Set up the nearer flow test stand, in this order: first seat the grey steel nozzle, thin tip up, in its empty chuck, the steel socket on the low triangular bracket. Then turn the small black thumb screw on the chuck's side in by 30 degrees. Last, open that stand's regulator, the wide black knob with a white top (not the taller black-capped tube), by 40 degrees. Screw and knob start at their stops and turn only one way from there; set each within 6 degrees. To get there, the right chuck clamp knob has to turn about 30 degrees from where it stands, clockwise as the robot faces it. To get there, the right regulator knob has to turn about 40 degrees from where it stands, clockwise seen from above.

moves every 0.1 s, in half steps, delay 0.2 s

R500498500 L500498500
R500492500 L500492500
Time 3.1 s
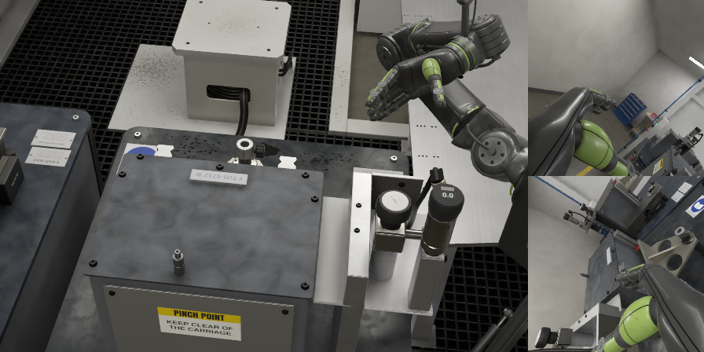C546 R560708495468504405411533531096t515488623i521606624m504606625r487607622l472604602e576746585 L625708348413507549549515586096t515512623i521394624m504394625r487393622l472396602e695783357

R500480500e500482500 L500478500e500480500
R501464503e498466499 L502464501e500466500
R501456503e500458500 L502456501e500460500
R500462500e498462499 L499462502e500464500
R500474500e496474500 L499474502e501474503
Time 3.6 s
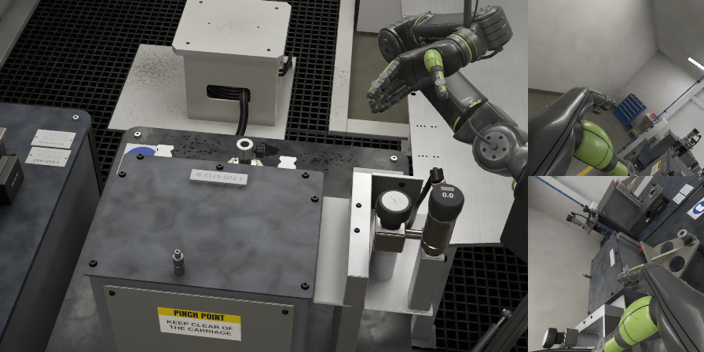C546 R560703495468504405411533531096t515488623i521606624m504606625r487607622l472604602e576742585 L625702348413507549549515586096t515512623i521394624m504394625r487393622l472396602e695778357

hold
hold
hold
hold
hold
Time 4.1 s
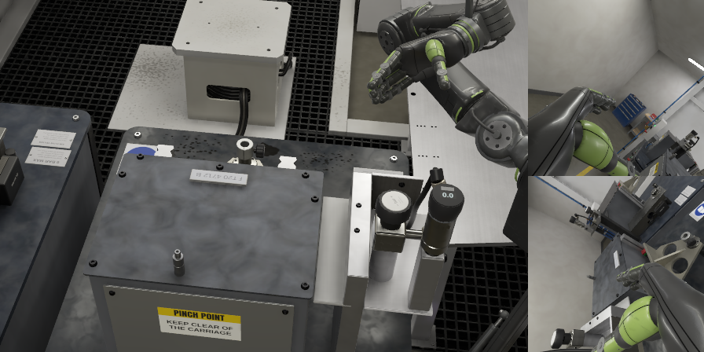C546 R560699495468504405411533531096t515488623i521606624m504606625r487607622l472604602e576737585 L625698348413507549549515586096t515512623i521394624m504394625r487393622l472396602e695773358

hold
Ri498500500m500487500r500495501
Ri496500500m500461491r500472499l501485506
Ri495500500m501443468r501440477l505454502
Rm502453453r502441452l507437478
Ri498500500m502477459r505466447l506452454
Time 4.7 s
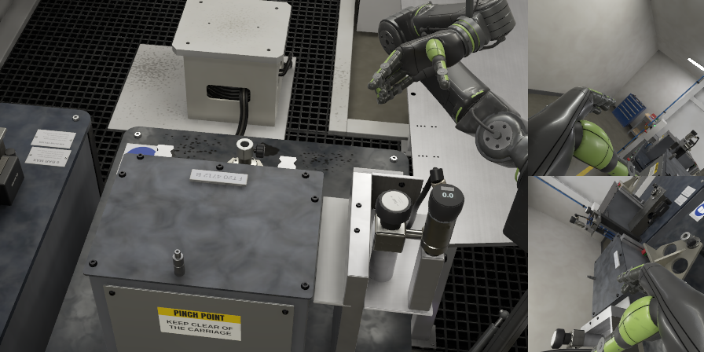C546 R560699495468504405411533531089t515488623i518605624m504579621r487588622l473596606e576736585 L625698348413507549549515586096t515512623i521394624m504394625r487393622l472396602e695773358

Rm501494479r503492467l504480457
Rm501499493r500499492
Rr500500498l501500496
R497500498t500502501i500498501m500500499r499500498l501501497
R486500492503498502500t500507502i500493502m500500498r500500496
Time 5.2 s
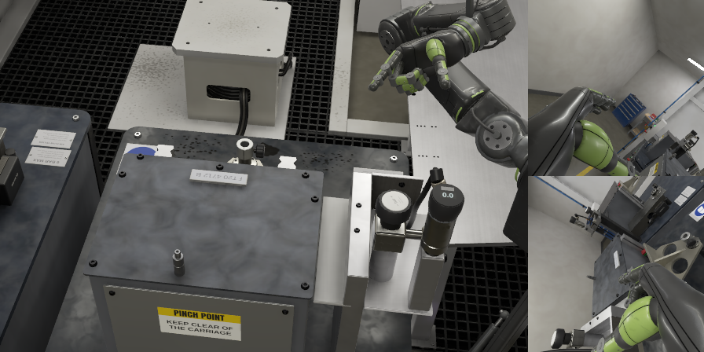C546 R560698495468504405411533531072t515488623i516605624m506544575r491540569l478538562e576736585 L625698348413507549549515586096t515512623i521394624m504394625r487393622l472396602e695773358

R469500481508496502500t500505501i500496501m499500500r500500498l500501498
R445502467511492505500t500512503i500489503m500500499r500500499l500500499
R428502454513490506500t500501500i499499500m500500501
R416504446517490506500t500502500i499497500
R409504442519490507500t500504499i500495499
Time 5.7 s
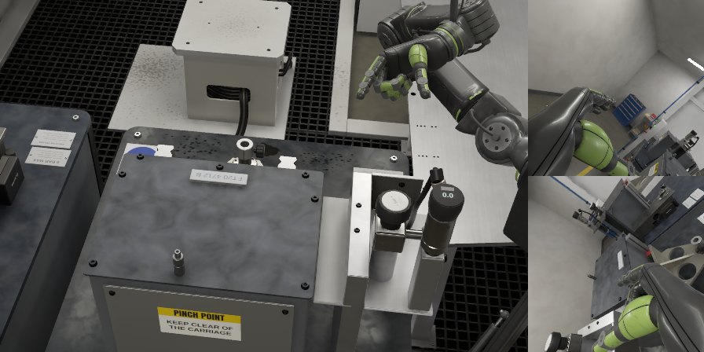C546 R551699489472510404409529529059t515497625i516597626m506544573r490540566l479539559e575736584 L625698348413507549549515586096t515512623i521394624m504394625r487393622l472396602e695773358

R409504442519488507500t500504501i500498500m500500499e497446477
R409504442518488509500t500498499i500507498m500500501l500500501e496440472
R409504442518488509500t500506499i500497499m500500501e493432461
R409502442518488509500t500503500i500497500m500500499l500501500e488430451
R410502440519488507500t500499499i500501499m500500499l501500500e479436438
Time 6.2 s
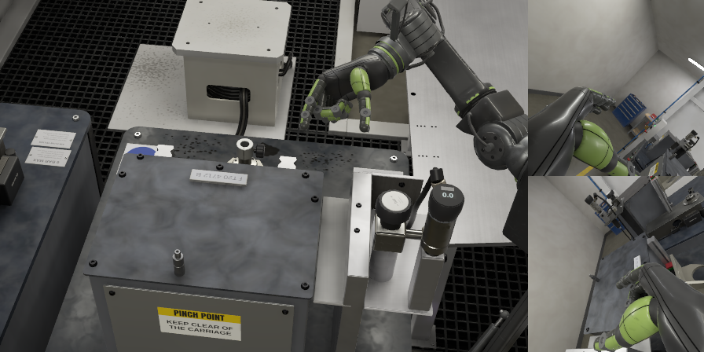C546 R526702473482526405405518523056t515498625i515596626m506543574r490540566l479539559e575722579 L625698348413507549549515586096t515512623i521394624m504394625r487393622l472396602e695773357

R410502440519488507500t500507499i500493499
R410502440516488508500m500500501r500500501
R411504442516488508500t500511500i500489500
R411508442518490509500t500512500i500488500
R413514443516490508500t500512500i500488500
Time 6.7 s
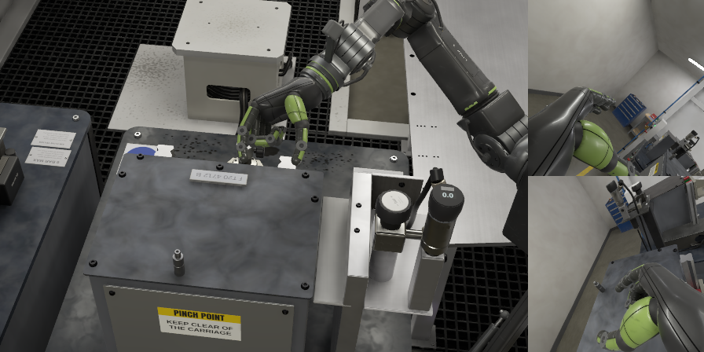C546 R501704456491542410401509514041t515508624i515585625m506543574r490540566l479539560e569706562 L625698348413507549549515586096t515512623i521394624m504394625r487393622l472396602e695773357

R415524444515490507500t500510500i500494500
R422538448513492506500t500501500i500495500
R434548455510494506500t500501500
R448548466507496504500t500504499i500493499m500500499r500500499l500500499
R466536479503498502500t501513498i502487497m500500497r500500497l500500498
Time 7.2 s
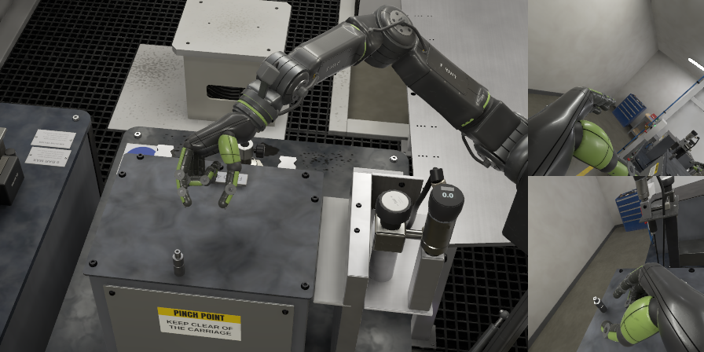C546 R479713441497555417400502505023t515520624i515573626m506543574r490540566l479539560e556705538 L625698348413507549549515586096t515512623i521394624m504394625r487393622l472396602e695773357

R483520490t500501500i500498500m499500500r500501500l499500500
Ri500504501m500500501r500500501l500500501
R502498501
Ri499504500
hold
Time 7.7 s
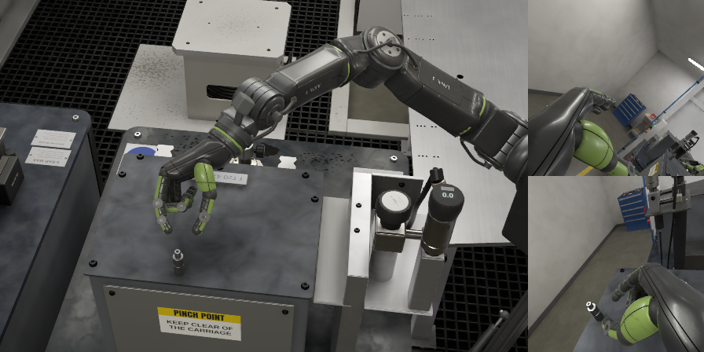C546 R472720437497557418400500504017t515524624i516569625m506543574r490540566l479539560e551709529 L625698348413507549549515586096t515512623i521394624m504394625r487393622l472396602e695773357

hold
hold
R502496504
R504496505
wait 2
R502498501500498500500
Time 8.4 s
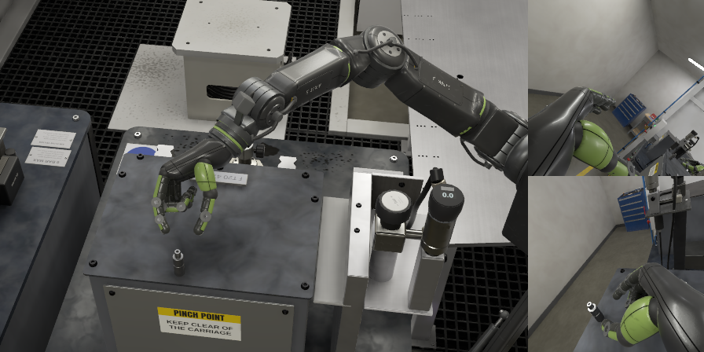C546 R472720437497557418400500504020t515522624i515571625m506543574r490540566l479539560e552709529 L625698348413507549549515586096t515512623i521394624m504394625r487393622l472396602e695773357

Rt500501500i500499500
R502500497t500505500i500497500m500500499r500500499l500500499
R502502489t500502500i500499500m500500501r500501500l500501500
R501506475t500502500i500498500m499500500
R500510462m500500501l500500501
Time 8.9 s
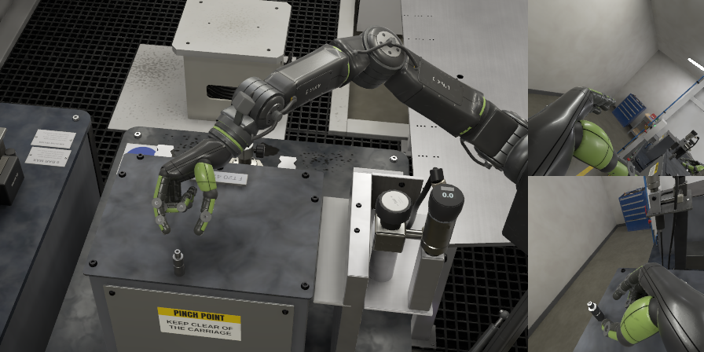C546 R472720436498557418400500503018t515523624i515571625m506543574r490540566l479539560e551709529 L625698348413507549549515586096t515512623i521394624m504394625r487393622l472396602e695773357

R500510462t500502500i500498500m500500499l500500499
R502506471t500505499i500495499m500500497r500500497l500500498
R503502483t500501500i500499500m500501500r500499500l501500500
R501498494t500502500i500498500m500500501l501500500
R501496498t500498501i500501501m500500502l500500501
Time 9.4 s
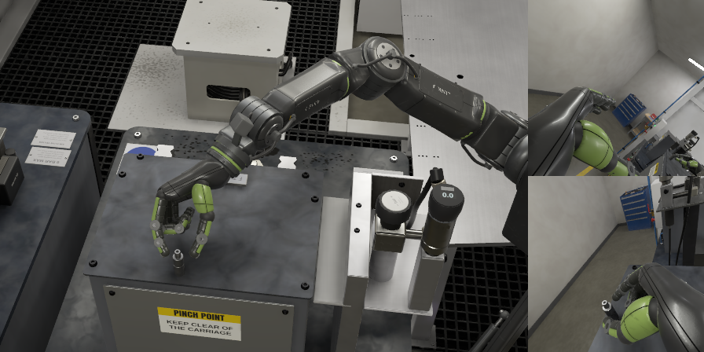C546 R471723427498558418400500503014t515527624i515568625m506543573r490541566l478539559e550710521 L625698347413507549549515586096t515512623i521394624m504394625r487393622l472396602e695773357

hold
Rt500498500
Rt500504500i500496500
Rt500506500i500494500
Rt500505500i500494500
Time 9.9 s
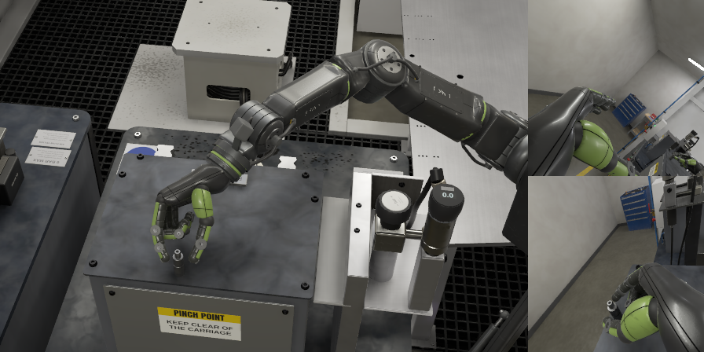C546 R471723426498557418400500503014t515526624i515568626m506543574r490540566l478539560e550710519 L625698348413507549549515586096t515512623i521394624m504394625r487393622l472396602e695773357

Rt500505500i500494500
Rt500505500i501494500
Ri501493500
Rt500502499i501495499
Rt500505498i500493497m500500497r500501498l501500498
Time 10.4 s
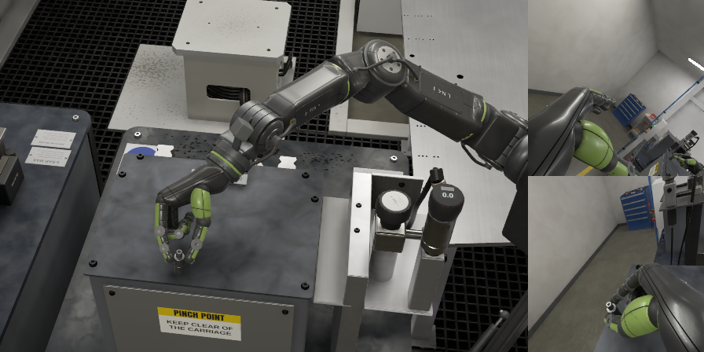C546 R471723426498557418400500503004t515533625i516561626m506543574r490540566l478539560e550710519 L625698348413507549549515586096t515512623i521394624m504394625r487393622l472396602e695773357

Rt500506498r500500497
Rt501510498i501492498m500500497l501500497
Rm500500497r500500497
Rm500500497r500500497l500500498
hold
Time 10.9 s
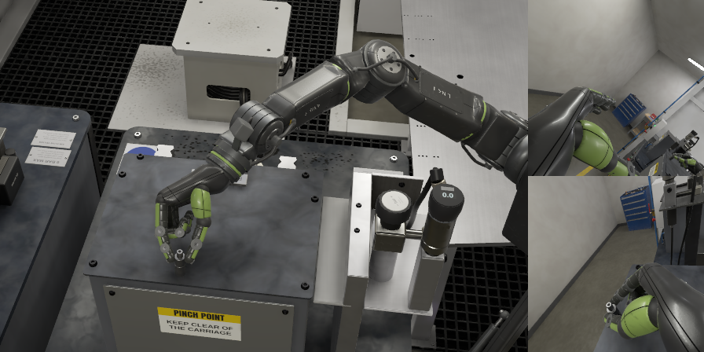C546 R471723426498557418400500503003t515533625i516559626m506544571r490540563l479539557e550710519 L625698348413507549549515586096t515512623i521394624m504394625r487393622l472396602e695773357

Ri501491497m500500497r500501498l500501498
R502492504
R503482507
R505464515500502500500t501508498r499501499l500500499
R507450527500506500500
R515456556497514498500e516476543
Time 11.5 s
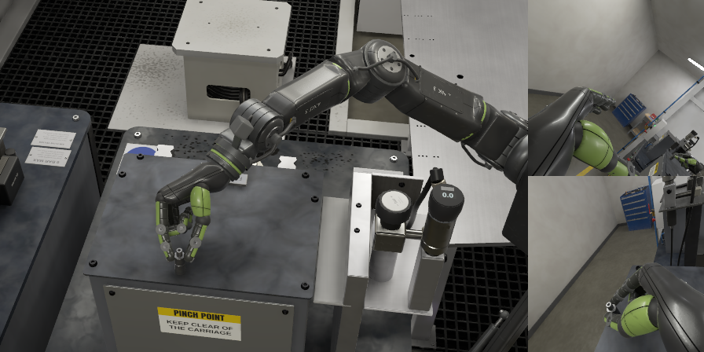C546 R471721426498557418400500503003t515533625i516559626m506544567r491541560l479540554e551709519 L625698348413507549549515586096t515512623i521394624m504394625r487393622l472396602e695773357

R521478588496524495500
R523490608494530494500
R524496611494532494500
R525498609495532492500
R524498606495532492500
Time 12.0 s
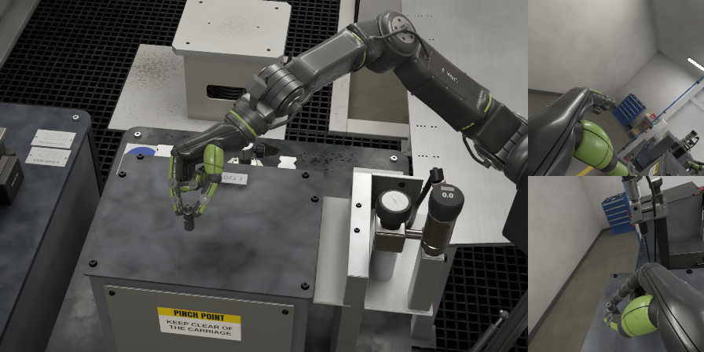C546 R475713443485555418402503520003t515533625i516559626m506544567r490541559l478540554e558702534 L625698348413507549549515586096t515512623i521394624m504394625r487393622l472396602e695773357

R523498605495532492500
R523496605495530492500e537504567
R523496608495532492500e536512564
R525500609495532492500
R527506605497532493500
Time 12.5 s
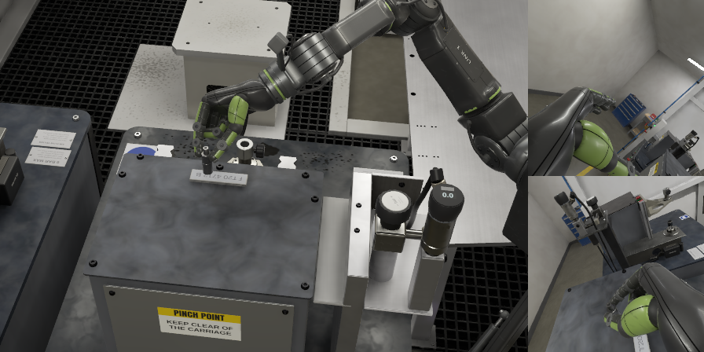C546 R480713472465552422412511547003t515533625i516559626m506544567r490541559l478540554e570698555 L625698348413507549549515586096t515512623i521394624m504394625r487393622l472396602e695773357

R531514603497534493500
R534528598495534492500
R534538593495532492500
R537550586495532492500
R538560579495532492500
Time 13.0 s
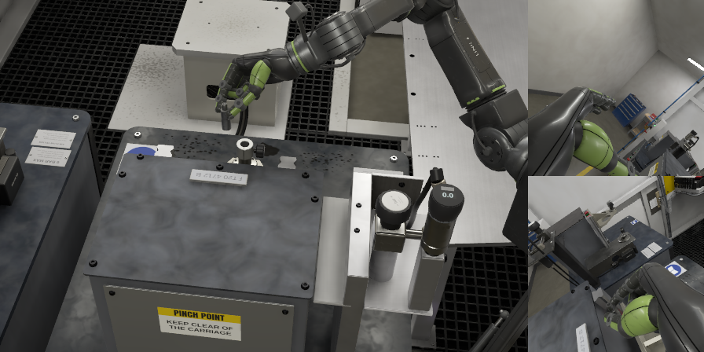C546 R487716501445551434432519571003t515533625i516559626m506544567r490541559l478540554e580704571 L625698348413507549549515586096t515512623i521394624m504394625r487393622l472396602e695773357

R541568572498530492500
R542574565498528492500
R543578561497528493500
R543578561497528493500
R540574557497526493500e537500516
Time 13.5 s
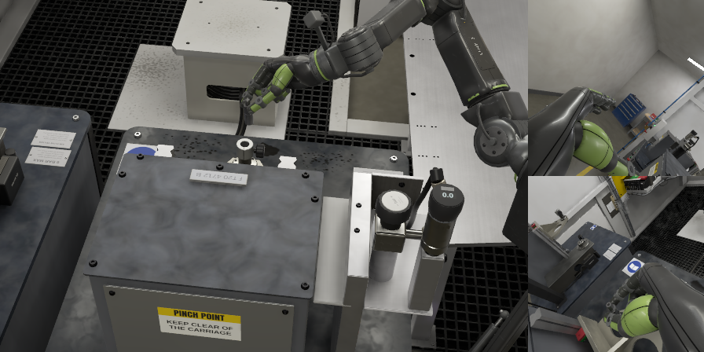C546 R497734522432552449455526586003t515533625i516559626m506544567r490541559l478540554e589713583 L625698348413507549549515586096t515512623i521394624m504394625r487393622l472396602e695773357

R536568552497524493500
R527550540499518495500
R518532525498512496500
R509514512
hold
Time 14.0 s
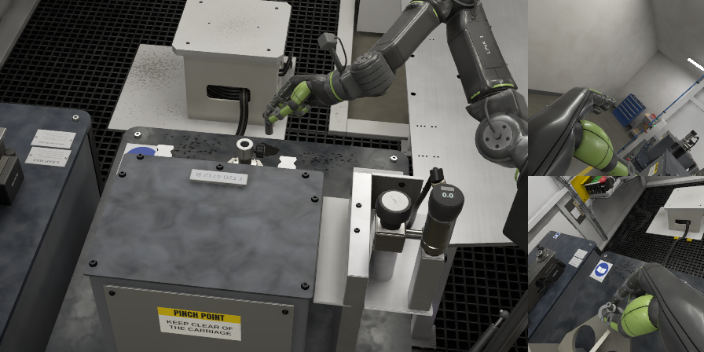C546 R506753536425554463476530592003t515533625i516559626m506544567r490541559l478540554e598715587 L625698348413507549549515586096t515512623i521394624m504394625r487393622l472396602e695773357

R502498501501502498500
hold
hold
R496500500
R488500497
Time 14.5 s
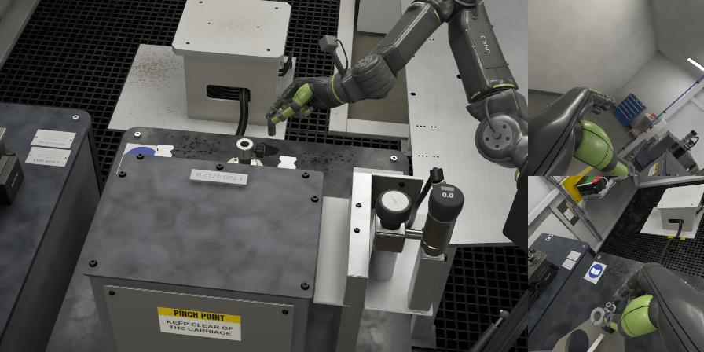C546 R508755538424555465479531593003t515533625i516559626m506544567r490541559l478540554e598715587 L625698348413507549549515586096t515512623i521394624m504394625r487393622l472396602e695773357

R475502494
R467504492497500501500
R461506491
R461504491497500501500
R467504492
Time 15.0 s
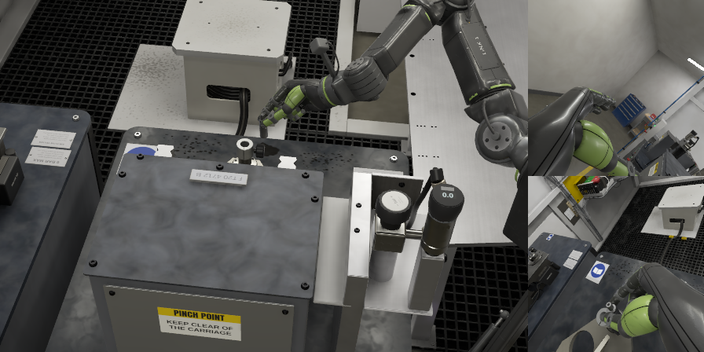C546 R503756537424555464480532593003t515533625i516559626m506544567r490541559l478540554e593716586 L625698348413507549549515586096t515512623i521394624m504394625r487393622l472396602e695773357

R476504493
R488504497
R496502500
R500502500
R503502499
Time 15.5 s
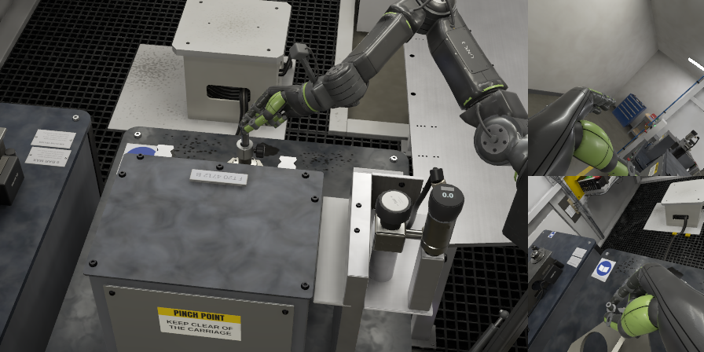C546 R494758534424554464480533592003t515533625i516559626m506544567r490541559l478540554e585720585 L624698348413507549549515586096t515512623i521394624m504394625r487393622l472396602e695773357

R503502499
R502502501
R501500505
R500500507
R500498507
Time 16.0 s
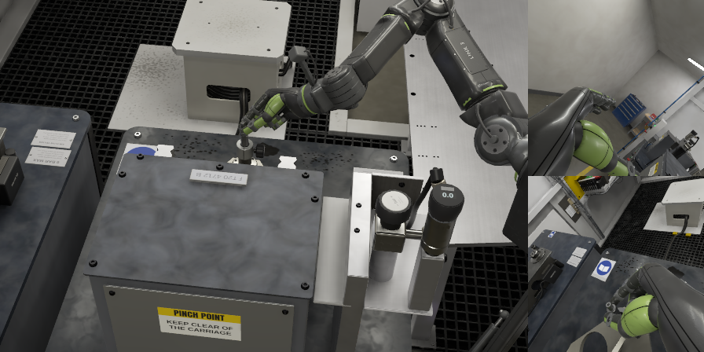C546 R494759534424554464479533592003t515533625i516559626m506544567r490541559l478540554e585720585 L625698348413507549549515586096t515512623i521394624m504394625r487393622l472396602e695773357

R500498507
R504498500511500502500
R504498493523500505500
R505498489528500508500
R503500488528500508500
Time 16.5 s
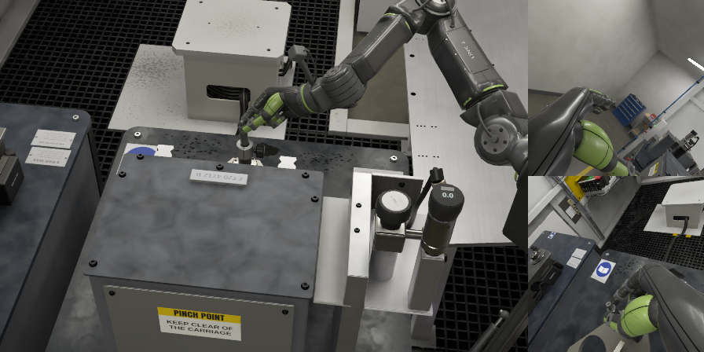C546 R494759535424555465479530593003t516533625i516559626m506544567r490541559l478540554e585720584 L625698348413507549549515586096t515512623i521394624m504394625r487393622l472396602e695773357

R504502486526500507500
R506502487523500505500
R504500493512500503500
R503498499
hold
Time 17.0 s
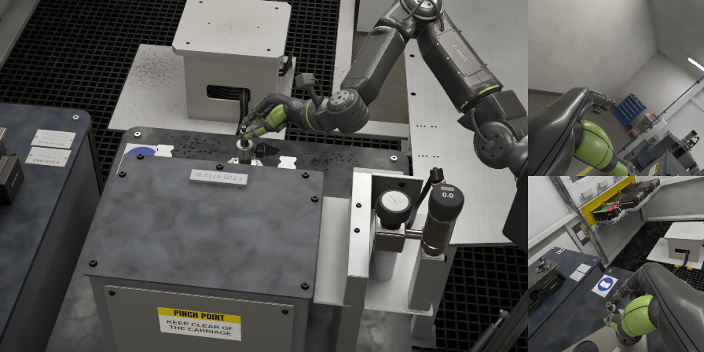C546 R494760532421558479478505597003t516533625i516559626m506544567r490541559l478540554e577719580 L624698348413507549549515586096t515512623i521394624m504394625r487393622l472396602e695773357

hold
R502500501
R502504501
R502510501
R503514499
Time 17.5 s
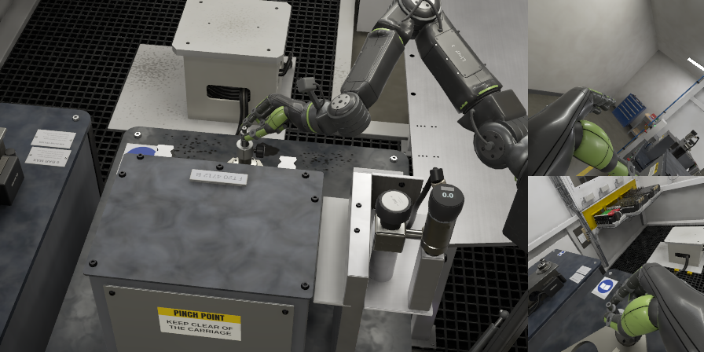C546 R494760532420557480478503598003t515533625i516559626m506544567r490541559l478540554e577719579 L625698348413507549549515586096t515512623i521394624m504394625r487393622l472396602e695773357

R504516500
R503516502
R502510501
R502506501t500507498i501494498
Rt500502499i500498499
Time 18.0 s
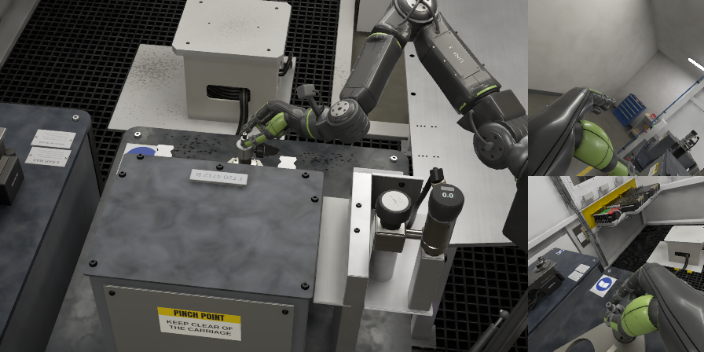C546 R495764532420557480478503598003t515533625i516559626m506544567r490541559l478540554e576721579 L625698348413507549549515586096t515512623i521394624m504394625r487393622l472396602e695773357

Rt500499500i500501500
Rt500497500i499503500
Rt500495500i499505500
Rt500492499i499510499m500500502r500500502l500500502
R502500501t500495499i499510499r500499505l500500503
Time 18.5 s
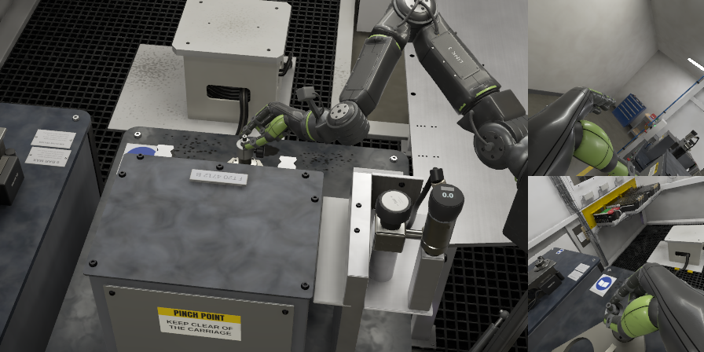C546 R495765532420557480478503597006t515531625i516560626m506544567r490541559l478540554e576721579 L625698348413507549549515586096t515512623i521394624m504394625r487393622l472396602e695773357

Rt500498500i499509500m500500502l500500503
Ri500501500m500500502r500499504
Rt500501500i500498500m500500502r500500502l500500502
Ri500497500m500500502r500500502
Rm500500502
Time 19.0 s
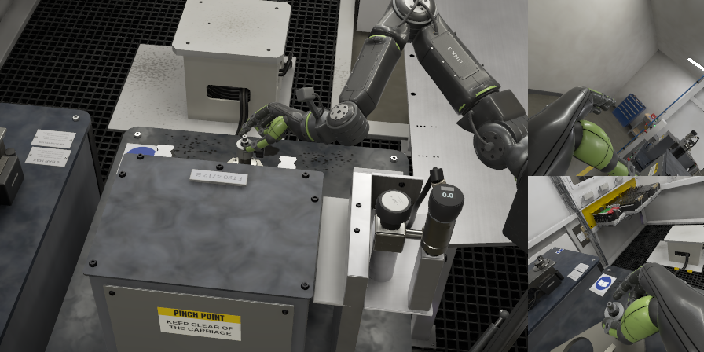C546 R494765532421557480478503598016t515525625i515570625m506544569r490540565l478540557e575721579 L624698348413507549549515586096t515512623i521394624m504394625r487393622l472396602e695773357

Ri500498500m500500502
R502496501t500497500i500502500m500500502l501499501
R502492501m500500502
R503484502501500498500t500494500i500506500m500500502
R506470501496496491500t500494500i500505500m500500502
R511462502490494485500t500494500i500505500
R521470504486502480500
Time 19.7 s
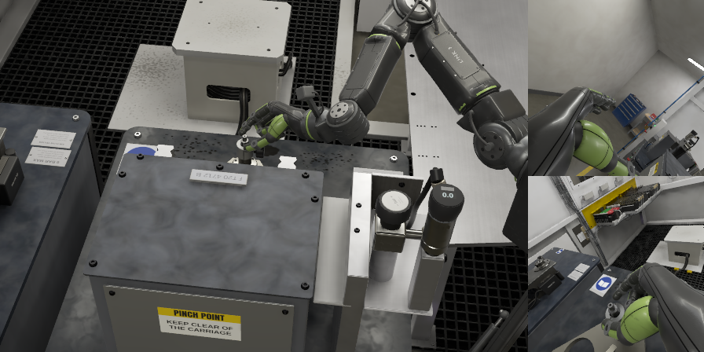C546 R495764532421558480478503598019t515523624i515571625m507543573r490540566l479539559e576720579 L624698348413507549549515586096t515512623i521394624m504394625r487393622l472396602e695773357

R531486503484510476500
R535502500486518477500
R536514498489524479500
R536520498490526482500
R531516500490524485500
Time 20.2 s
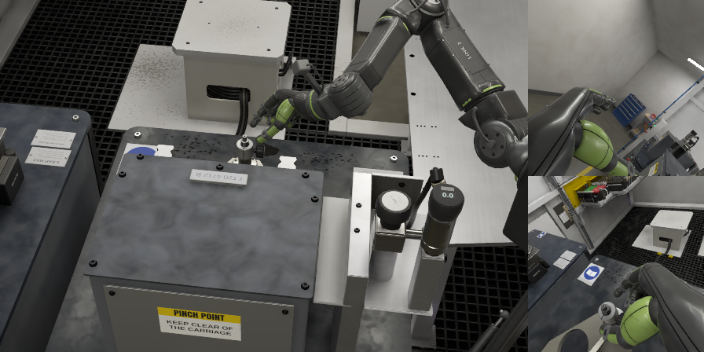C546 R501759532431569477485518597027t515517624i515576625m507543574r490540566l479539559e580717580 L625698348413507549549515586096t515512623i521394624m504394625r487393622l472396602e695773357

R522510502493516489500
R515506502495510492500
hold
hold
R502500501
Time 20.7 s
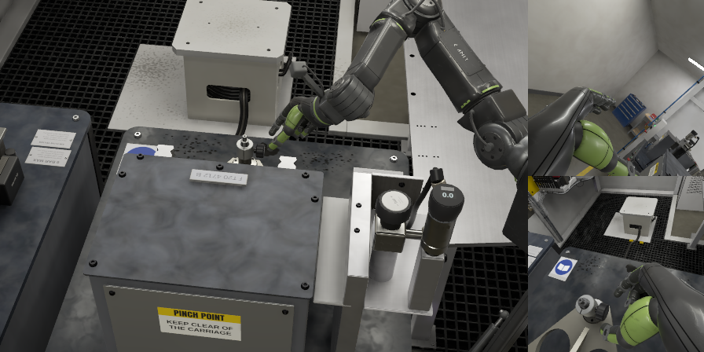C546 R508763532437576484506526596027t515517624i515576625m507543574r490540566l479539559e577717578 L625698348413507549549515586096t515512623i521394624m504394625r487393622l472396602e695773357

hold
R502498501
hold
R500500500
R497504501
R493510500t500504500i500497500
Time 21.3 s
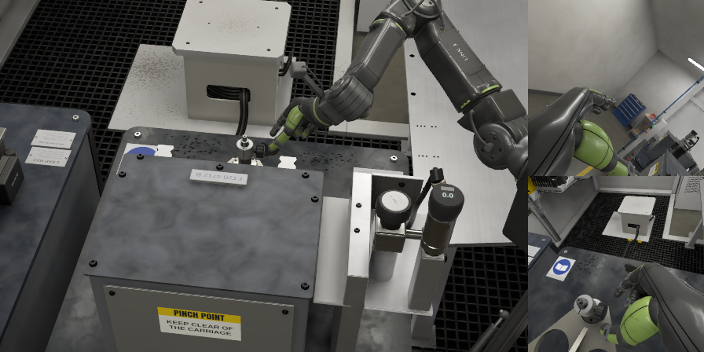C546 R508764532437576484506526596027t515517624i515576625m507543574r490540566l479539559e577717578 L625698348413507549549515586096t515512623i521394624m504394625r487393622l472396602e695773357

R487516499t501509499i501493499m500500498r500500497l500500499
R483522497t500503500i500498500m499500500r500500499l500500501
R482524496t500499500r500500501l500500501
R485518498t500497501m500500501r500500501
R491512499
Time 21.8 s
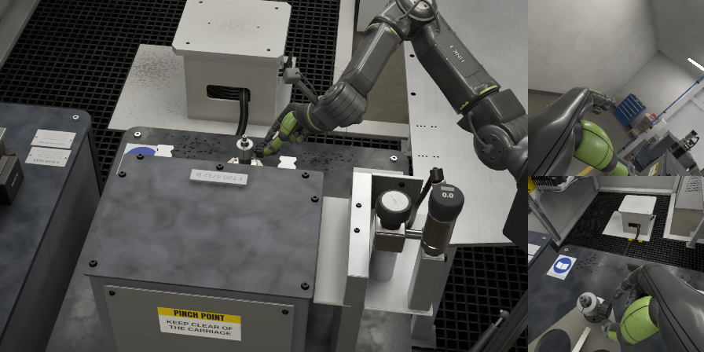C546 R505768531437576484507526596019t515523624i515571625m506543573r490540565l478539559e574718577 L625698348413507549549515586096t515512623i521394624m504394625r487393622l472396602e695773357

R496504500500500500500
R500500500
hold
hold
Rt500507499i500495500
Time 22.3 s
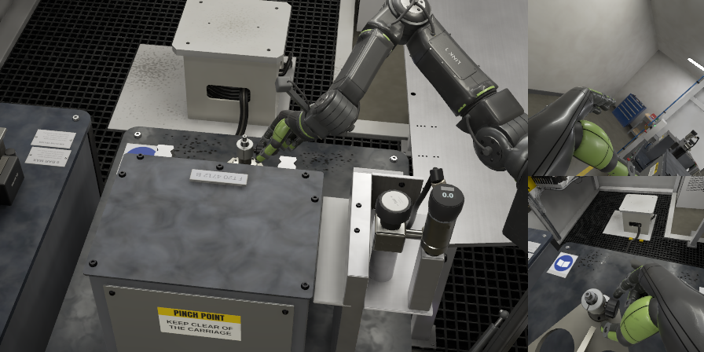C546 R502771531437576484507526596023t515520625i515574625m506543574r490540566l478539560e571719575 L625698348413507549549515586096t515512623i521394624m504394625r487393622l472396602e695773357

hold
Rt500506500i500495500
Rt500504500i500495500
Rt500503500i500495500
Rt500501500i500500499
Rt500505499i501495499l501500499
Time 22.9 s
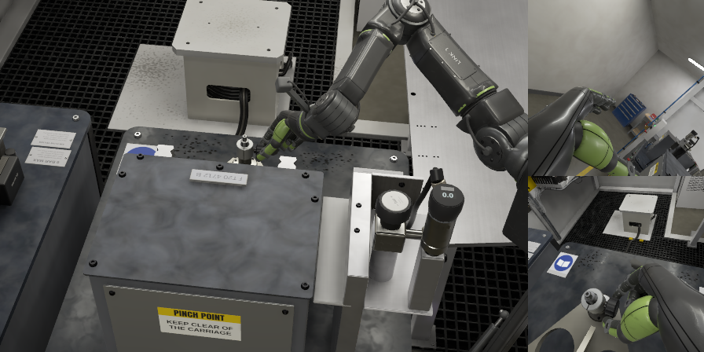C546 R502771531437576484507526596014t515527625i515569626m506543574r490540566l478539560e571719575 L625698348413507549549515586096t515512623i521394624m504394625r487393622l472396602e695773357

Rt501510497i502489497m500500497r500500497l501500497
Rt501514496i502485496
Rm500500497r500500497
R502496504495500501500m500500497r500500497l501500497
R502496504487500502500m500500497
R503498507479500504500m500500497r500500497
R503498507471500506500m500500497r500501497l500500498
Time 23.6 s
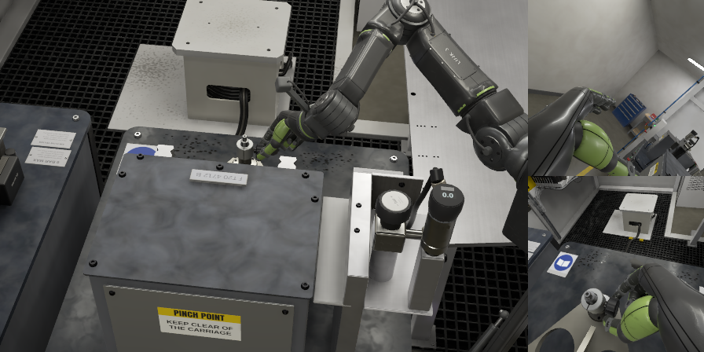C546 R502771531437576483507527596012t515528624i515567625m507543570r490540562l479539556e572720576 L624698348413507549549515586096t515512623i521394624m504394625r487393622l472396602e695773357

R503498507466500505500
R505500508465500504500t502514496i502487497m500500497r500501497l500500498
R505500508465500504500
R503500507466500503500
R503500507470500503500m500501498r499501499l500501499
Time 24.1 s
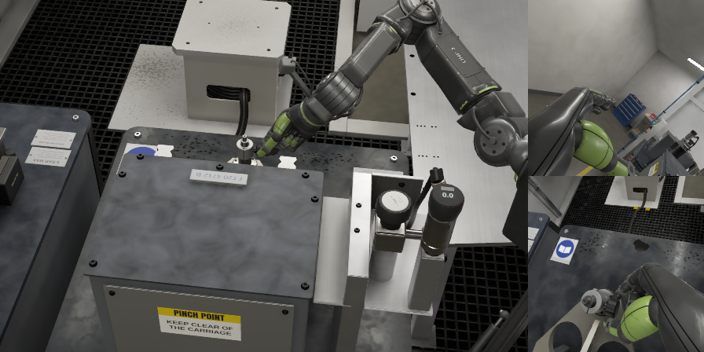C546 R502771531434566463505552585012t515528624i515566625m507543566r490541558l479540553e580725584 L625698348413507549549515586096t515512623i521394624m504394625r487393622l472396602e695773357

R503500507475500503500
R503500507482500503500
Rm500501499r500502499l500501499
hold
hold
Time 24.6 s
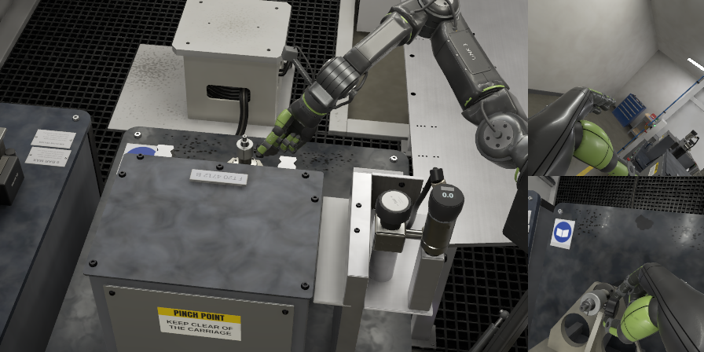C546 R502771531432552448503573568013t515528624i515566625m507544563r490541557l478540552e589725589 L625698348413507549549515586096t515512623i521394624m504394625r487393622l472396602e695773357

Rt501507499i501494499r500499500
Rt501500500i500500501l500499501
Rt500498500i500502500m500499500
Rt500496500i500504500
Rt500494499i500507499m500499503r500499502l501500502
Rt500493500m500499506r500499504l501500503
Rt500496500l501499503
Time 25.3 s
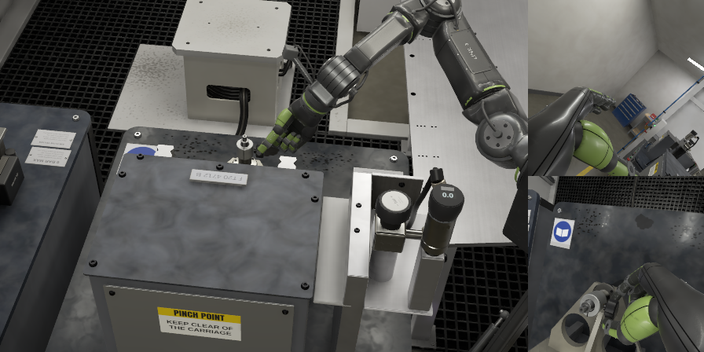C546 R502771531432552448503573568017t515524625i515568625m507544563r490542556l478540552e590725589 L625698348413507549549515586096t515512623i521394624m504394625r487393622l472396602e695773357

Rm500500506r500499506l501499505
R506496501i500501500m500500506
R511492505r500500504l500500504
R522484511500498500500t501496500i500504501r500500502l500500502
R536472517503498499500m500500501r500500502
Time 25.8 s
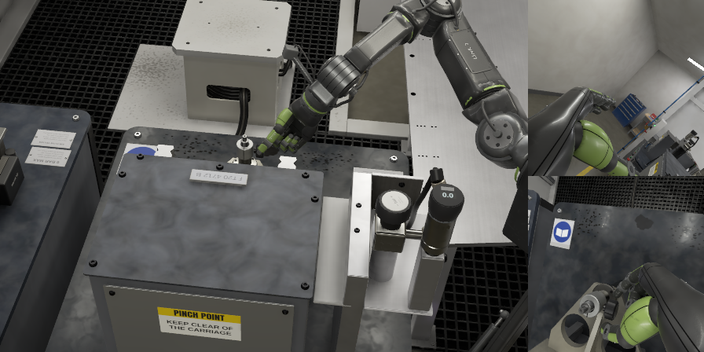C546 R503771532432552448503573568025t515519624i515574625m507543571r490540563l479539557e590724589 L625698348413507549549515586096t515512623i521394624m504394625r487393622l472396602e695773357

R536456515509492501500t500495500i500505500
R521440501518482501500
R504432486525476501500
R494432480528474501500t500499500i500501500
R489434479528474501500t500498500i500501500
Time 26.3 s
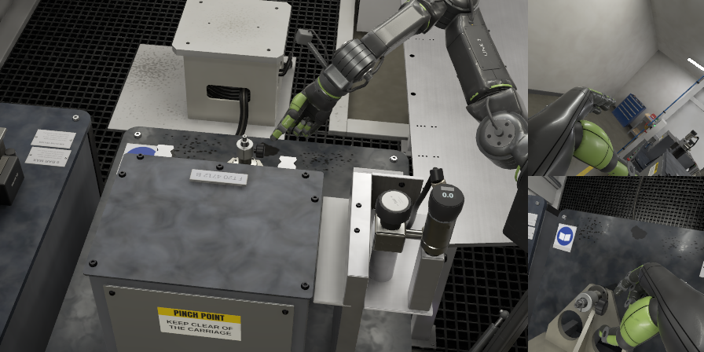C546 R509762534436555447498568573033t515514624i515580625m507543574r490540566l479539559e598720590 L625698348413507549549515586096t515512623i521394624m504394625r487393622l472396602e695773357

R489434479527474502500
R490434478527474502500t500498500i500502500
R492434479525474501500
R493432477525474501500t500498500i500502500
R494432475526472504500
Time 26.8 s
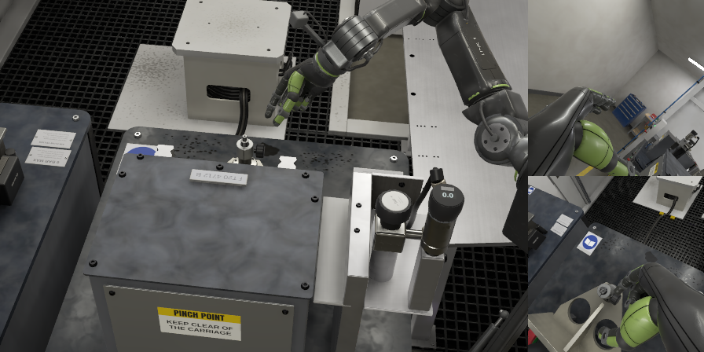C546 R507745528448569449478547585036t515512624i515581625m507543574r490540566l479539559e590715584 L624698348413507549549515586096t515512623i521394624m504394625r487393622l472396602e695773357

R494436475524472503500t500498500i500502500
R496436472521470504500i500501500
R499436467520468505500i500501500
R501438463516466505500t500499500i500501500
R505442461510466506500t500499500
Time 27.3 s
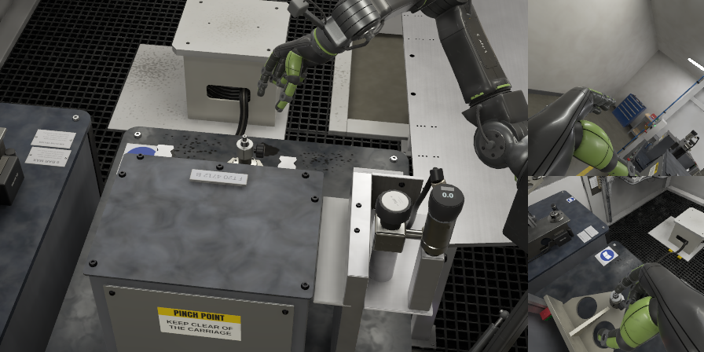C546 R505728521460579454454526585039t515510624i515584625m507543574r490540566l479539559e588703575 L625698348413507549549515586096t515512623i521394624m504394625r487393622l472396602e695773357

R508446456508466507500i500501500
R509452454506464506500t500499500i500501500
R511456451501464505500
R515460448497464505500t500499500i500501500
R516466447493464503500
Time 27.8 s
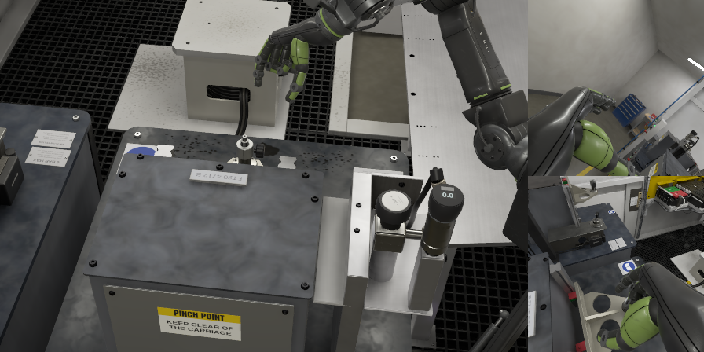C546 R507713509472583452428515567041t515509624i515585625m507543574r490540566l479539559e587698569 L625698348413507549549515586096t515512623i521394624m504394625r487393622l472396602e695773357

R518470448491464504500
R518476448489466503500
R520480449487466502500
R521482447486466501500
R521484447485468502500
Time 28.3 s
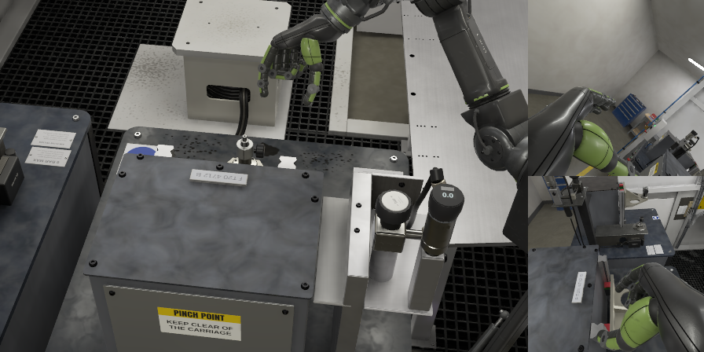C546 R511704494487579440409515539042t515508624i515586625m507543574r490540566l479539559e583698567 L625698348413507549549515586096t515512623i521394624m504394625r487393622l472396602e695773357

R521488447485468502500
R521490447486468501500
R522488445486468501500
R523488446486468501500
R523488446485466502500
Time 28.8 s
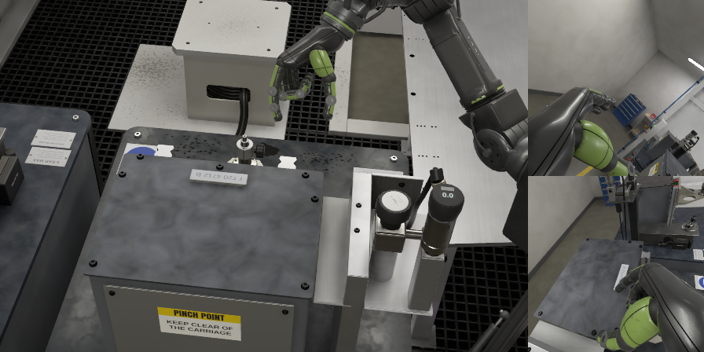C546 R517700478507571429402517507042t515508624i515586625m507543574r490540566l479539559e577701565 L625698348413507549549515586096t515512623i521394624m504394625r487393622l472396602e695773357

R521488447485466502500
R519488446487468502500
R520488444487468502500
R523488444487466502500
R523488444486466503500
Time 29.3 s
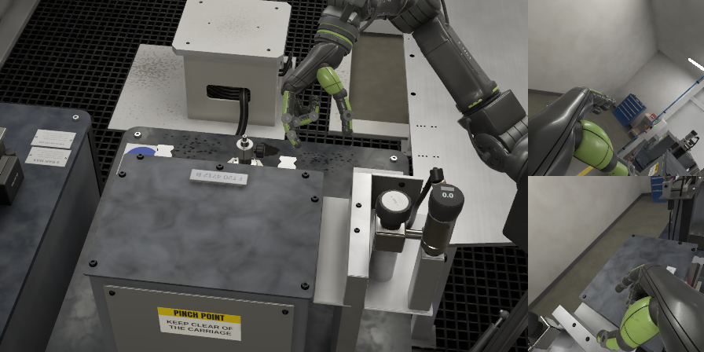C546 R523697462529562427405515474042t515508624i515586625m507543574r490540566l479539559e570702560 L625698348413507549549515586096t515512623i521394624m504394625r487393622l472396602e695773357

R522488445488468504500
R522488445489468503500
R522488445489466503500
R519490446489468503500
R520490449489470503500
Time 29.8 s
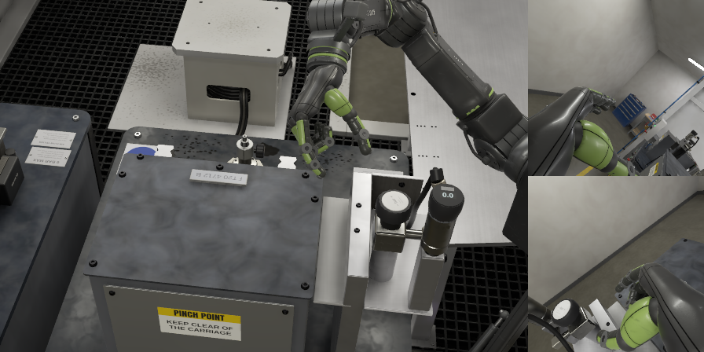C546 R530694446550555433417508444042t515508624i515586625m507543574r490540566l479539559e562703549 L625698348413507549549515586096t515512623i521394624m504394625r487393622l472396602e695773357

R518492459491476504500
R513492475493484503500
R507494488497492501500
hold
hold
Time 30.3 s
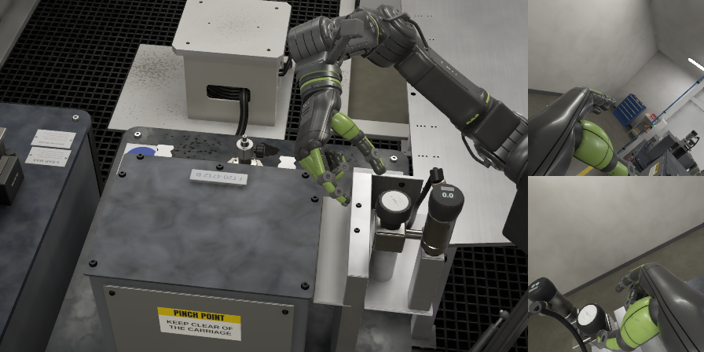C546 R535692434564552443434500425042t515508624i515586625m507543574r490540566l479539559e557704537 L625698347413507549549515586096t515512623i521394624m504394625r487393622l472396602e695773357

hold
hold
hold
R504500500500494500500
R510504499500486500500i500499500
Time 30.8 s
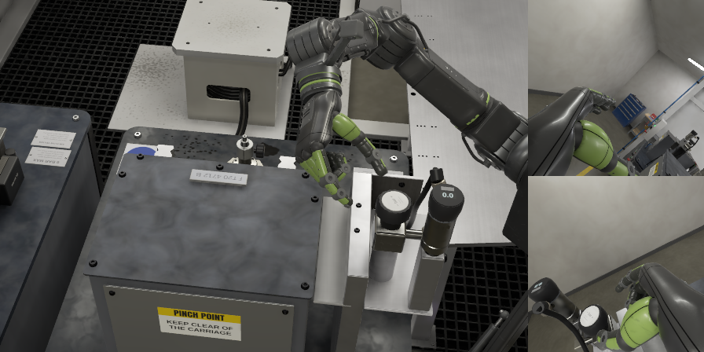C546 R535692433565551444434500425042t515508624i515586625m507543574r490540566l479539559e556704536 L625698348413507549549515586096t515512623i521394624m504394625r487393622l472396602e695773357

R518508494500476500500t500505500i500494500
R522512490500470500500t500503500i500497500
R529514487500474500500t500505500i500494500
R529512487500482500500t499500500i500501500
R523506493499490502500t500499500
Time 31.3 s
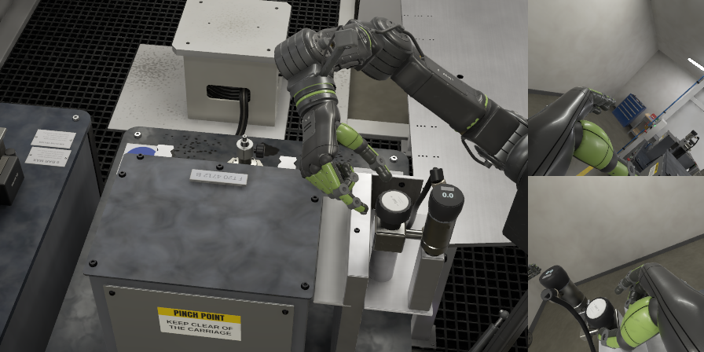C546 R539694431574551457449500414037t515511624i515582625m507543574r490540566l479539559e554705530 L625698348413507549549515586096t515512623i521394624m504394625r487393622l472396602e695773357

R514502499t500499500
R508500502
R502500504
hold
Rt500505500i500495500
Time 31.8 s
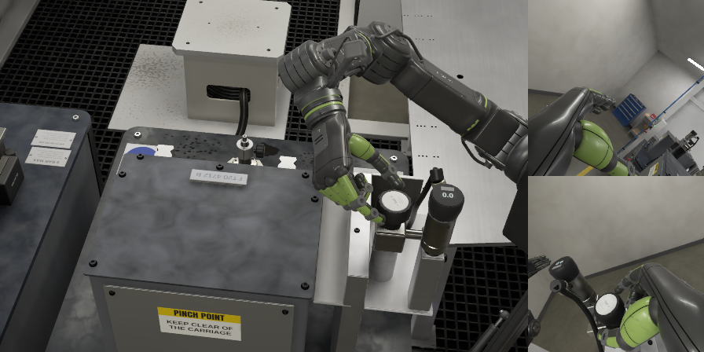C546 R543696430576552461455500411037t515511625i515583625m507543574r490540566l479539559e553706528 L625698348413507549549515586096t515512623i521394624m504394625r487393622l472396602e695773357

hold
Rt500505500i500495500
Rt500504500i500500501
Rt500504500i500501500
hold
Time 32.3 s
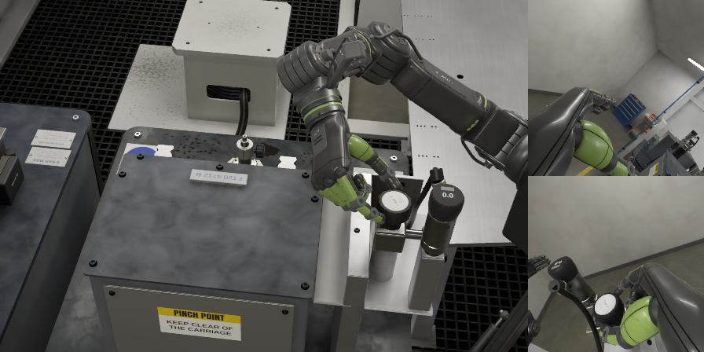C546 R543696429576552461455500411030t515516625i515579625m507543574r490540566l479539559e553706528 L625698348413507549549515586096t515512623i521394624m504394625r487393622l472396602e695773357

Rt500504500
Rt500504500
Rt500504500
Rt500503499i500496500
Rt501509498i501489499m500500498r500501498l500500498
Rt501515497i501483498m500500497r500500497
R501498503500502500500t501516496i502483497m500500497l501500497
R504498505500510500500t501518496i502483497m500500497r500500497
R505498508500518500500i502483497m500500497r500500497l501501498
R506498509498528499500t502518496m500500497l501501498
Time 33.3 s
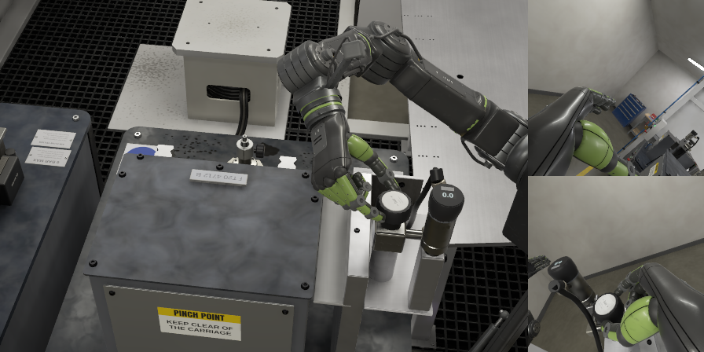C546 R543696430576552461455500411024t515521624i515577625m507543571r490540563l479539557e553706528 L625698348413507549549515586096t515512623i521394624m504394625r487393622l472396602e695773357

R506498509498534499500m500500497r500500497l500500498
R508498510500536500500m500500497l500500498
R509498508500538500500
R510496506500538500500m500500497r500501498l500501498
R509496505500538500500e540472531
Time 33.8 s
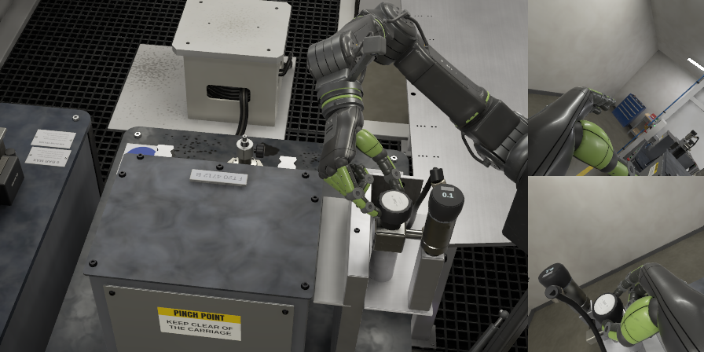C546 R544696431564551443433500426023t515523624i515577625m507544566r490540559l479540554e558703540 L625698348413507549549515586096t515512623i521394624m504394625r487393622l472396602e695773358

R509498505500538500500
R509498505499536502500m500501499r499501498l500501499
R508498502502532501500
R506498501502524501500
R503498502500514500500r500502499
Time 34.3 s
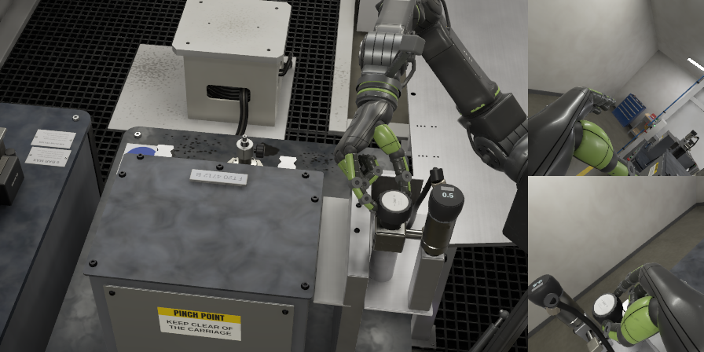C546 R545696431540551424412500453022t514522624i515576625m507544563r490541557l479541552e570695549 L625698348413507549549515586096t515512623i521394624m504394625r487393622l472396602e695773358

hold
R500498500
hold
hold
R502498501500504500500
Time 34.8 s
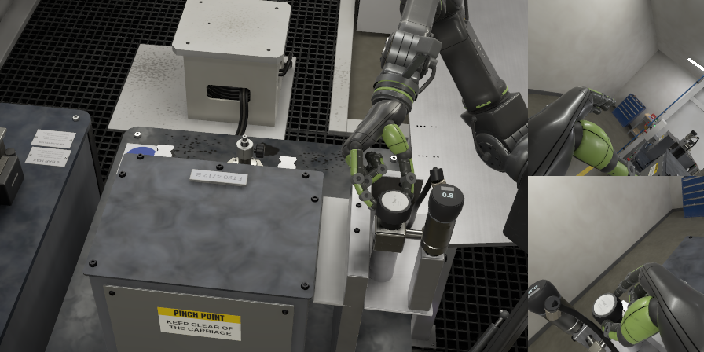C546 R545696431531551420407500464023t514522624i515576625m507544563r490543556l478542551e577690550 L625698348413507549549515586096t515512623i521394624m504394625r487393622l472396602e695773357

R502498501500508500500e510494499
R502498501500508500500e508494498
R502498501500508500500e508494498
Rt504518496
hold
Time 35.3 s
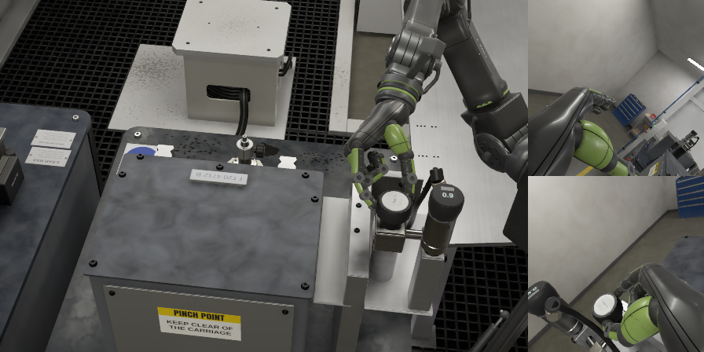C546 R545696432528551419405500468023t514522624i515576625m507544563r490543556l478542551e578689550 L625698348413507549549515586096t515512623i521394624m504394625r487393622l472396602e695773357

hold
Rt502509498i501492499
Rt499500500i500501500
Rt500498500i500502500
Rt500496500i500504500
Ri500504500
Ri500502500
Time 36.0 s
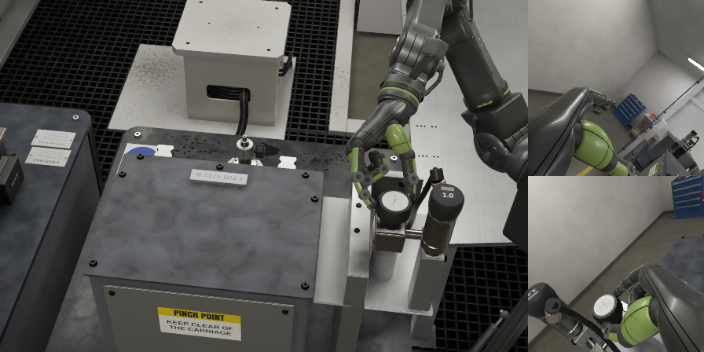C546 R545696431526551418405500470026t513520624i515577625m507544563r490543556l478542551e579689550 L625698348413507549549515586096t515512623i521394624m504394625r487393622l472396602e695773357

Ri500499500
hold
R501496510t501499500i500499500
R497492517t500499500
R493486531t501494500i500503500m500499505r500499502l500499503
R487480548m500498507r500498506
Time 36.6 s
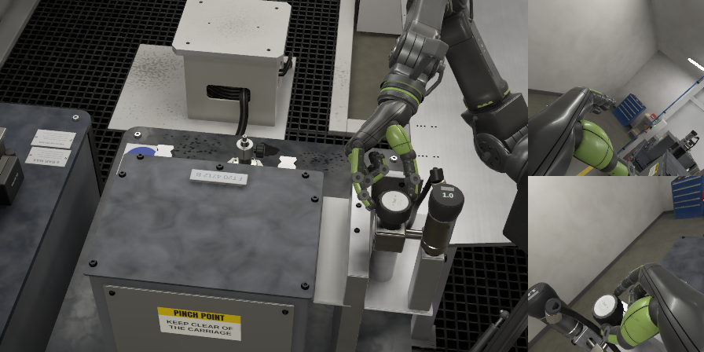C546 R545696431526551418405500470030t514517624i515579625m507544563r490543556l478542551e579689550 L625698348413507549549515586096t515512623i521394624m504394625r487393622l472396602e695773357

R481472566t501492500i500506500m500499507r500498504l501498506
R477466580i500505500m500500506r500497504
R477466580t500494500i500506500r500498504l500500503
R481470570m500501503l500500502
R487476553t500497500i500503500l500500502
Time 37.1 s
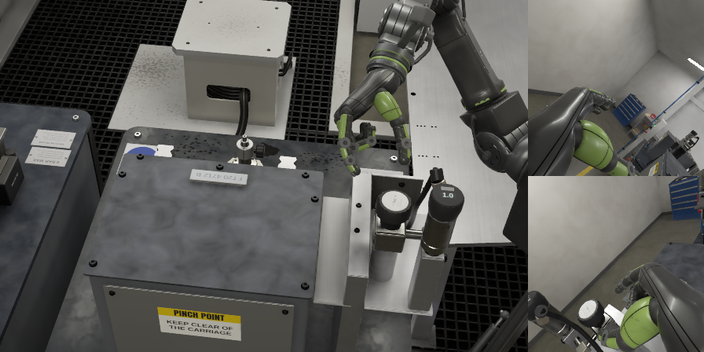C546 R541690445526551418405500470040t515509624i515584625m507543571r490541561l479539557e577695559 L625698348413507549549515586096t515512623i521394624m504394625r487393622l472396602e695773357

R491484534t500498500r500500502
R496492518502500501500r500501501
Rr500501501
Rr500501501
hold
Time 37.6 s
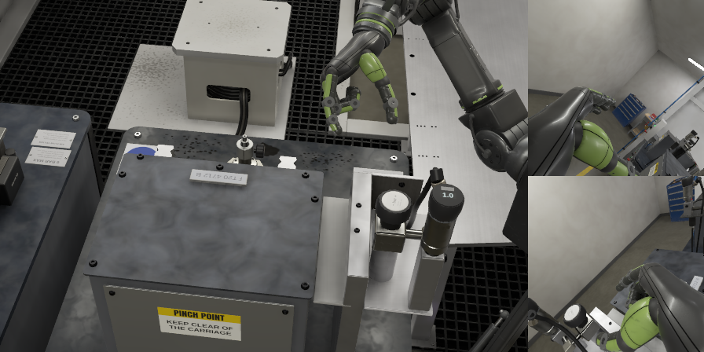C546 R537685457526551418405500470047t515504624i515589625m507544574r490539565l478539559e577700564 L625698348413507549549515586096t515512623i521394624m504394625r487393622l472396602e695773357

hold
hold
hold
hold
hold
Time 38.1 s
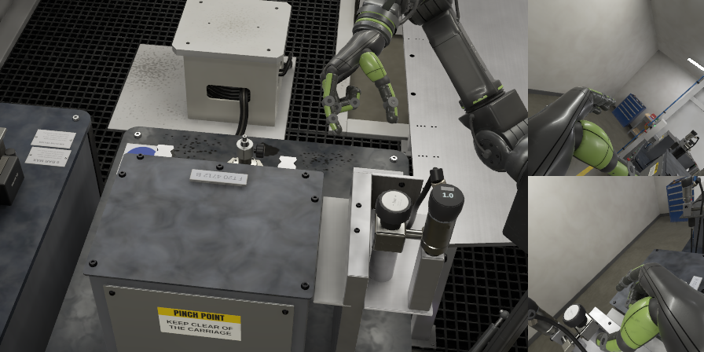C546 R537685458526552418405500470047t515504624i515589625m507544574r490540566l478539559e577700564 L625698348413507549549515586096t515512623i521394624m504394625r487393622l472396602e695773357

hold
hold
hold
hold
hold
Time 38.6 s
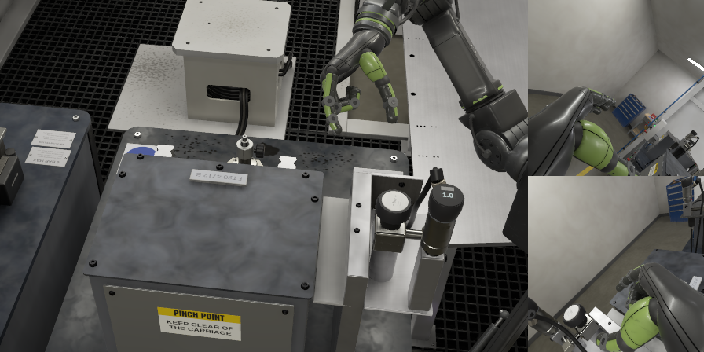C546 R537685457526552418405500470047t515504624i515589625m507544574r490540566l478539559e577700564 L625698348413507549549515586096t515512623i521394624m504394625r487393622l472396602e695773357

done
